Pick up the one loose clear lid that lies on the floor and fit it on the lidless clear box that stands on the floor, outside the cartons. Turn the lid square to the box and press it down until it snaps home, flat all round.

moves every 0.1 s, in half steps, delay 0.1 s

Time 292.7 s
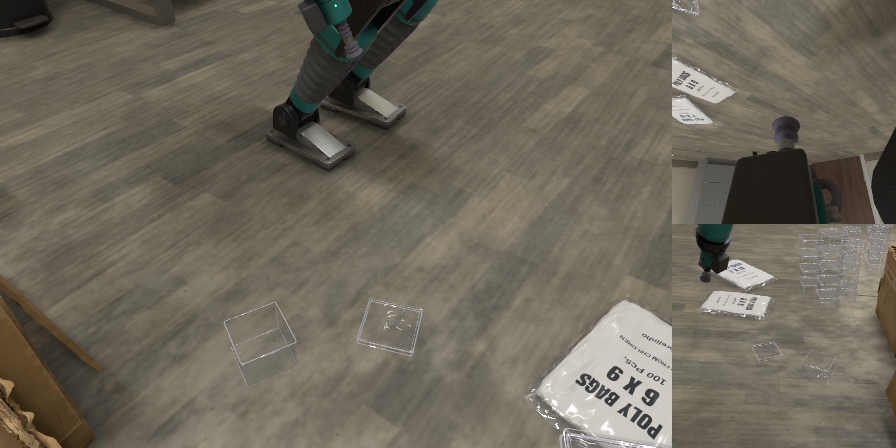C541 R505573423540592501474510596040e435506466

hold
R500506500e507510512
R500520500e520528527
R500536500e529544535
R500546500e533552534
R500548500e532552530
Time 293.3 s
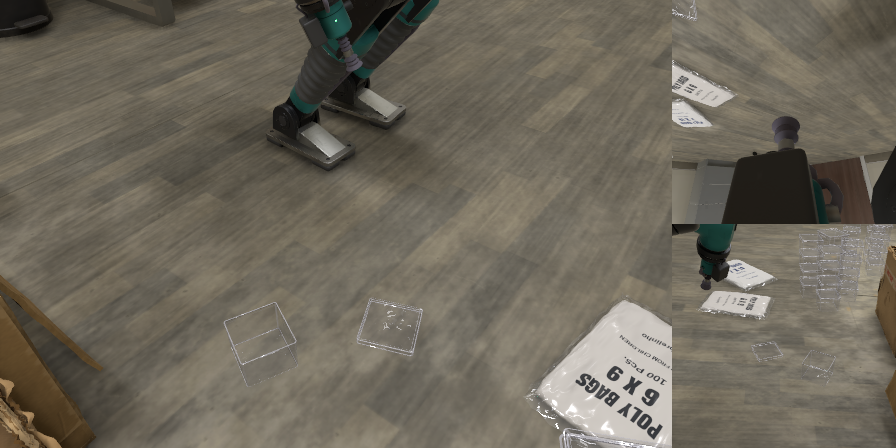C541 R505581423540592501474510596040e441514473

R500546500e531546526
R500538498e529540523
R500526500e526534522
R500512502e518520519
hold
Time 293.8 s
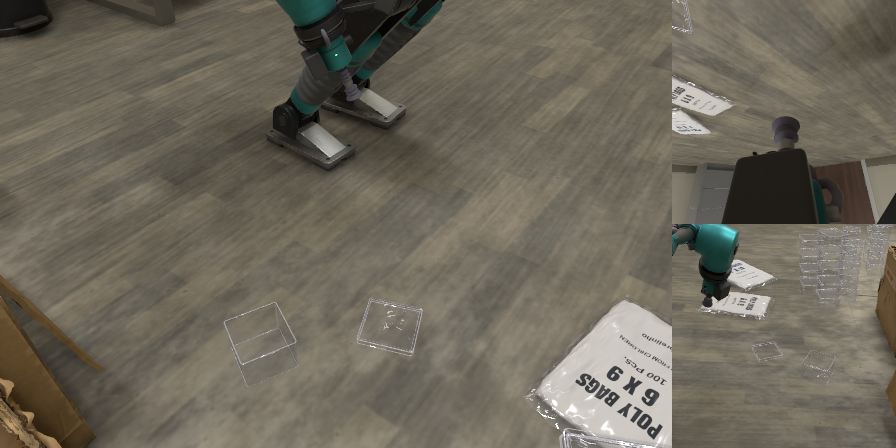C541 R505589424540592501474510596040e448524479

hold
hold
hold
hold
Re487494487
Re471486473
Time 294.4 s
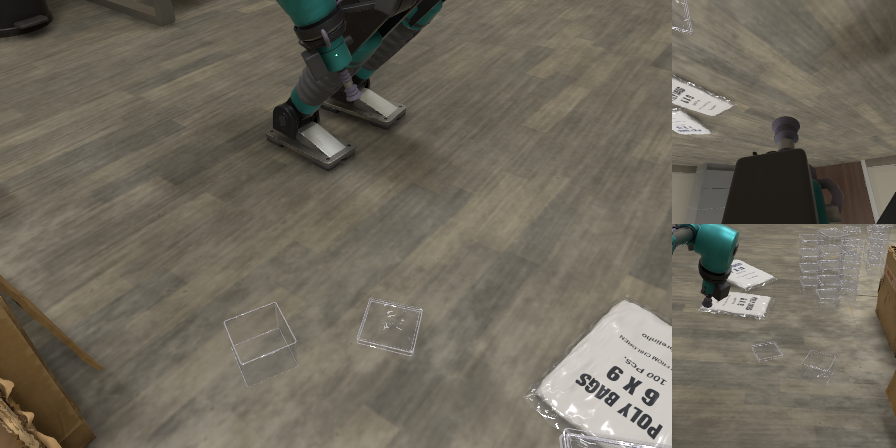C541 R505589424540592501474510596040e447524478

R501502496e472488469
R502506482498502500500e490502473
R505514468496506499500e506516481
R506520456488510499500e522526493
R506526446480514499500e532530503
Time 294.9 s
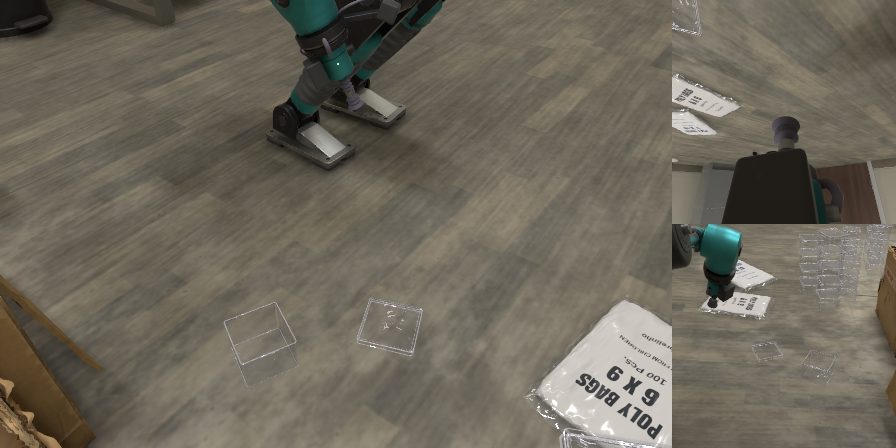C541 R506592417540592495479514597040e446525472

R508532440475516500500
R510538441471516499500
R509540443470516497500
R507542444470516497500
R508544447470514495500e551532502
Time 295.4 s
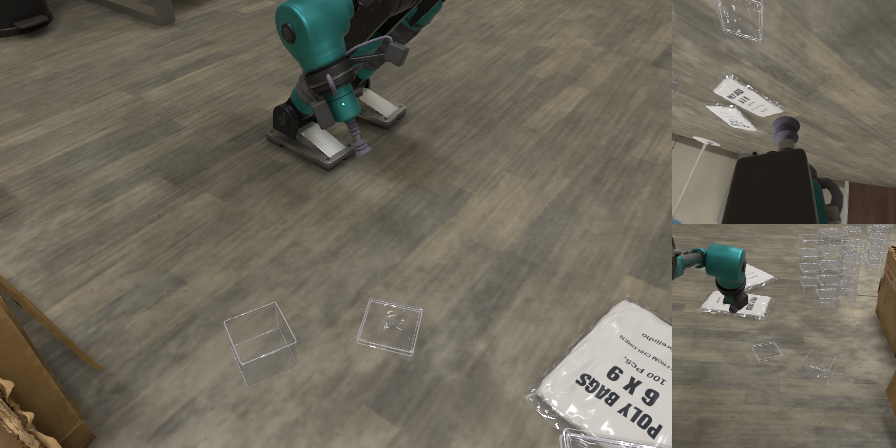C541 R508603401539586467494539592040e459535474

R508546448473514494500e542528489
R506552448481514494500e539530472
R509560445490512491500e545534457
R509568443496510491500e544534443
R508572447500510490500e537528431
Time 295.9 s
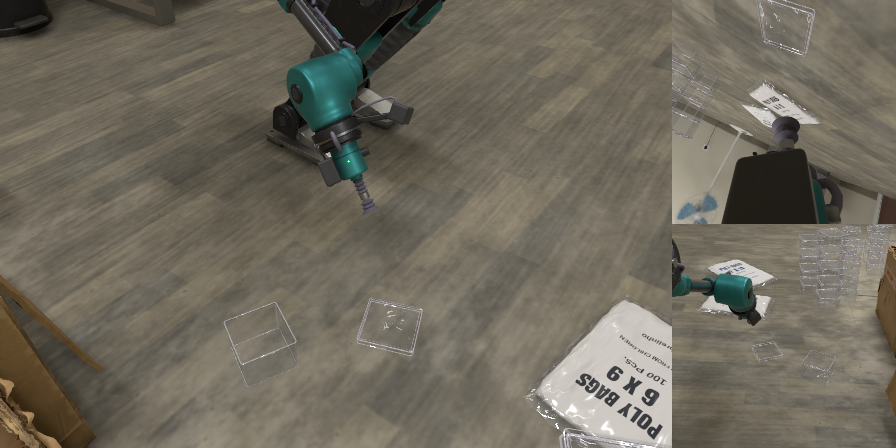C541 R511619385540577450507552585040e470544464

R507568454504508491500e531520427
R505560462504506493500e528516431
R502548472503506495500e523510444
R500534482e516506459
R500518492
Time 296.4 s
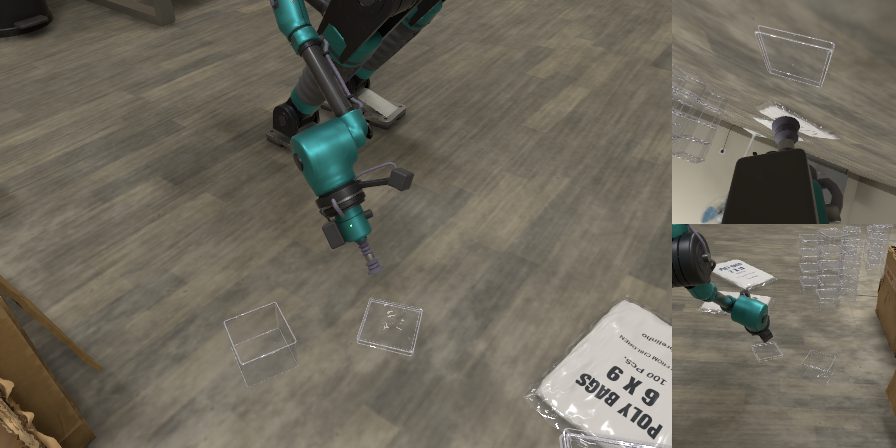C541 R512634376542575449516549586040e477548447

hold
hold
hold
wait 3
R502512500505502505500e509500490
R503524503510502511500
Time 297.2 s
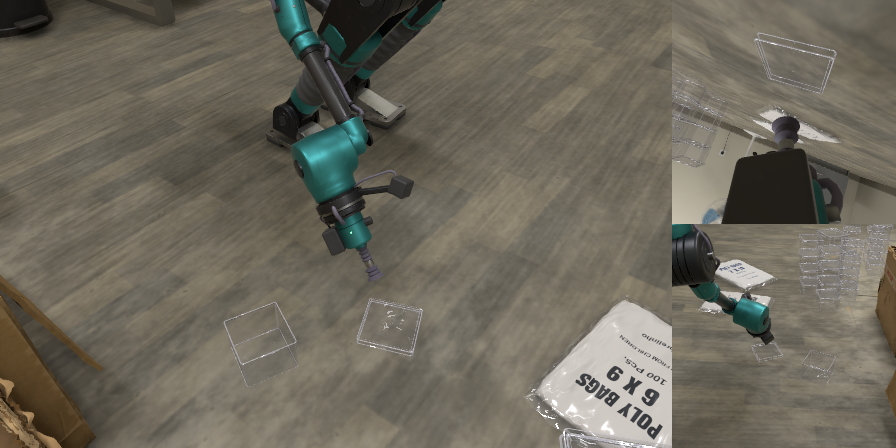C541 R512635376541576450515548586040e478548445

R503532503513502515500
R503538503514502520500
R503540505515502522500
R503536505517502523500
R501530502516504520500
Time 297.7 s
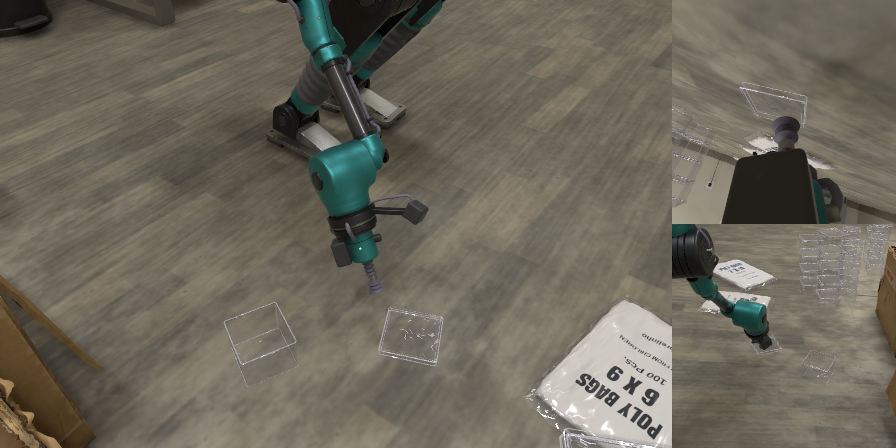C541 R513644377526588460510539592040e492549439

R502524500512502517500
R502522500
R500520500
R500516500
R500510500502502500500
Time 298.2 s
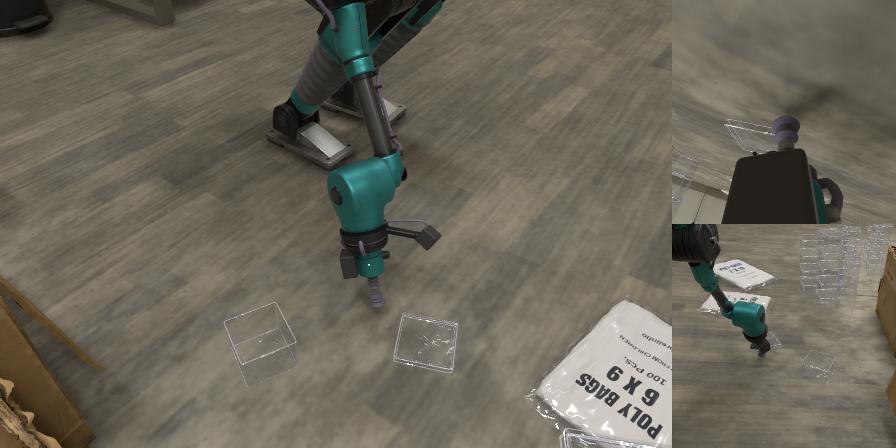C541 R513651377517593466507533594040e505546427

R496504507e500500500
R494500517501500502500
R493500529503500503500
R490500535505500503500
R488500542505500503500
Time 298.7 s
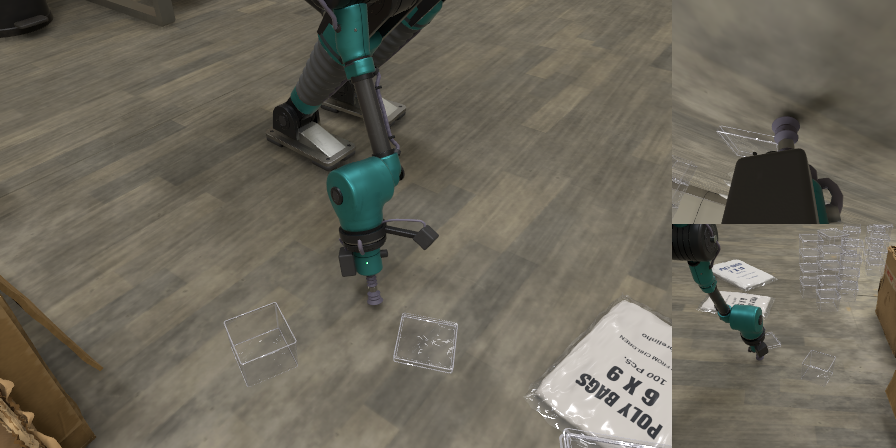C541 R512652382515594469507530595040e500549435

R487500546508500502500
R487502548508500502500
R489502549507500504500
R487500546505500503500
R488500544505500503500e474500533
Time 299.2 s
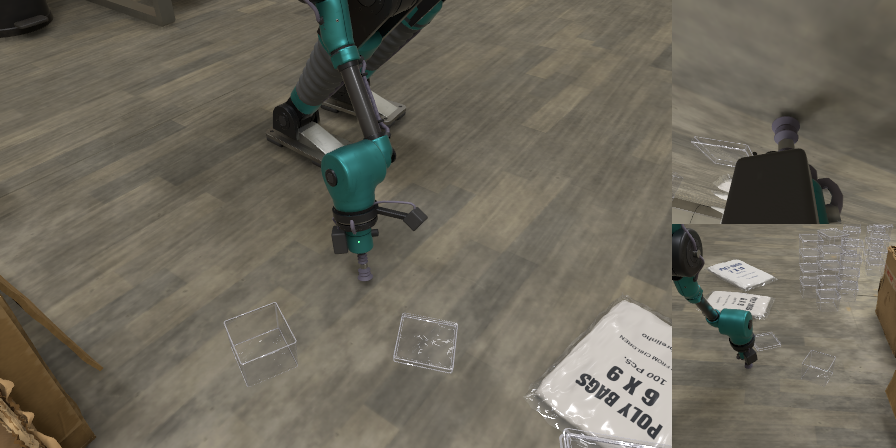C541 R509652394512596475506524597040e493550448

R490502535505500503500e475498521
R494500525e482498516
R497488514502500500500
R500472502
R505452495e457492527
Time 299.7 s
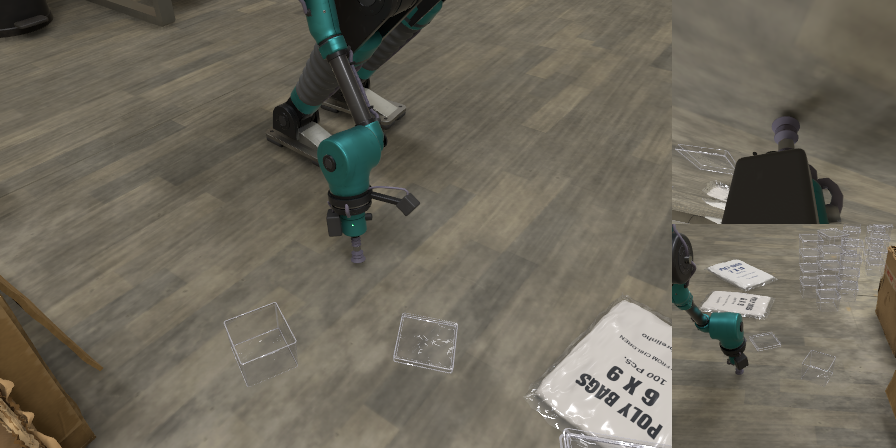C541 R507650401511597478506521598040e487549454

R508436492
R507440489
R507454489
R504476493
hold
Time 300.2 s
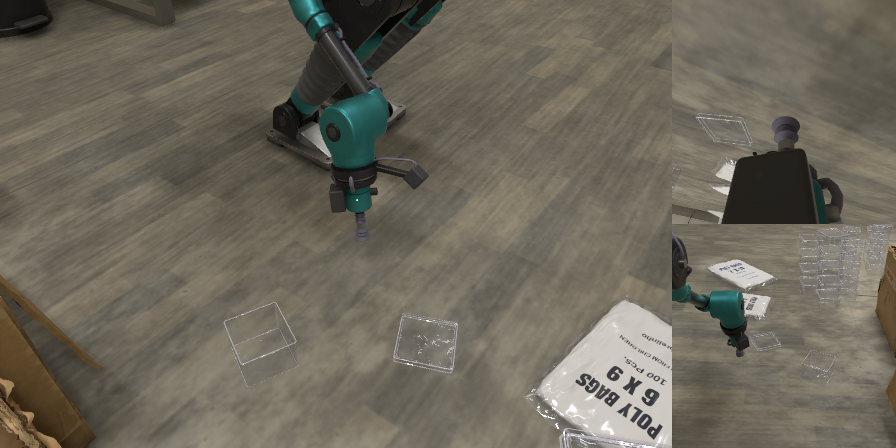C541 R508636399511597478506521598040e479547460

R500500498
hold
R499498498
R491492488497496503500
R477484474492492506500
R465478457490490508500
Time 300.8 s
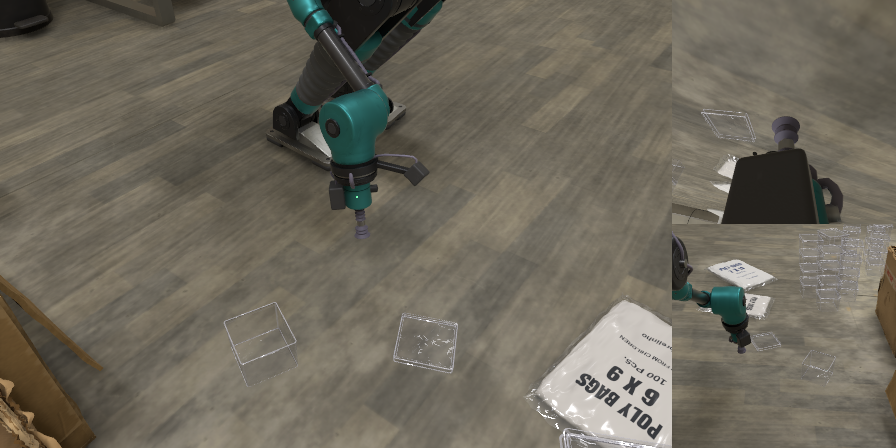C541 R507634397510597477504523597040e477547459

R455476444488488509500
R447476436487486511500e463492465
R440480431487484513500e462490458
R439486428484484515500e473490457
R439492426484484517500e482492455
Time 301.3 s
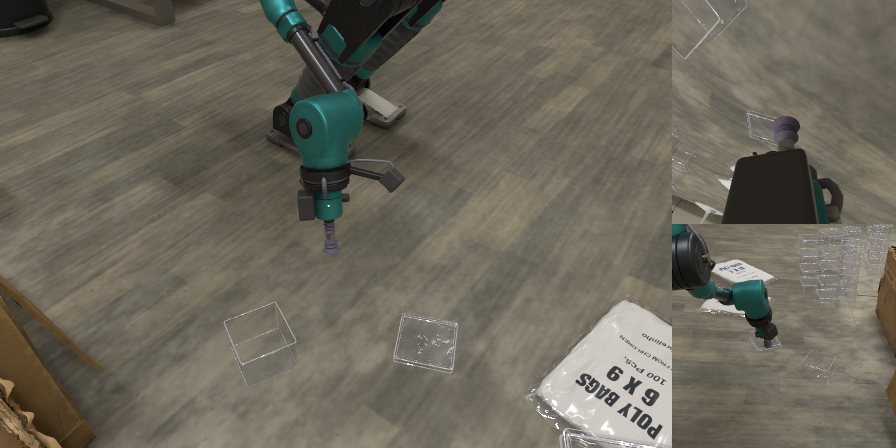C541 R493628380503594466488534593040e468545449

R446502432486484515500
R452510444486486515500
R464514459489488514500
R478514472492492508500
R489508487495496503500
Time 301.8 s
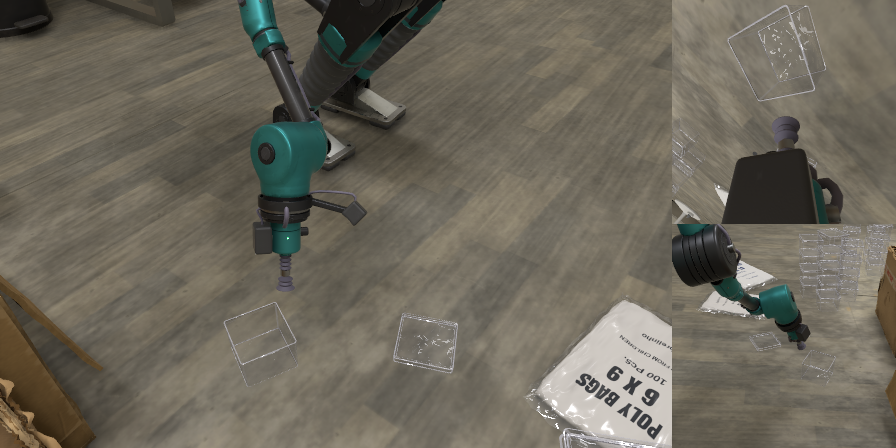C541 R480630365496589455471542586040e470545439

hold
hold
hold
R500508500508500502500
R500516500518500504500
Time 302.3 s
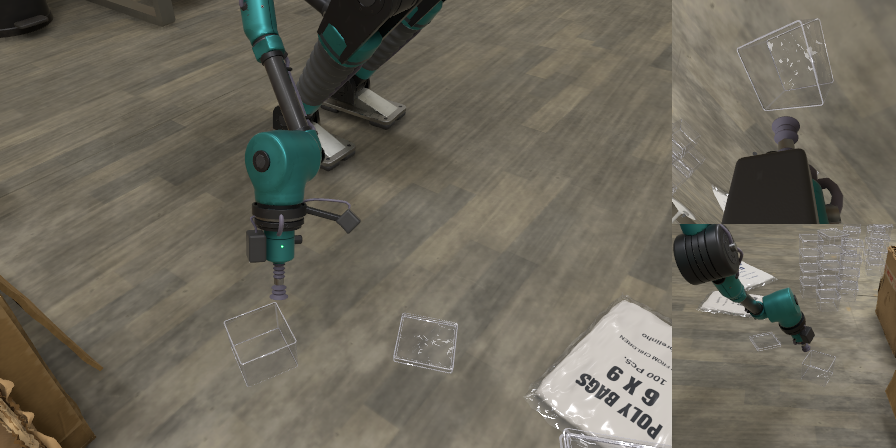C541 R479631364495589455469541586040e470545438

R500520502524502504500
R501524502524502504500
R500524502516502502500
R498522500
R500518500
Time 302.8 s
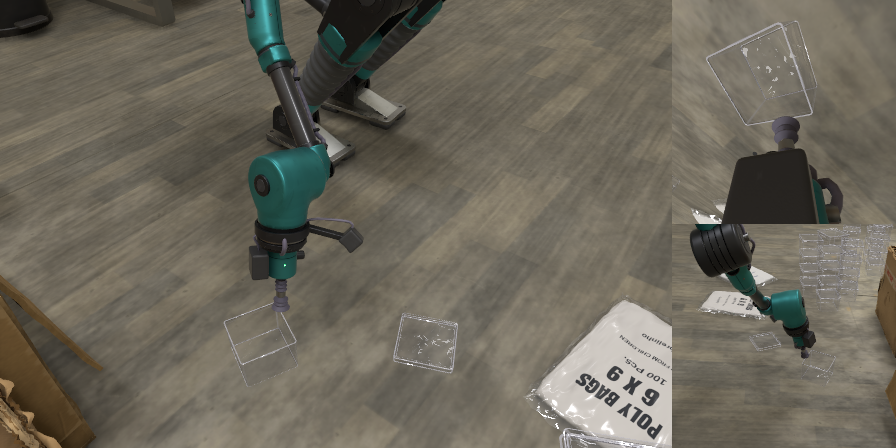C541 R479638364493595470470526592040e475544429

R502514500
R500508500
R500504500
R503502503
R509502504
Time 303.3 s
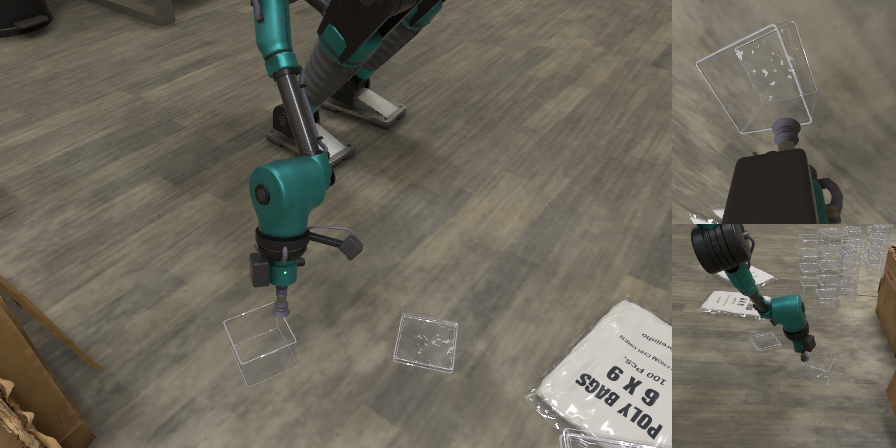C541 R479640364493595470470526592040e478545427

R513500507
R517500508
R520504511
R524508512
R524512512
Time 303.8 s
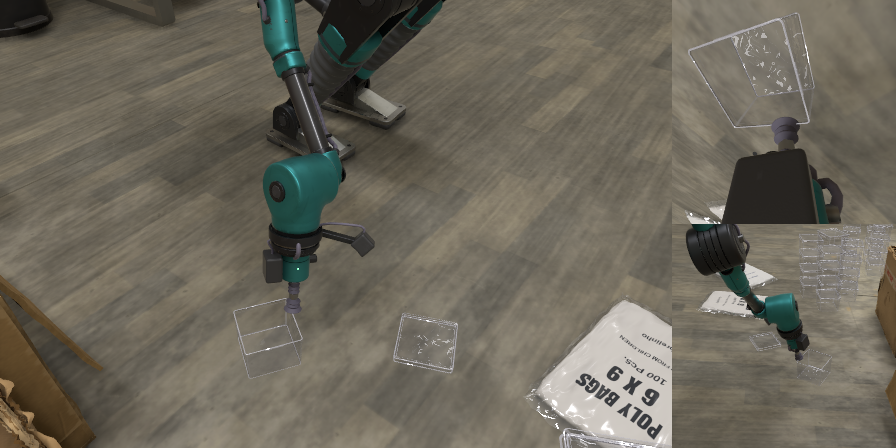C541 R484641367493595470470526592040e480546430

R524516512
R522520511
R518524510
R516528510
R514528509
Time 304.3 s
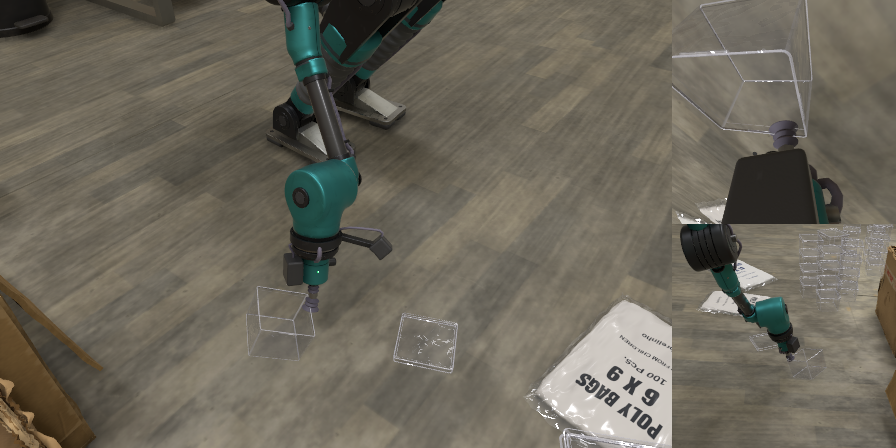C541 R490647370493595470469526591040e490547427

R517516508
R522504513
R525494516
R524482514
R521462509497498495500
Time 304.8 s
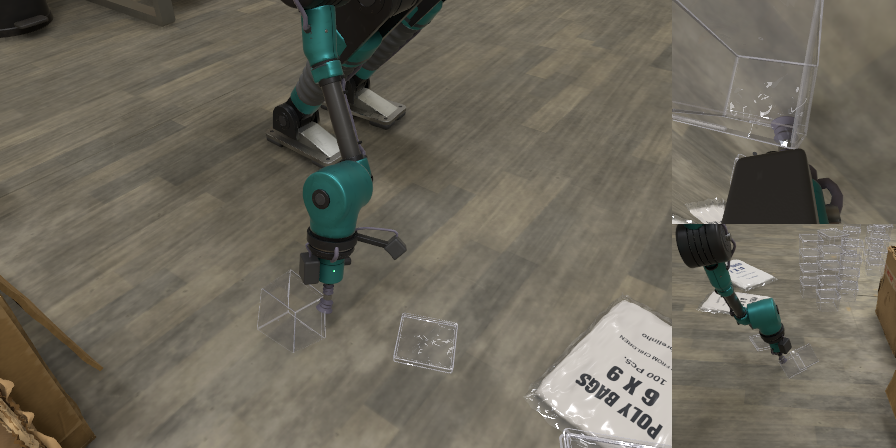C541 R496646373492595470469526592040e490548431

R515442506492498492500e426500555
R505426497486498489500e418492551
R496422489485498486500e425486542
R488436481485498486500
R483456477486498489500
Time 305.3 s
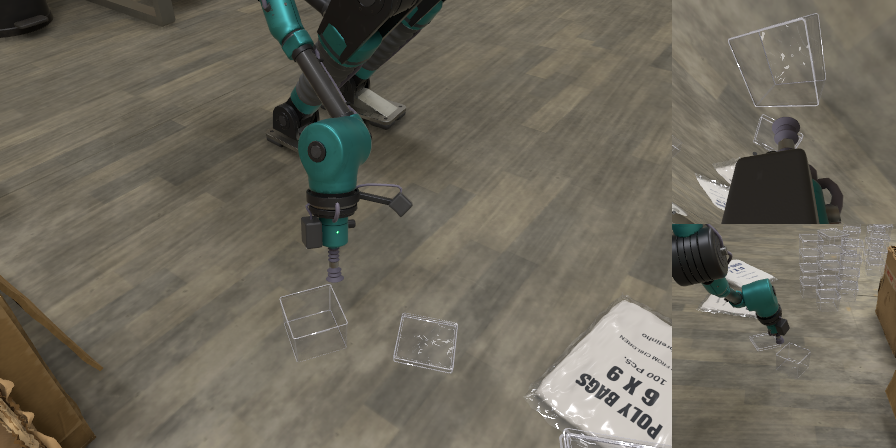C541 R496628371502591460471539587040e471546443

R487476485
R496492493
hold
hold
R486512509506496501500
R473524518514492501500
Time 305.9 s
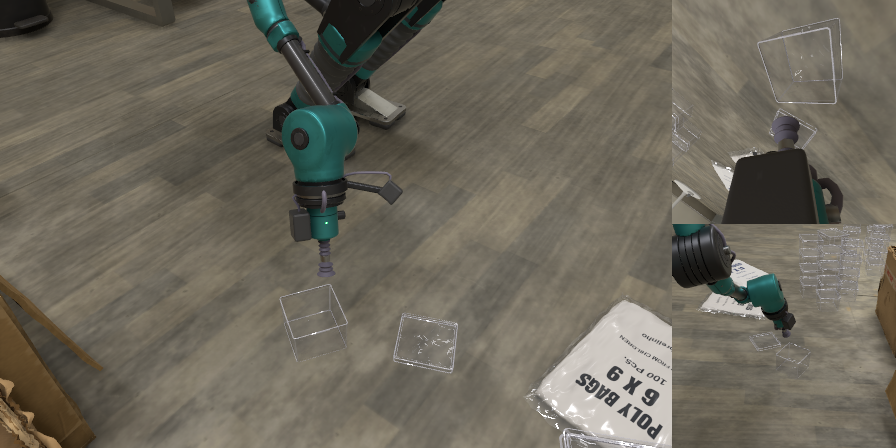C541 R495626369505590457471542586040e468544443

R468534521520488503500
R471540520524488502500
R478538513524488502500
R488532507522488501500
R493526503514494501500
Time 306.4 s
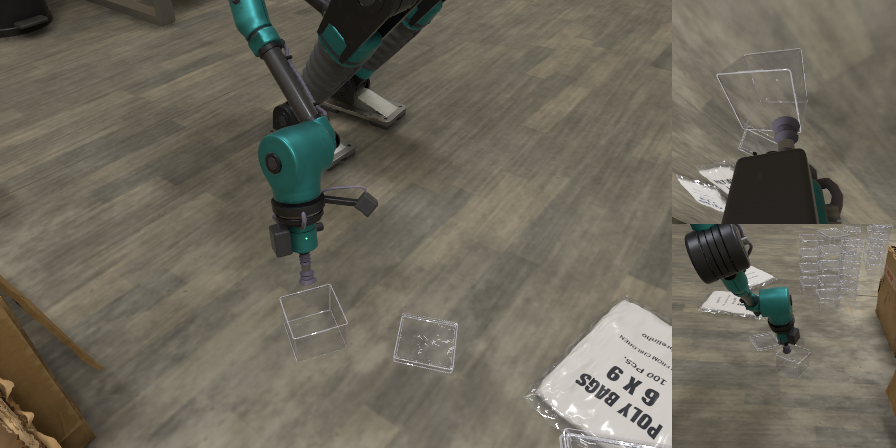C541 R487636374507597476461524589040e466542432

R498522501
R500516500
R500512498
R500508500
R501504502
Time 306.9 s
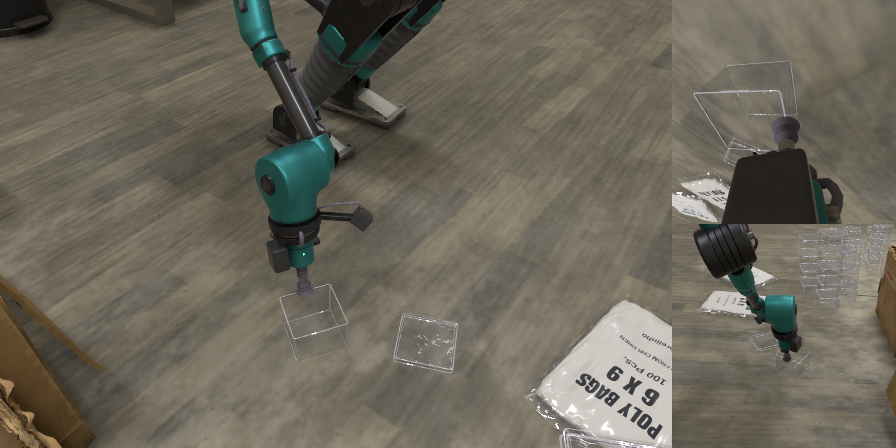C541 R487640374507598481459520589040e470543430

R501502506498500500500
R498502510496500499500
R495502513495500497500
R494502519493500496500
R491504521490500498500
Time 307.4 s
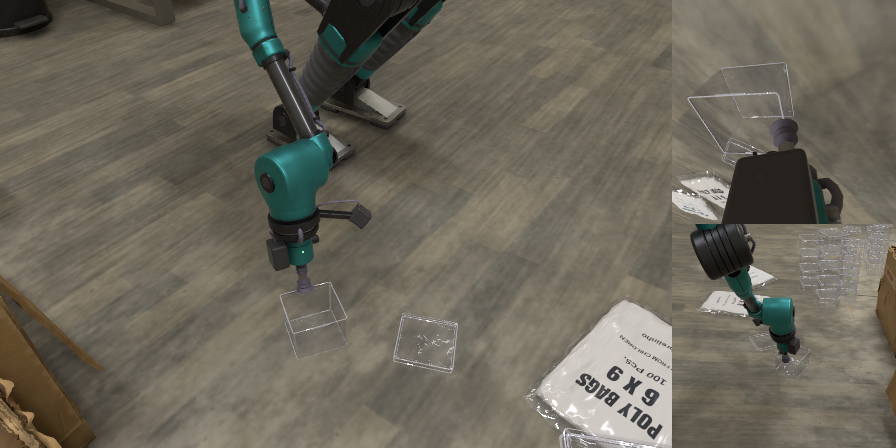C541 R486641377508597477460524588040e468543434

R491506522488500497500
R491510522489500495500
R493514521489500495500
R494512515490500498500
R495510513492500498500
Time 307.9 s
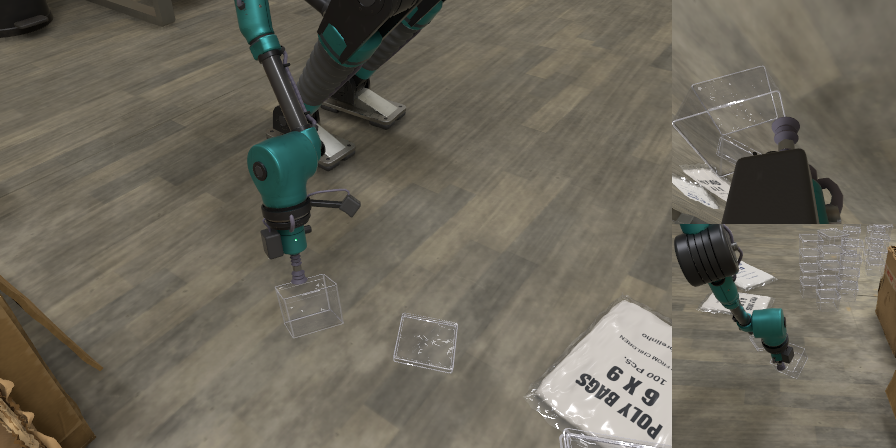C541 R484643382512594468461534585040e469545442

R498506508
hold
hold
R499506504502500500500
R498512510504500499500
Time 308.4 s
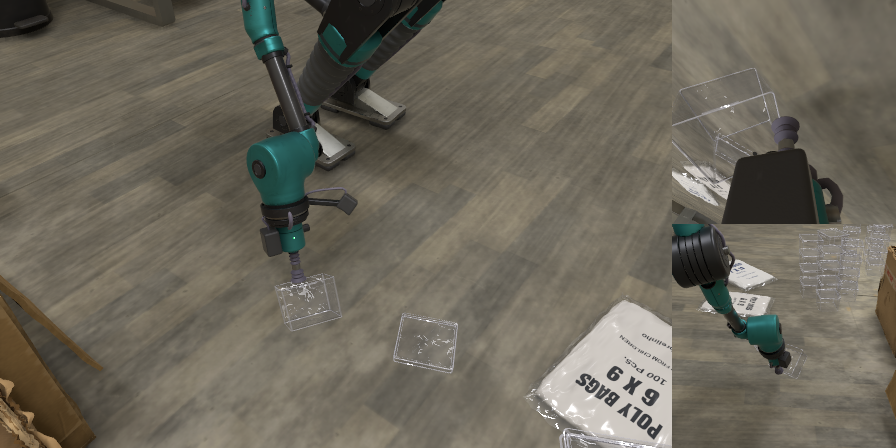C541 R483644384512593466461536585040e470545443

R497516512504500499500
R497520514504500499500
R497524514504500499500
R496522509504498499500
R497518505
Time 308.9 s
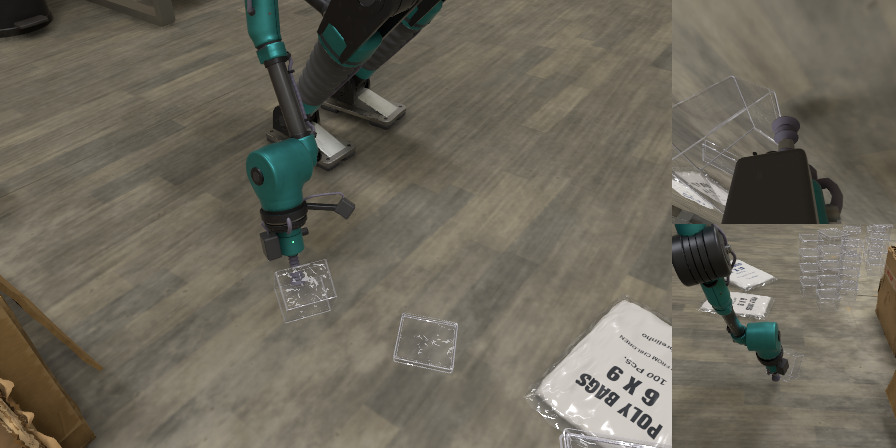C541 R483650387513594469461533586040e474546439

R497512503
R498506510
R494500519
R490494524
R489486528
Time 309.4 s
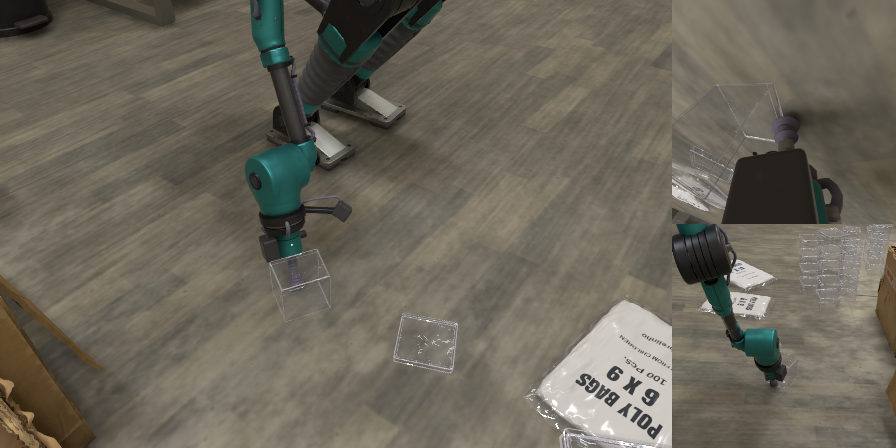C541 R481652390514595470461533586040e473546441

R492474525
R494460517e447480541
R498446510498500501500e445474543
R501436504496502501500
R505434495491502502500
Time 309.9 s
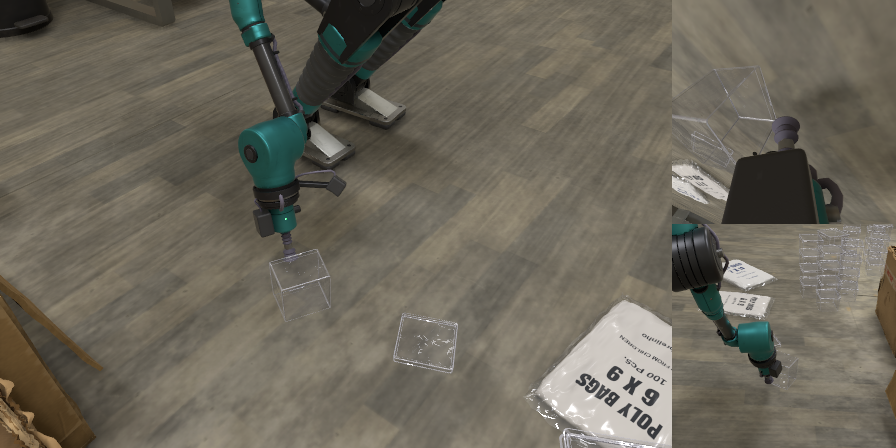C541 R480641395513594469461533586040e460541453

R510436484489500504500
R517444469489500504500
R526458461491502502500
R526476461491502502500
R522490466493500503500
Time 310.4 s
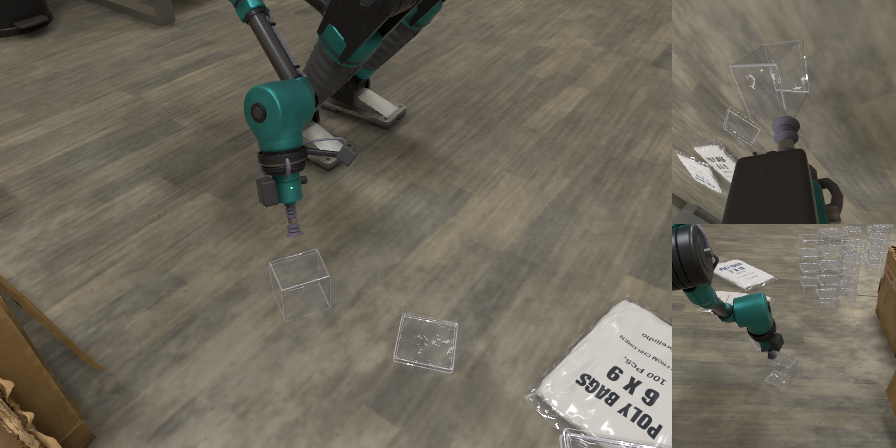C541 R484626388510592461461540583040e459540458

R513498478
R504500493
hold
hold
R497502497505496503500
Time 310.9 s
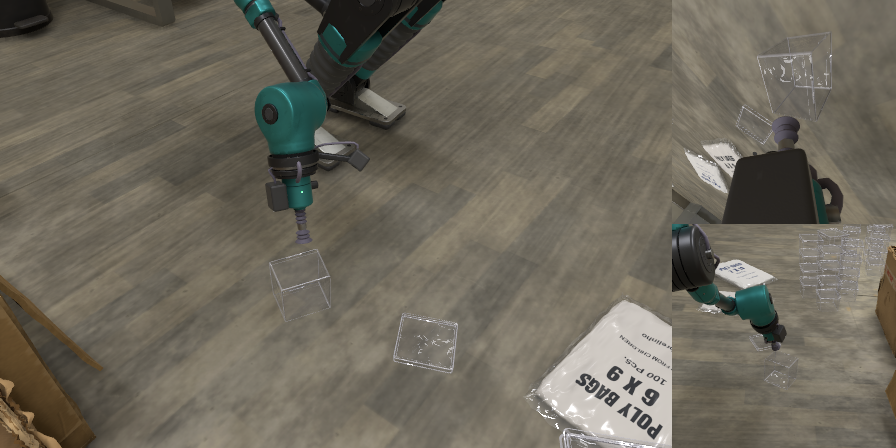C541 R487625385509591459460541582040e460541456

R494506492511490507500e479490460
R493508488517486508500
R489510487522484511500
R488510489524482512500
R490510491524480510500
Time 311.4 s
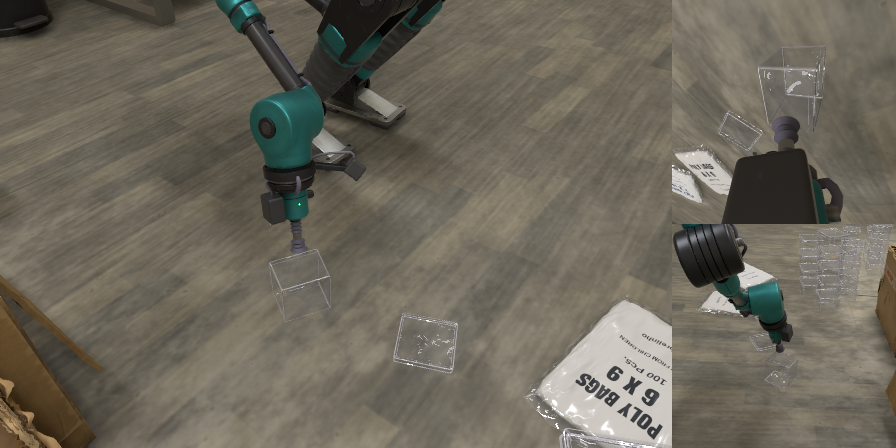C541 R484628382505597475447523581040e455537441

R492512492523480507500
R494512492523482507500
R496510493525482508500
R495510495525480506500
R497510495521482505500
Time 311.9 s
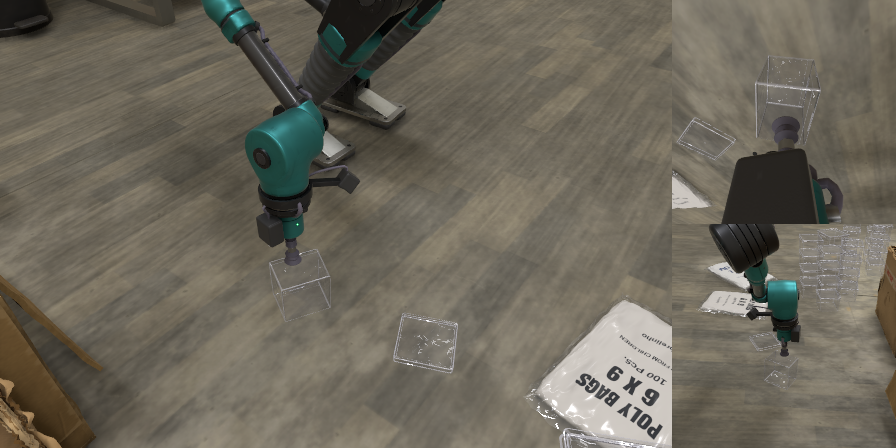C541 R482631380500600498431502572040e457534426

R499508498518486504460
R500512500
R500518500
R500520500
R502516500
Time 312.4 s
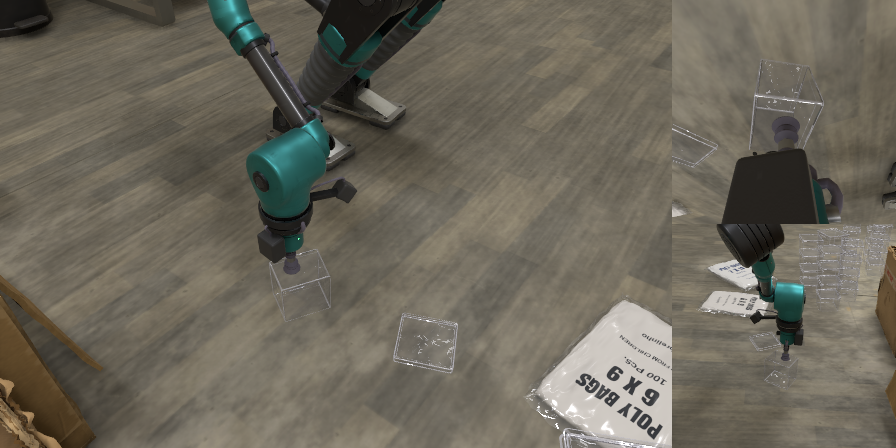C541 R482635380499600506427495568000e462536422

R502510500
R500506500
R500498500
R502486500500502500500
R507468496498510501500
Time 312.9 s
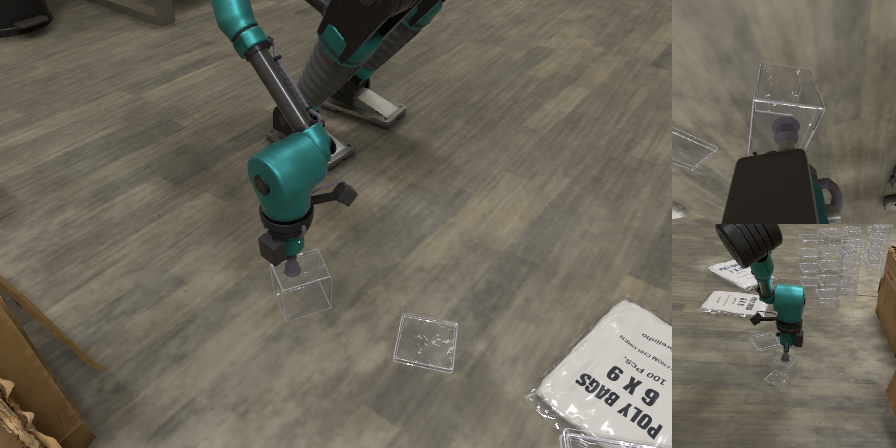C541 R482634380498600506427495568000e461536422

R517458490491520502500
R529458482483524502500
R541464475477522503500
R550470469473522502500e513514515
R560476463471522499500e528522511
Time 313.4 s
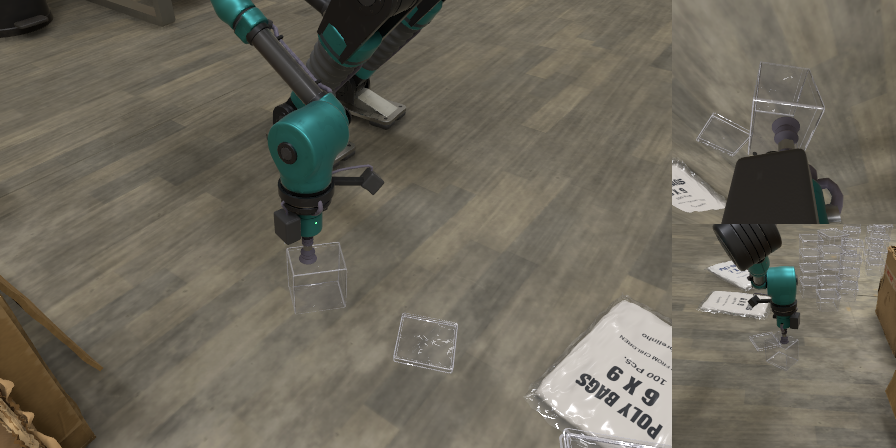C541 R491624374496599489443506582000e459536426

R569482459471522499500e545530508
R574488456471522499500
R577496452472522498500
R579502451472520498500
R576508454472520496500
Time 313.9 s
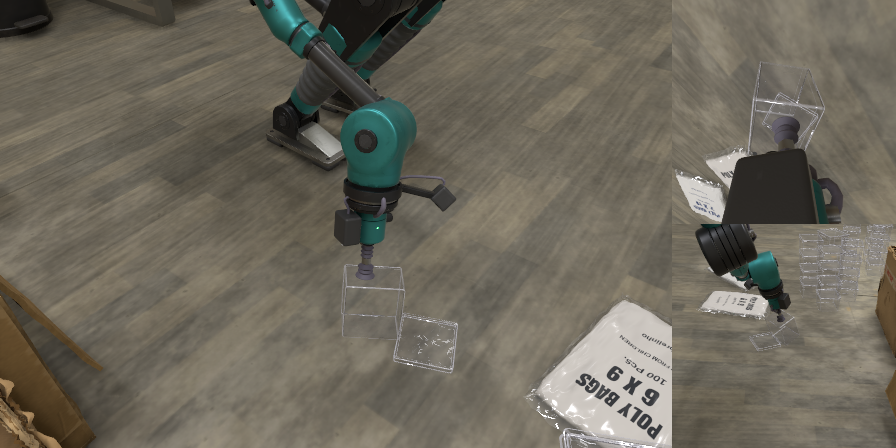C541 R512621361492593465461530587000e477544427

R572514457474518496500
R557516466478514497500
R540516477482510496500
R521510489
hold
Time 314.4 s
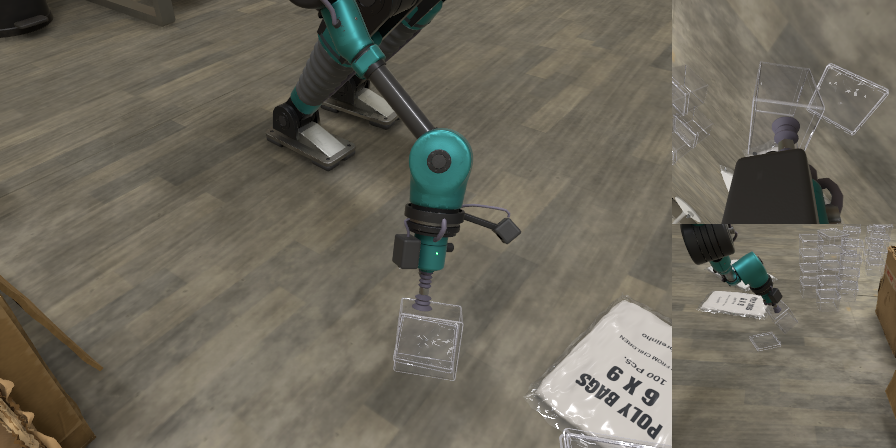C541 R526625353490586450473546585000e496546425

hold
hold
R500510502498500500500
R501522504
R501528504
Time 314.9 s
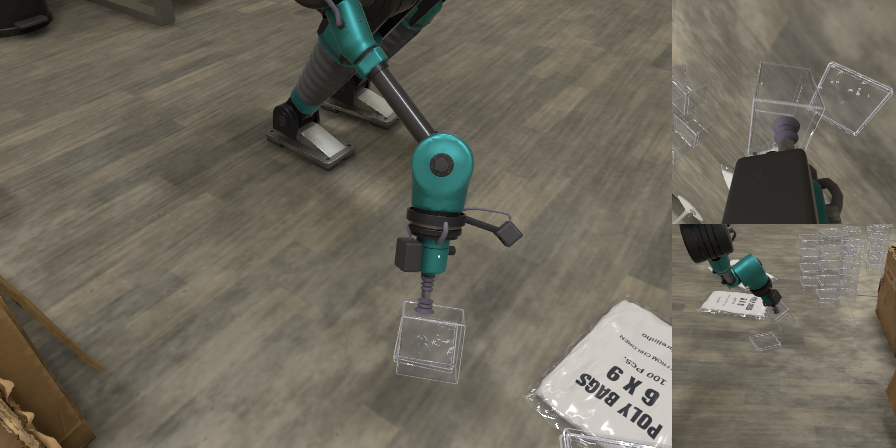C541 R526627354491586449473547584000e498546424

R500528502
R500524500
R500520500
R500512502
R501506504
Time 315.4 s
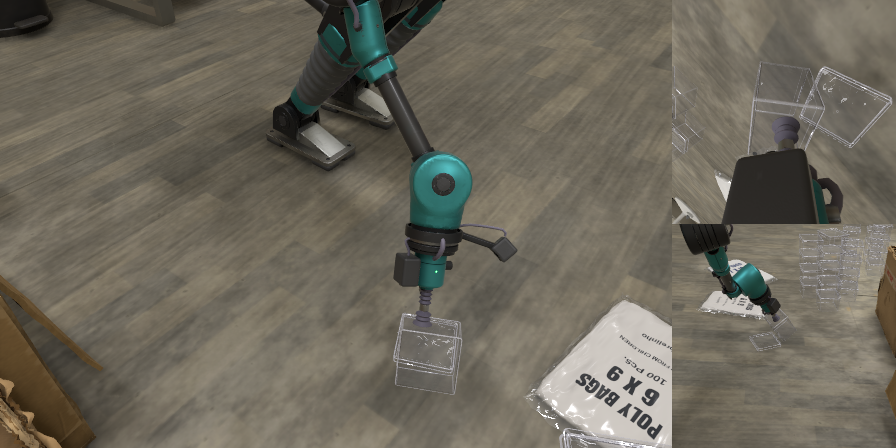C541 R526633354491586449473547584000e505545422

R502504509
R503500515
R506500526502498500500
R508500537502492500500
R508498543504484499500e456510529
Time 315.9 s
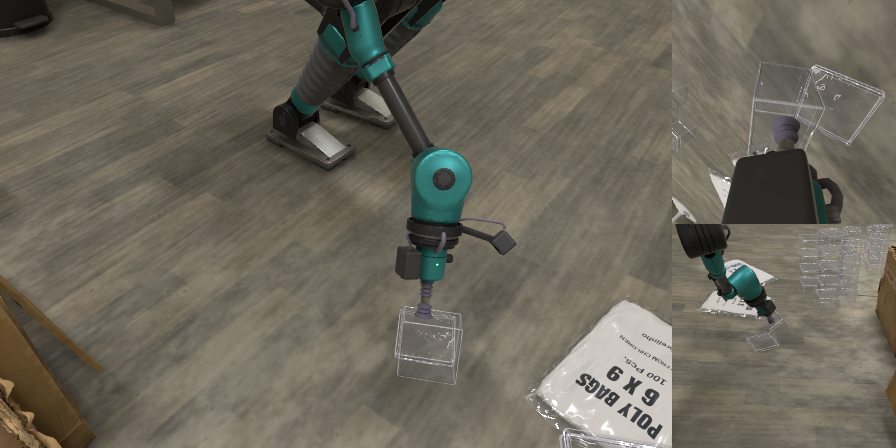C541 R527633360492586450470546584000e501547426

R509498547506476499500e450508527
R509500549508474500500e453506526
R507500549508474500500
R505500550508472500500
R503500550508472500500
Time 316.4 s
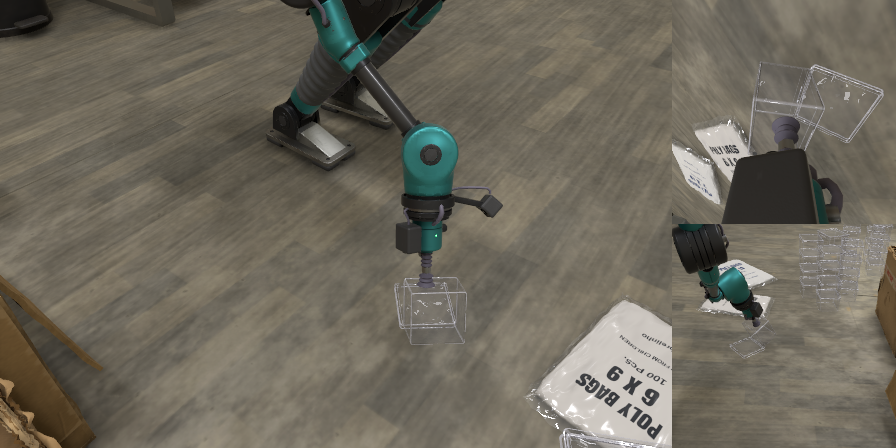C541 R529633374504590456450540577000e488548433

R499500549508474502500
R496500551508474502500
R495500548508478502500
R492500543506486501500
R492500535506492501500
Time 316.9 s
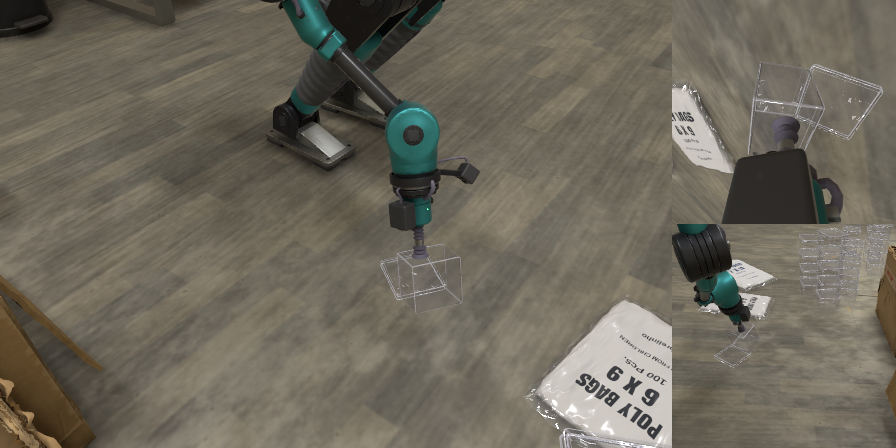C541 R528633387511593464434534567000e478547438

R494498525
R498496508502500500500
R502492492
R503480486
R505470489e483492486
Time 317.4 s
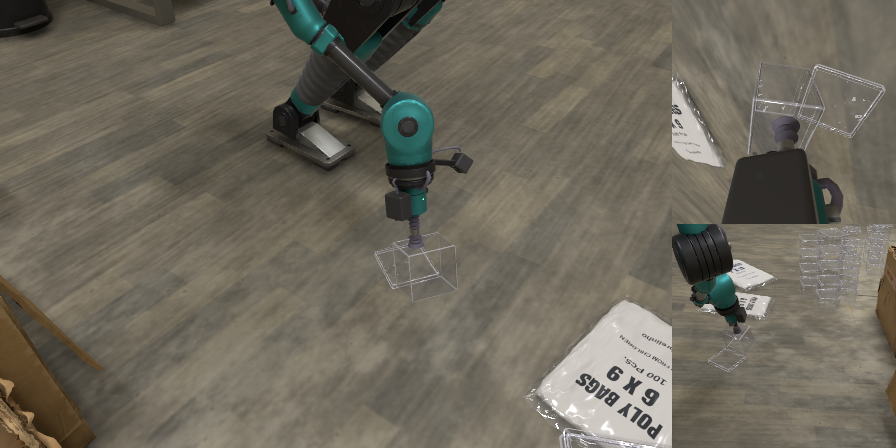C541 R528631389511593466433533567000e476546438

R502466492
R500466498
R500478500
R500494500
hold
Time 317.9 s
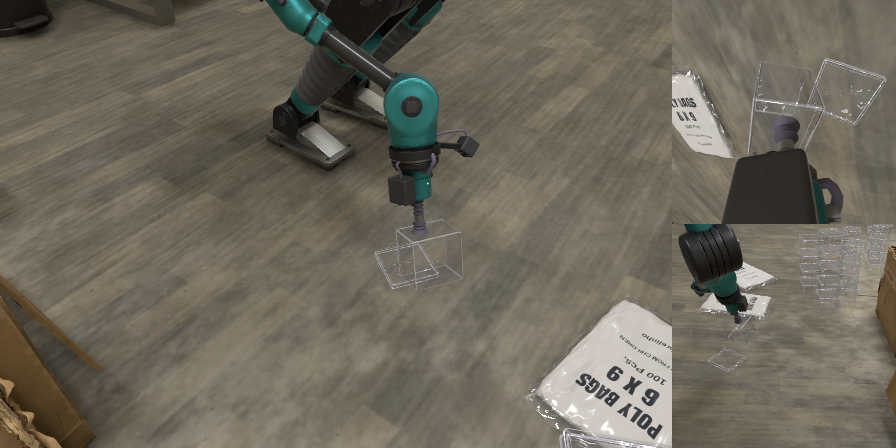C541 R528624388511593466433532567000e471545437

hold
R492498498498492508500
R484498498496484516500
R476498498495478519500
R472498498495476523500
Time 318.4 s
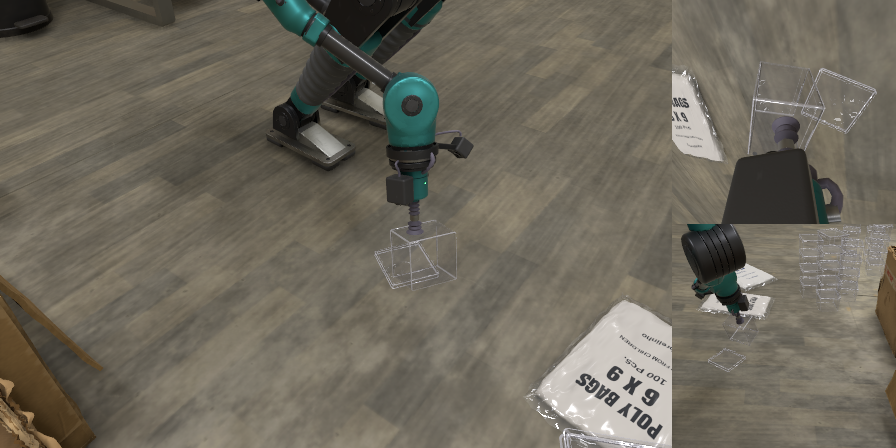C541 R525624388506593464424527559000e470544435

R472498498494474525500
R472498498494474525500
R470498497496476526500
R470498497498476526500e490490479
R469500499498474526500e491490477
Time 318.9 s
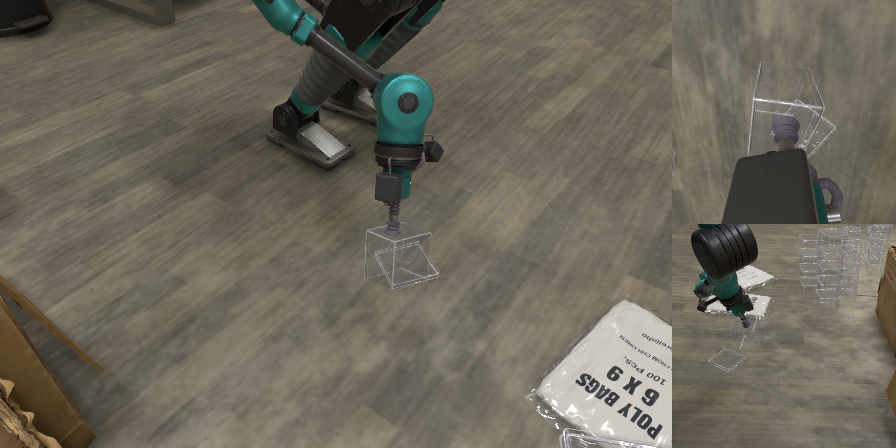C541 R517623387492591460407508537000e467541430

R467500499498474526500
R468502497499476529500
R470502497499476529500
R470502497502476527500
R470502497502478527500
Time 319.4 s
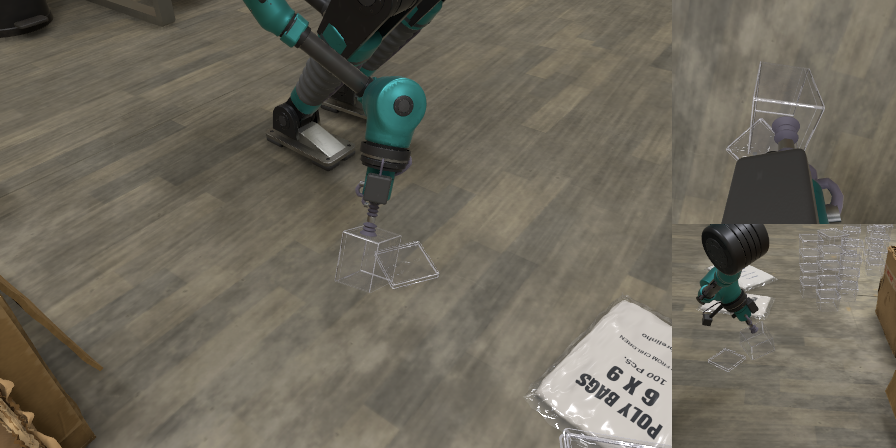C541 R508624386479587456402483513000e465539426

R470502497502478527500
R470504497504476528500
R469504499504478528500
R469504499504478528500
R472506498506478528500
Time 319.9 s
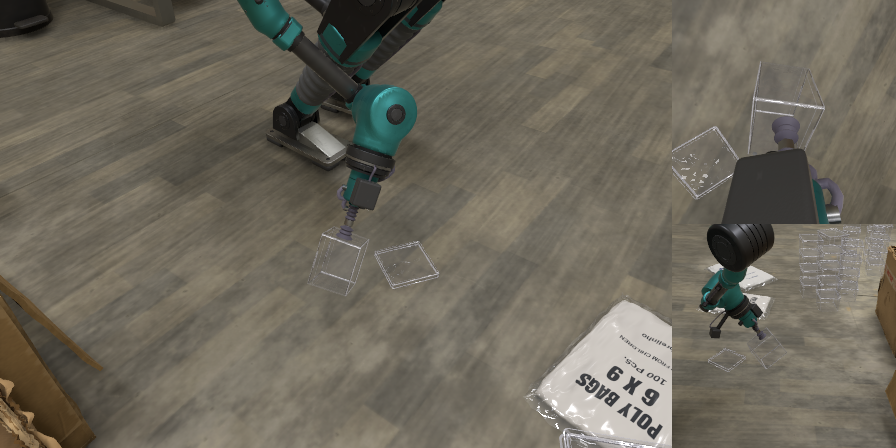C541 R499625386466581452410457491000e465539424

R472506498505480530500
R474506498507480530500
R474508498508480528500
R476508498508480528500
R476508498510480529500e512502491
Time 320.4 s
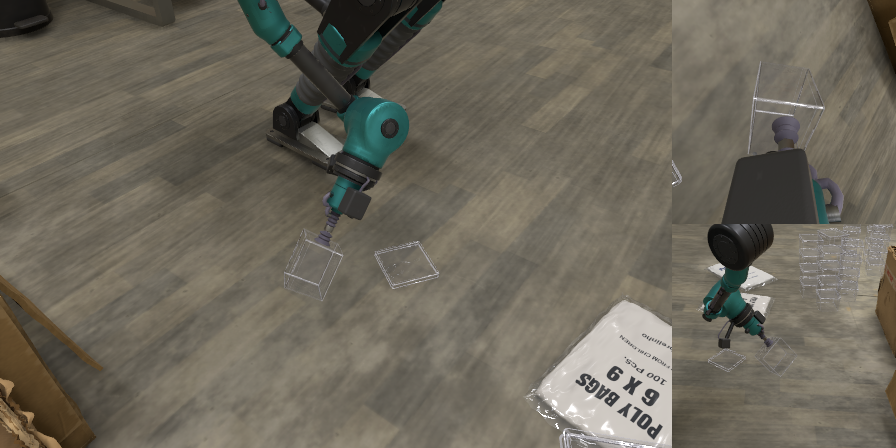C541 R492627385454573449429435471000e468539423

R478508499510480529500
R478508497510482529500
R480510499512484529500
R482512500512482529500
R482512500512482529500
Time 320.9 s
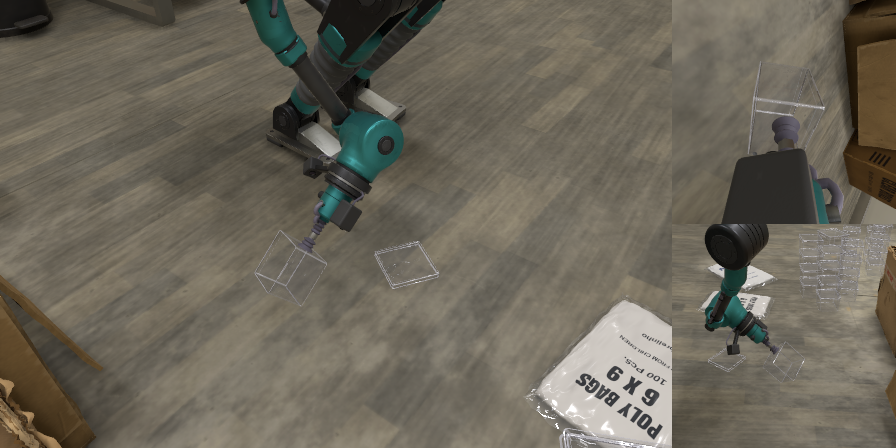C541 R486629384444564447457423453000e473541422

R486510499512484529500
R486512499514486530500
R488512499514486528500
R490510500513486522500
R494512501513488515500
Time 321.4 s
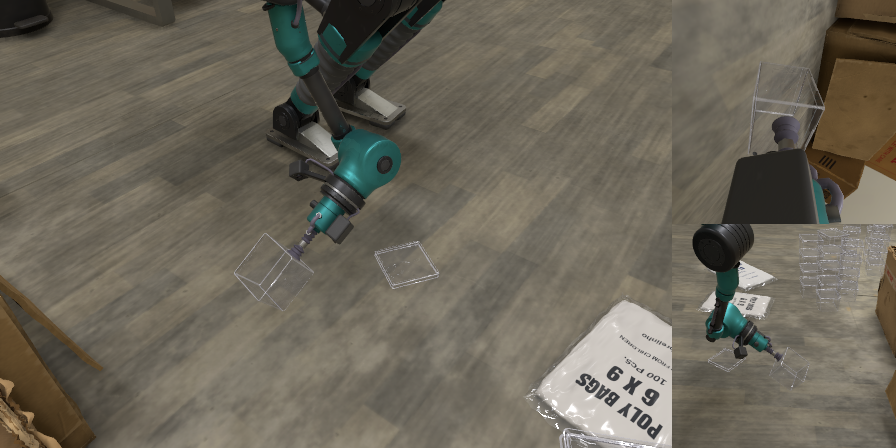C541 R482632384436555446485422439000e481545425

R498516501508494508500
R500518500
R500518500
R500512500
R500506500
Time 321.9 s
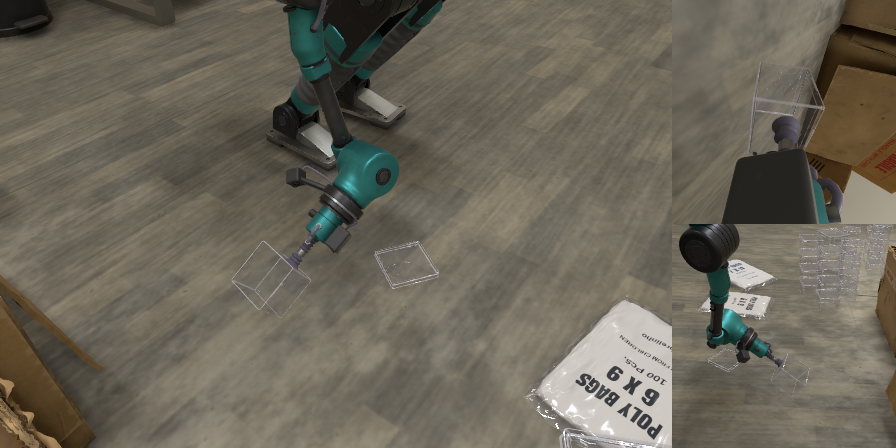C541 R481637384436554446490424436000e489547428

R500504500500498500530
R500502500
hold
hold
hold
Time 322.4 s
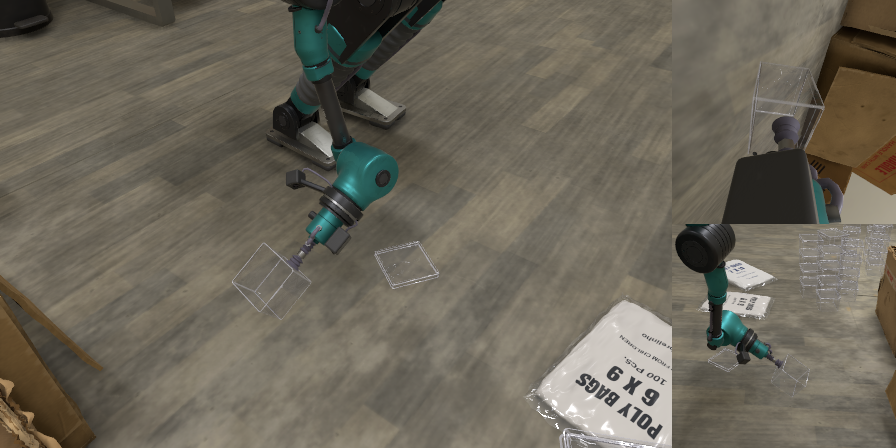C541 R481637384436554445490424436040e490547429

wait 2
R503502503
R507504506
R510506509
R512506511
R514508511
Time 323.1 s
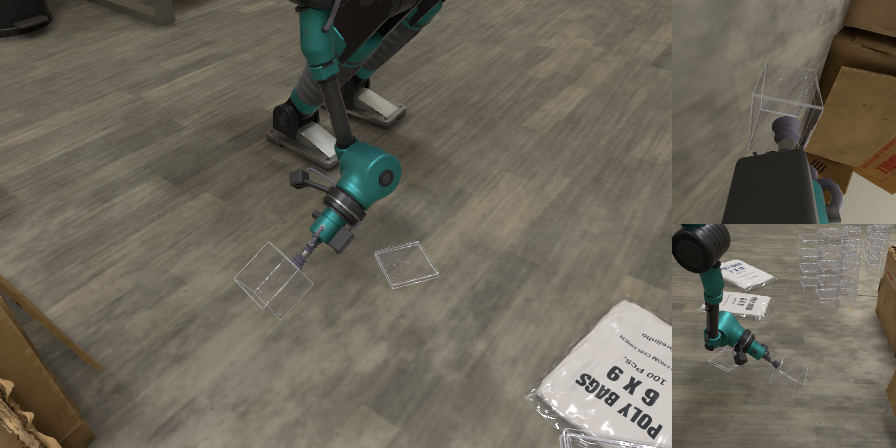C541 R483638386436554445490424436040e493548431

R515508514
R517504514
R517502514
R517496514
R519490515500500498500
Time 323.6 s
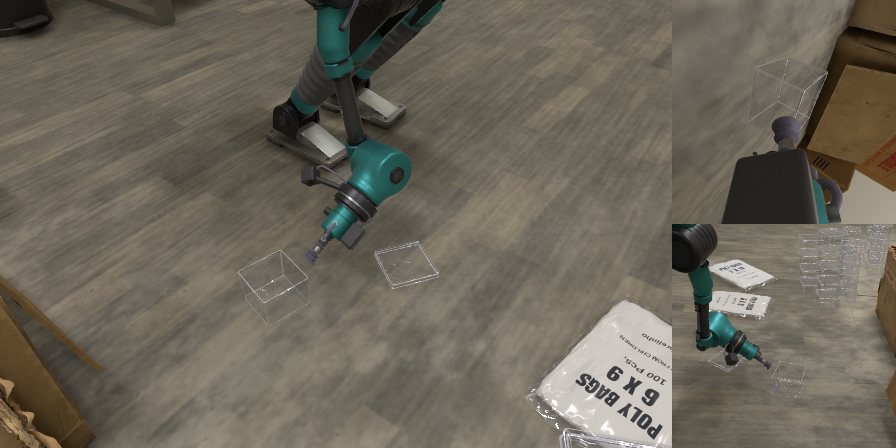C541 R488639390436554445490424436040e497549434

R516486512497502487500
R512484509493504476500
R518482510493504470500
R525480514493502468500
R531482516491504467500e455484483
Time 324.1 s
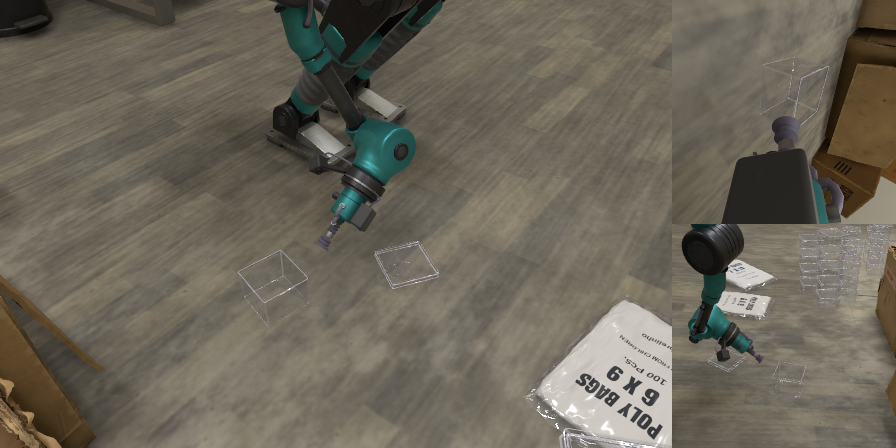C541 R494634394448564444472425440040e480545428

R537486517494504466500
R543488520494504466500
R544490521494506466500
R546494521496506464500
R546496521496506464500
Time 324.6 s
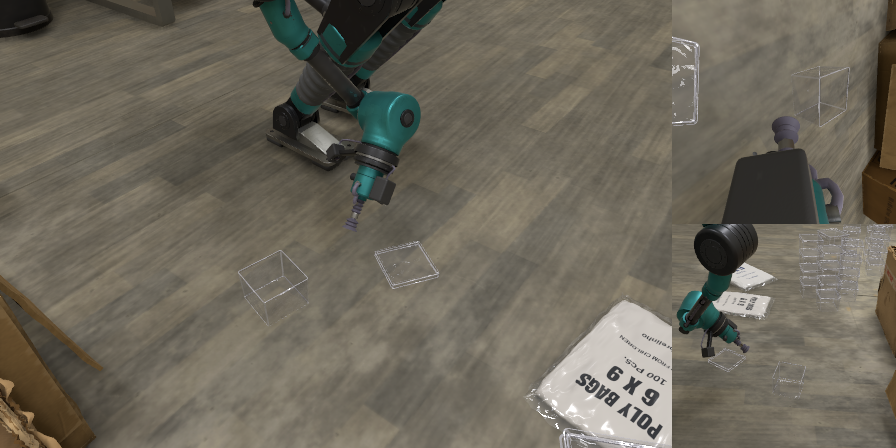C541 R506631399469575442445436446040e473543427

R548498522496506466500
R550502522498506465500
R548504522498506465500
R544506521500506465500
R541510518499506467500
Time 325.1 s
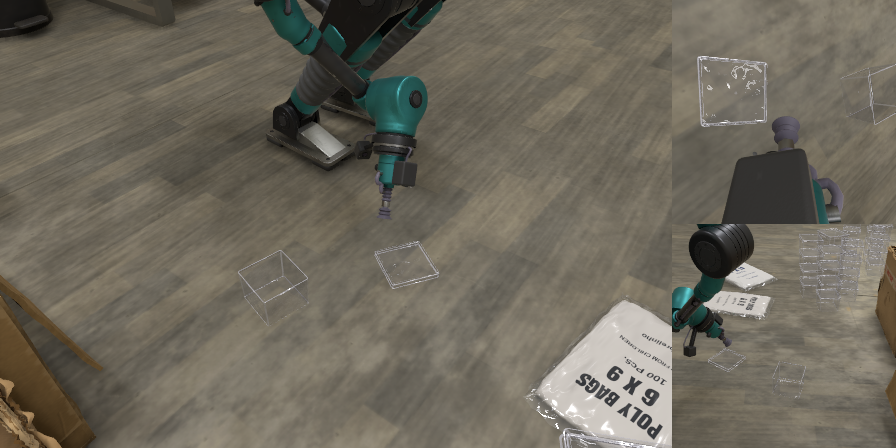C541 R519632405492581442423457452040e473544430

R536512514499506469500
R528512513500504473500
R517510508501502480500
R509506504e503498495
hold
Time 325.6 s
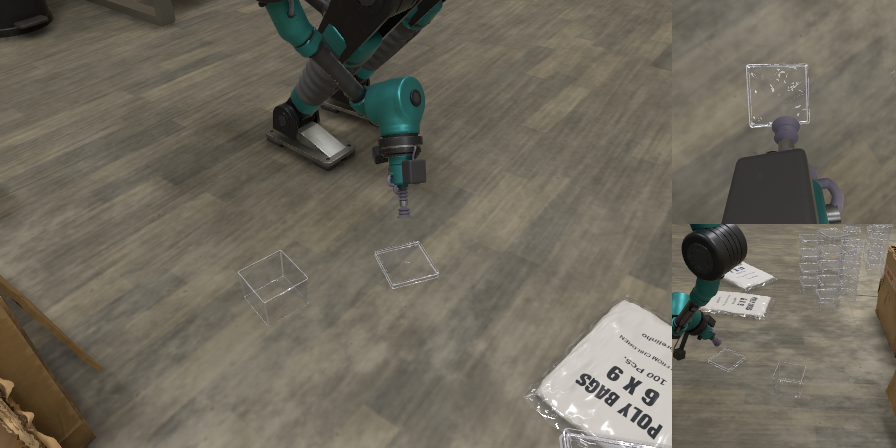C541 R526634408506581441414474455040e475545432

hold
hold
R499504494508500500500
R501510488516500502500
R502516484524500504500
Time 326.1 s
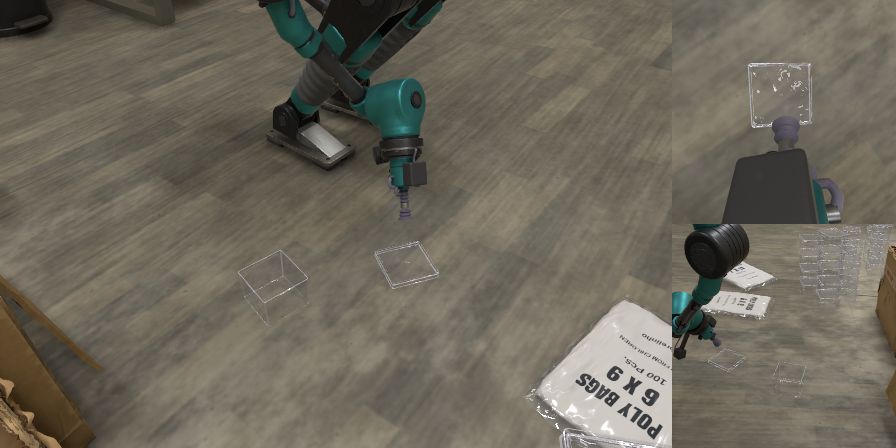C541 R526636407506584446415477454040e475545430

R502520482530500503500
R502522482530500503500
R502524484530500505500
R501526486532500503500
R500526490532500503500
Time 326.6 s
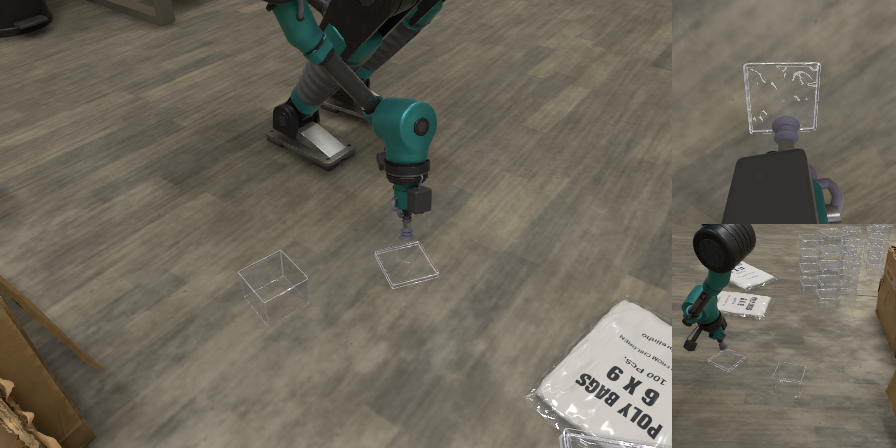C541 R526642402503596473415488448040e479544424

R500524492530500505500
R499524494530502505500
R501522496528502502500
R502520499522500501460
R500520500512500503500
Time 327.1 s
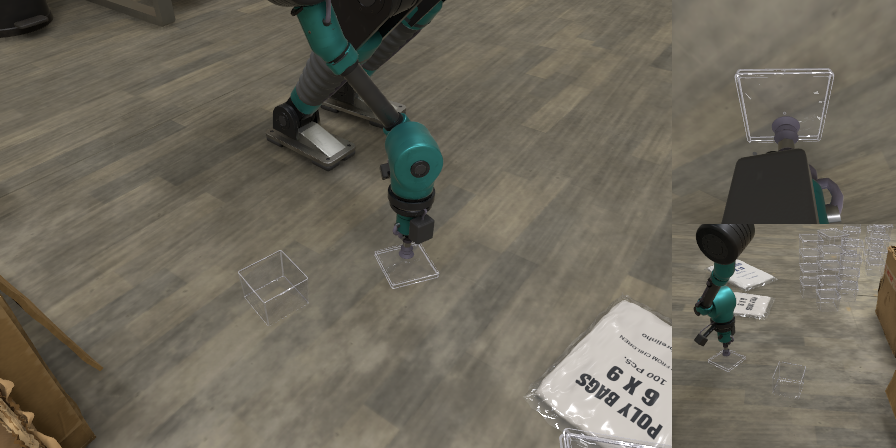C541 R526649401501600498415500447040e489543419

R500520500
R500518500
R500514500
R500508500
hold
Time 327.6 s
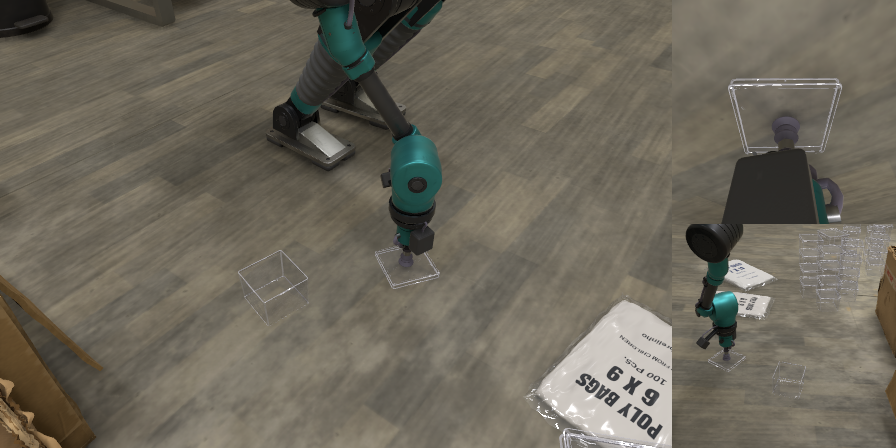C541 R526652400500600500415500447000e495545421

R498498500
R498484500
R496456501500498500500
R492430498500494498500e420464448
R479416493500492498500
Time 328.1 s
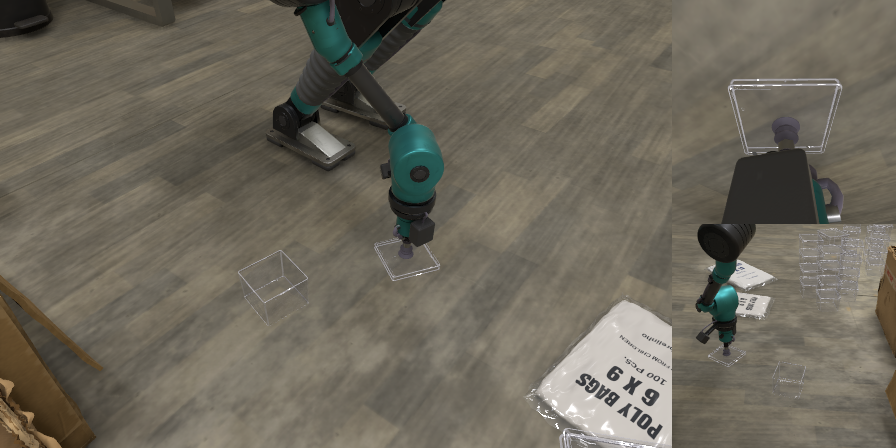C541 R526643400500600499416500445000e483541415

R465414490502492500500
R462430487502492500500
R464452486502494500500
R478476491500496500500
R492492498
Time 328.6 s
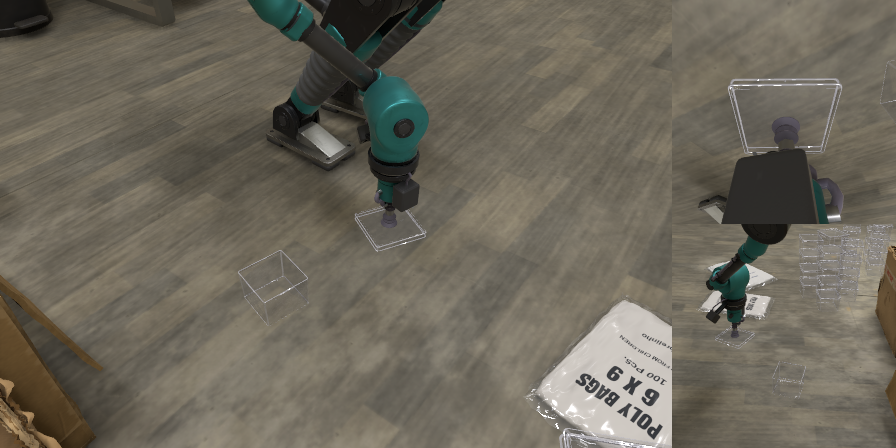C541 R517627397500600500420500440000e468529405

hold
hold
R483492494500498500500
R464482487500494500500
R447478479500492500500
R432478476500490500500
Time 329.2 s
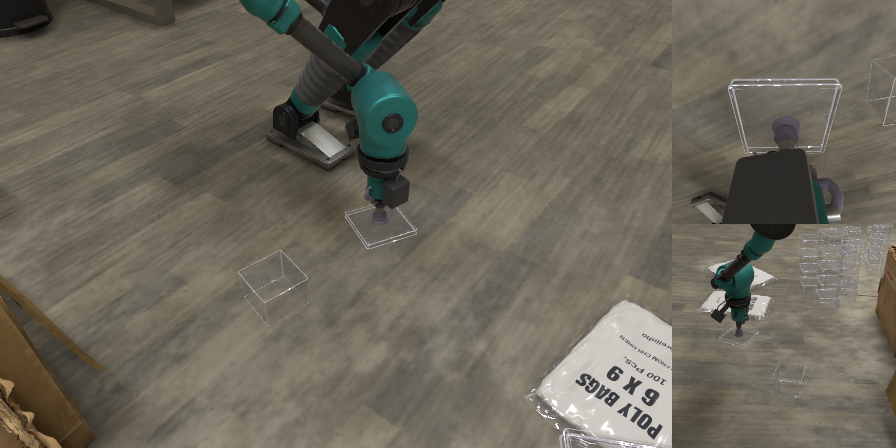C541 R511625395500600500422500438000e463524403

R419484471500488500500
R411492469502486500500
R407502466502486500500
R411510469500486500500
R420522471500486500500
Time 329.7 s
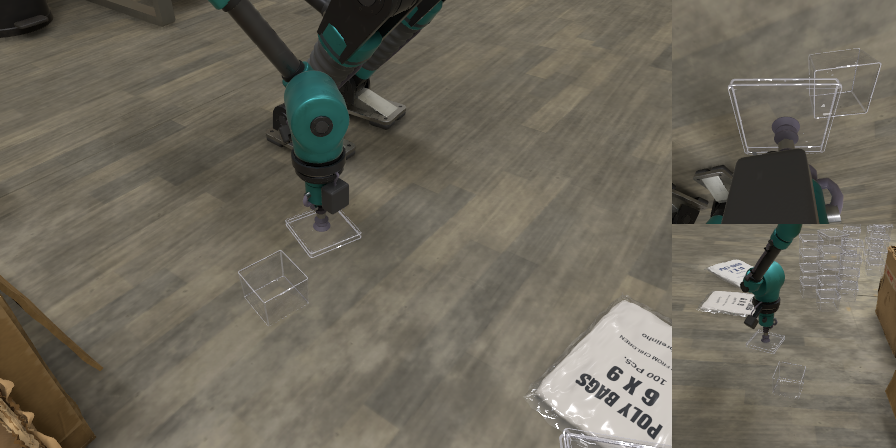C541 R488622387500600500430500429000e455513399

R434532476500488500500
R455534483498490500500
R472528489498492500500
R487516495
R497506497500498502500
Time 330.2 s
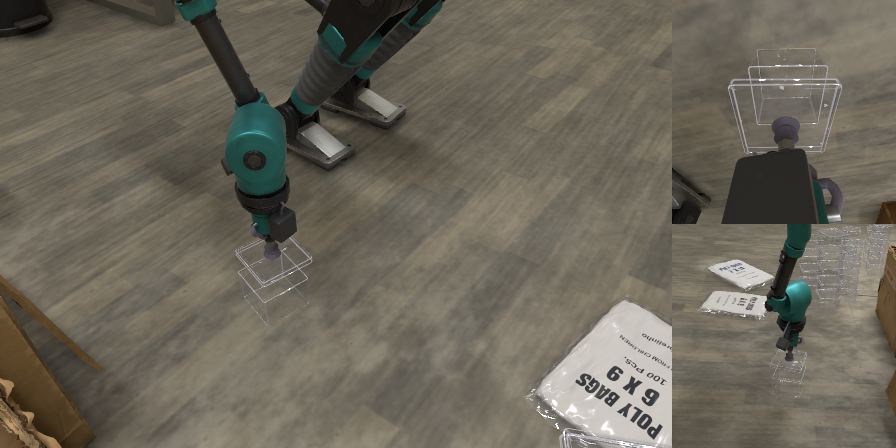C541 R474630382500600500437500422000e456517401

hold
R501500502
hold
hold
R500508500
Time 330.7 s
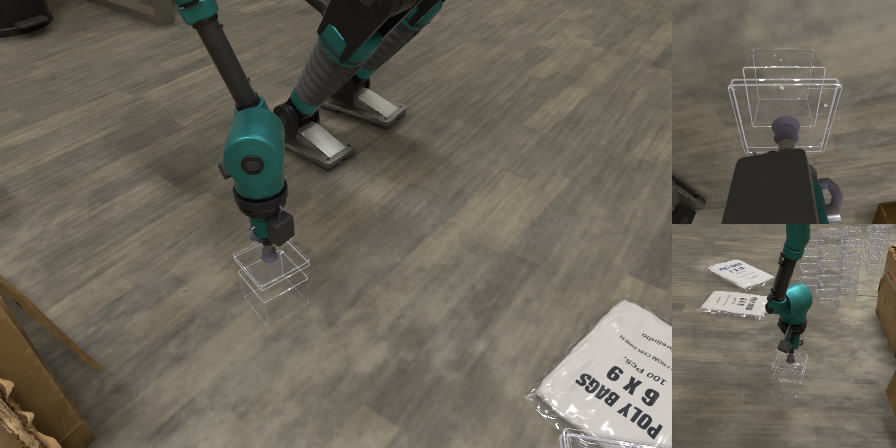C541 R474630382500600500438500422000e456517401

R500518500
R498522501500502500500
R498520501
R500518498
R502516500
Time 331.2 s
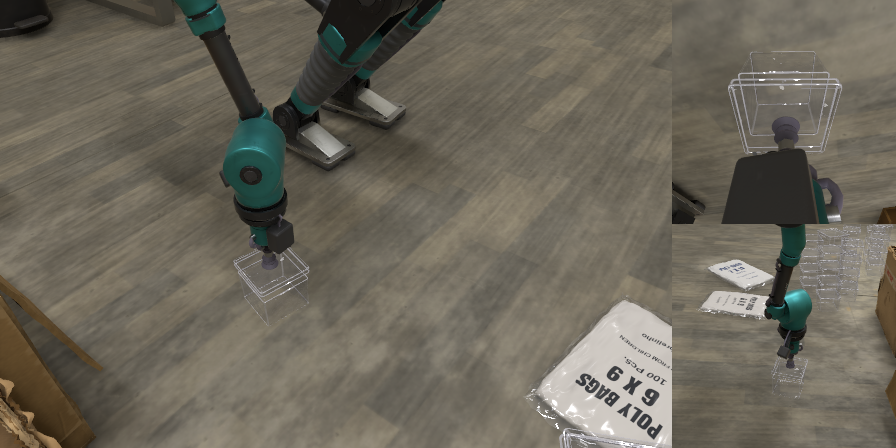C541 R474635382500600500437500422000e460522403

R500514500
R500512500
R500512500
R500512500e515508497
R500514500
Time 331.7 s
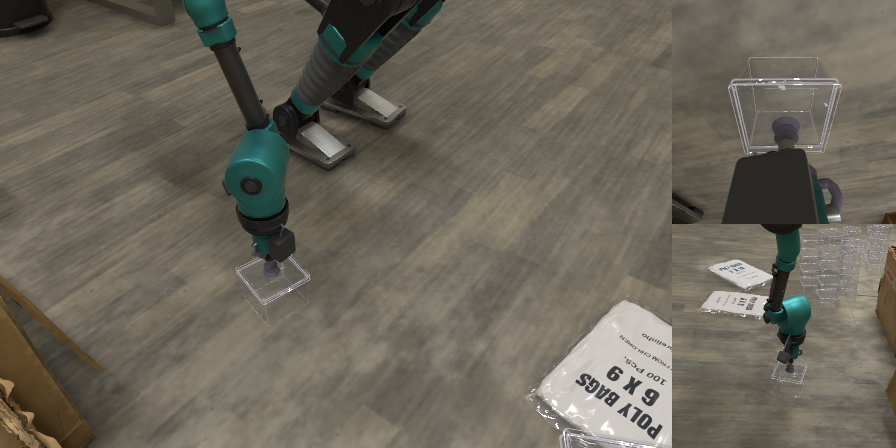C541 R474639382500600500437500422000e463524403

R500518500
R500520500
R500522502
R500522502
R500522502
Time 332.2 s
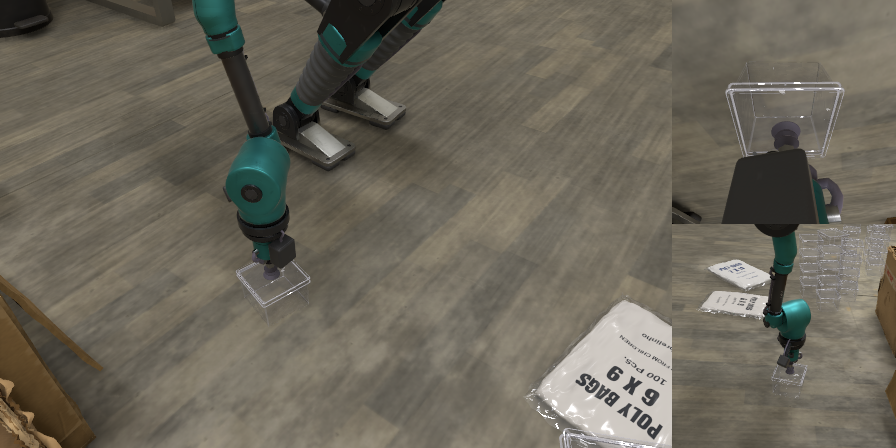C541 R474641382500600500437500422000e466527404

R500520502
R499518504
R500508508
R500496508
R500486508
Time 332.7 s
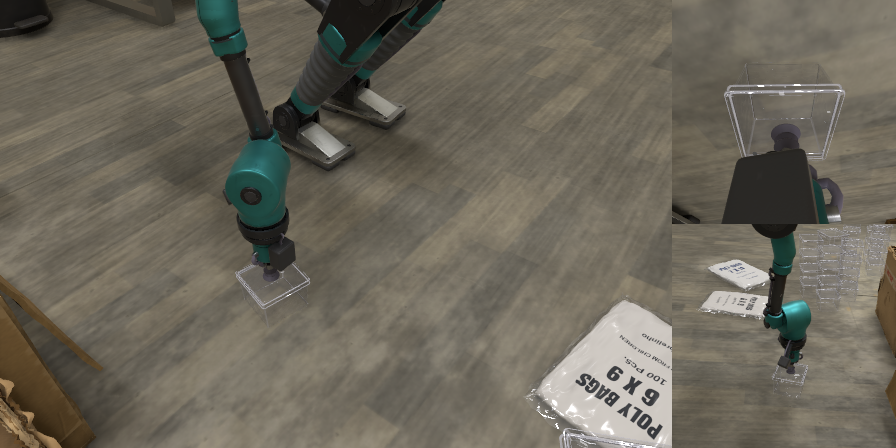C541 R474641382500600499437499422000e465527404

R502480500
R500486500
hold
hold
hold
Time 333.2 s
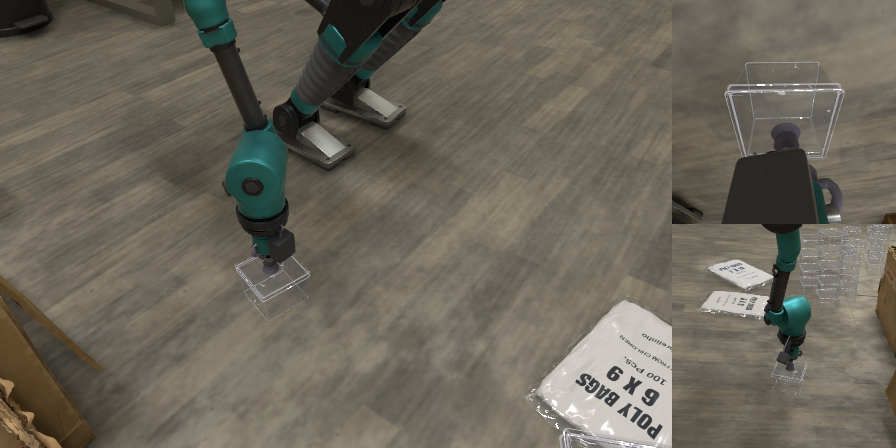C541 R474639382500600500437500422000e463524403

R499500494500508500500
R500498490500520500500
R501498488500528500500
R499500485500532500500
R500500484500536500500
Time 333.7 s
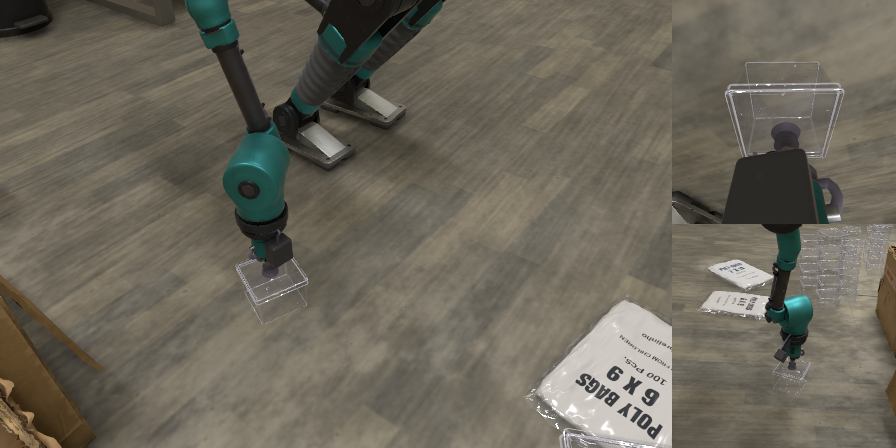C541 R474638380500600500423500436000e464524403

R500498484500536500500
R499498485500536500500
R499500485500536500500
R497500487500536500500
R499500487500534500500
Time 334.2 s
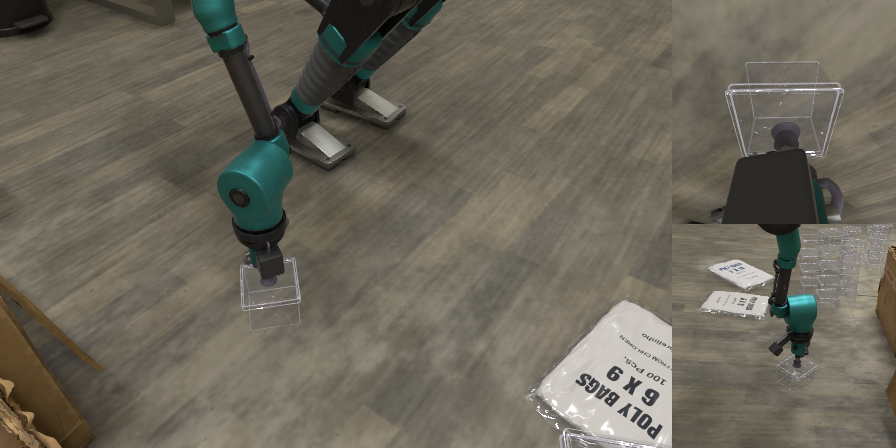C541 R474638375500600500406500467000e465525403

R499500487500534500500
R500500490500536500500
R500500492500536502500
R498500489500536502500
R498500491500536500500e509502496
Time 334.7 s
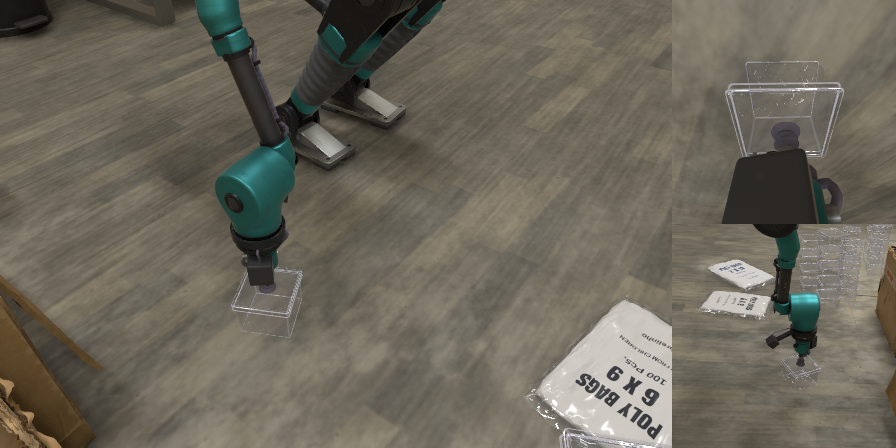C541 R473638373499600500400499501000e466527404

R500500492500536500500
R500500492500534500500
R499502494500534500500
R499502494500536500500
R501502496500536500500
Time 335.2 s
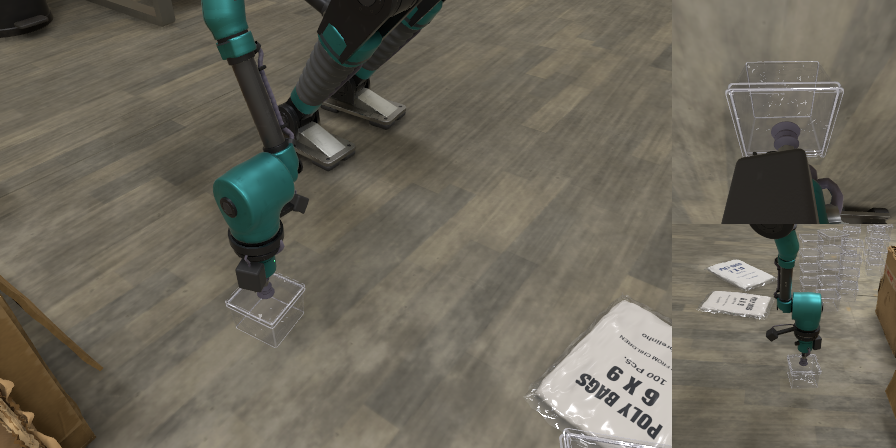C541 R473638371500600500406500535000e468528404

R499500496500534500500
R499500496500534500500
R501502496498536500500
R500502498498536500500
R500502500500530500500
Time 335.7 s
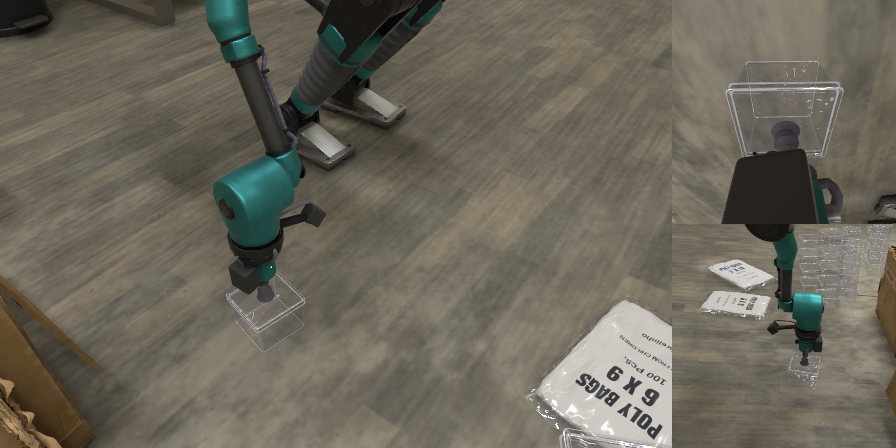C541 R473639370500600500424500565000e469529405

R500502500500524500500
R500504500500514500500
R500508500
R500510500
R500508500500500500530
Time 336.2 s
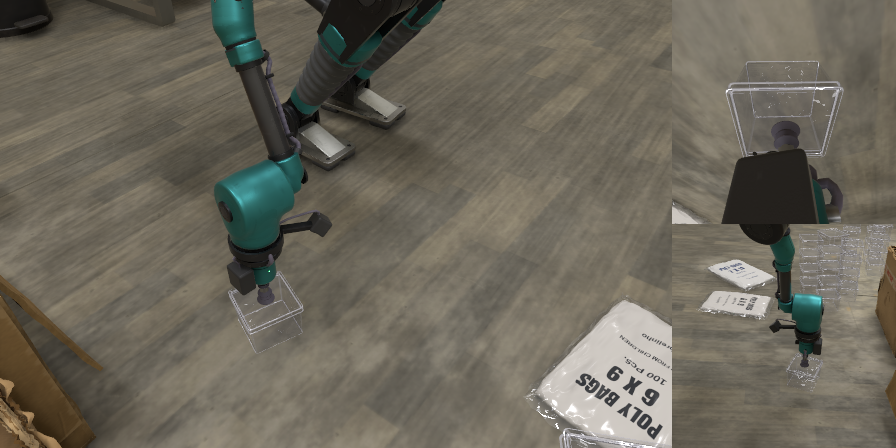C541 R473640370500600500431500573000e472531406

hold
hold
hold
hold
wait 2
R500490500
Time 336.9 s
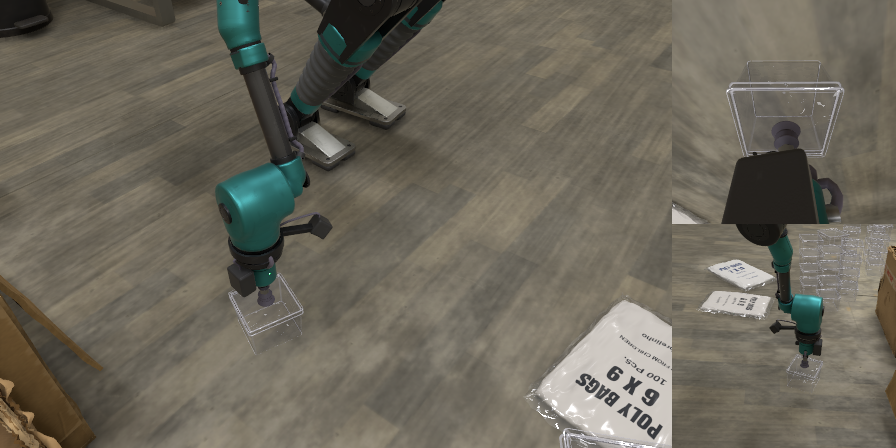C541 R473641370500600500432500573040e472532406

R500480500498500501500
R497482503489500504500
R500486508480500506500
R506490510474500506500
R506492510470500505500
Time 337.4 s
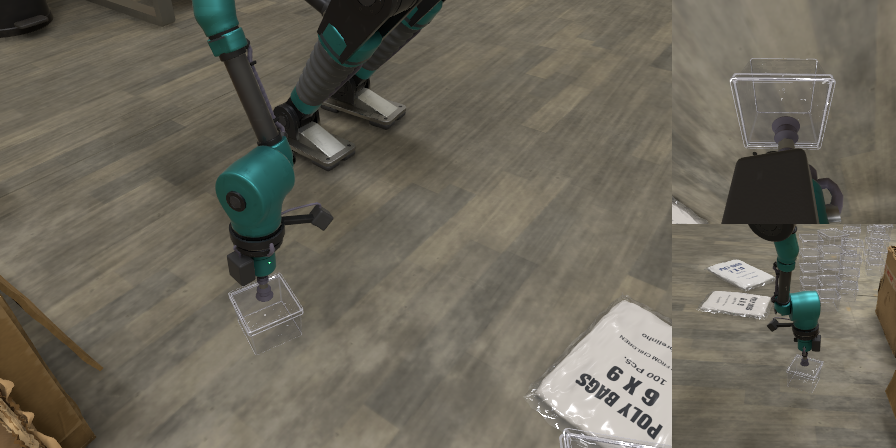C541 R473637370496599489432505573040e461528408

R502494509468500505500e474518551
R503496507468498507500e485526556
R503498507468498507500
R500498508468500507500e503538575
R499500506472500508500e514538571
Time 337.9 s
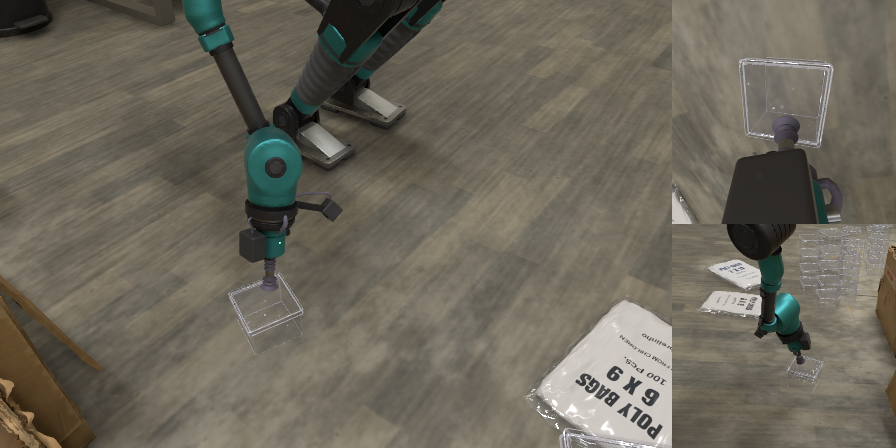C541 R474635373490591461430522568040e458535425

R499504506478500507500
R499510504487500503500e526526537
R500514502494500501500e528520523
R501514502e522514511
R502510500e517510506
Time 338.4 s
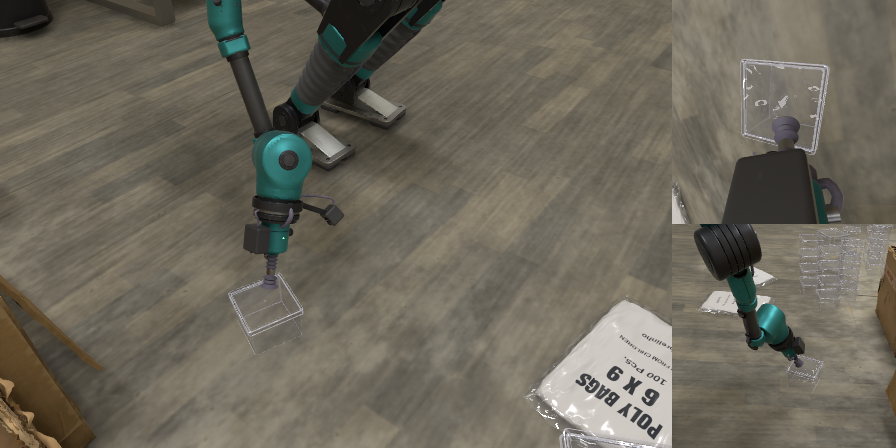C541 R474637374487585449430528565040e464541434

R501504494e514508503
R499502487e513506499
R499500479e516506493
R498500473e517506488
R499500469
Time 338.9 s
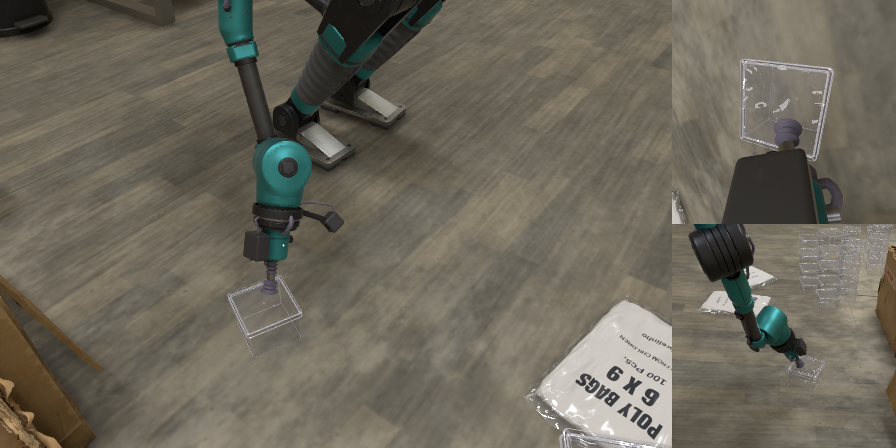C541 R474638370487585449430529565040e468543433

R498500467
R498500467
R499500471
R499500477
R500498484
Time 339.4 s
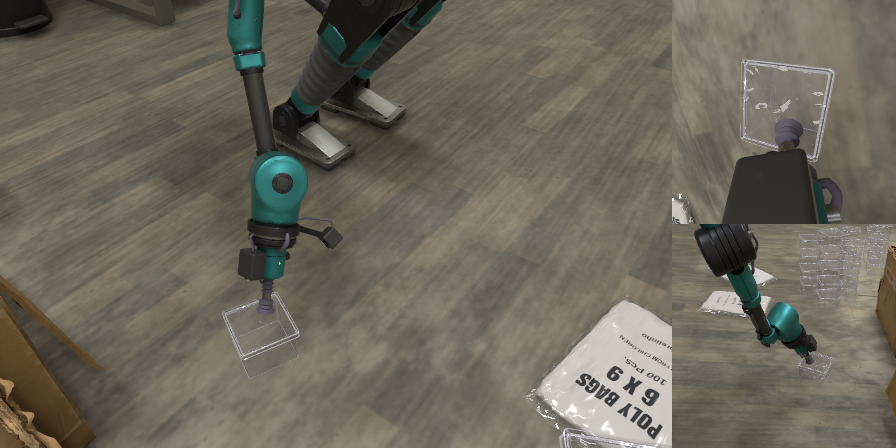C541 R474638362487585449430529565040e473543427

R500484492498500501500
R500466502493500503500
R503448513491500502500
R507432522489500504500
R510422535487500503500e423464538
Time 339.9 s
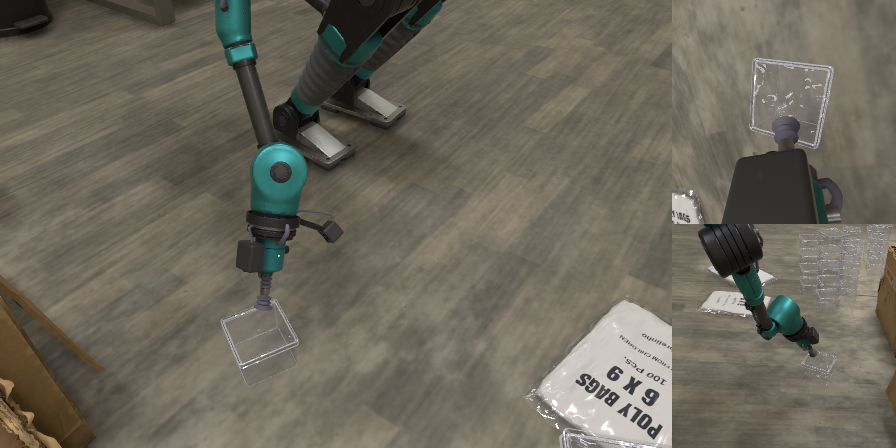C541 R474629362486582444429530563040e460538432

R513418542487500503500e430462537
R513430540489500502500
R509448531491500502500
R504472517
hold
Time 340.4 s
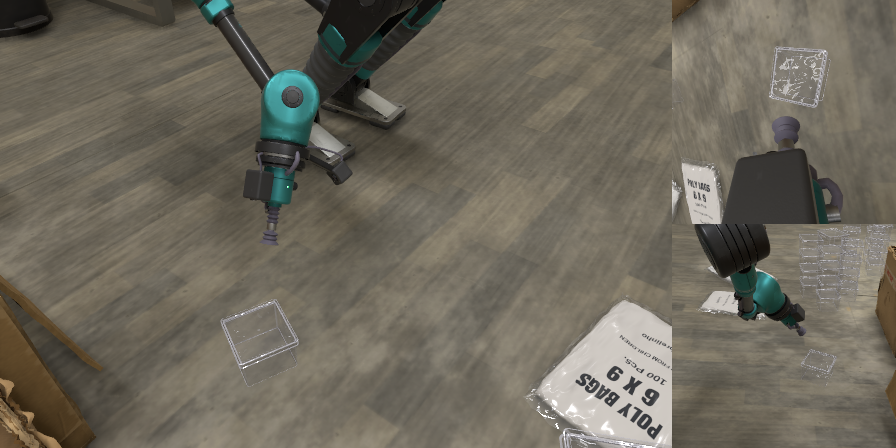C541 R477611372484576437428534560040e447531440

hold
hold
hold
hold
hold
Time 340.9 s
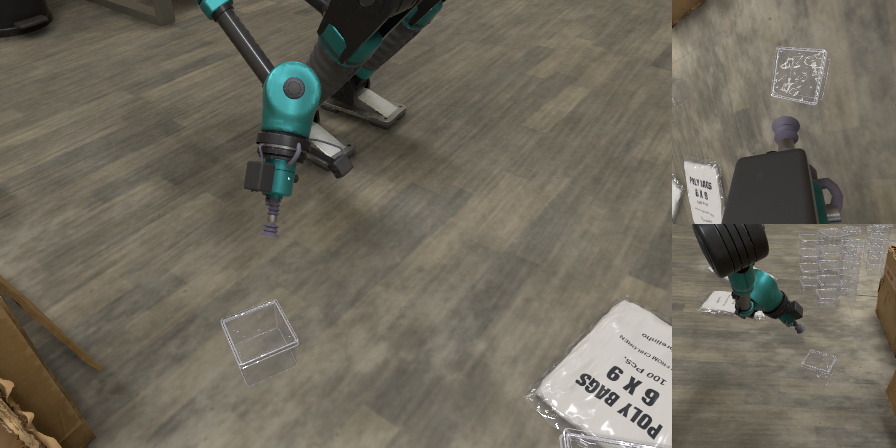C541 R477611372484576437428535560040e447531441

hold
hold
hold
hold
hold
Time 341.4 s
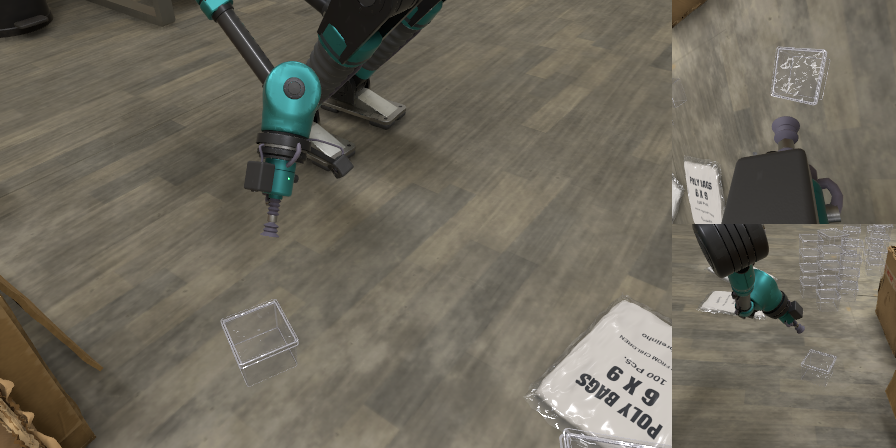C541 R477611372484576437428535560040e447531441

done
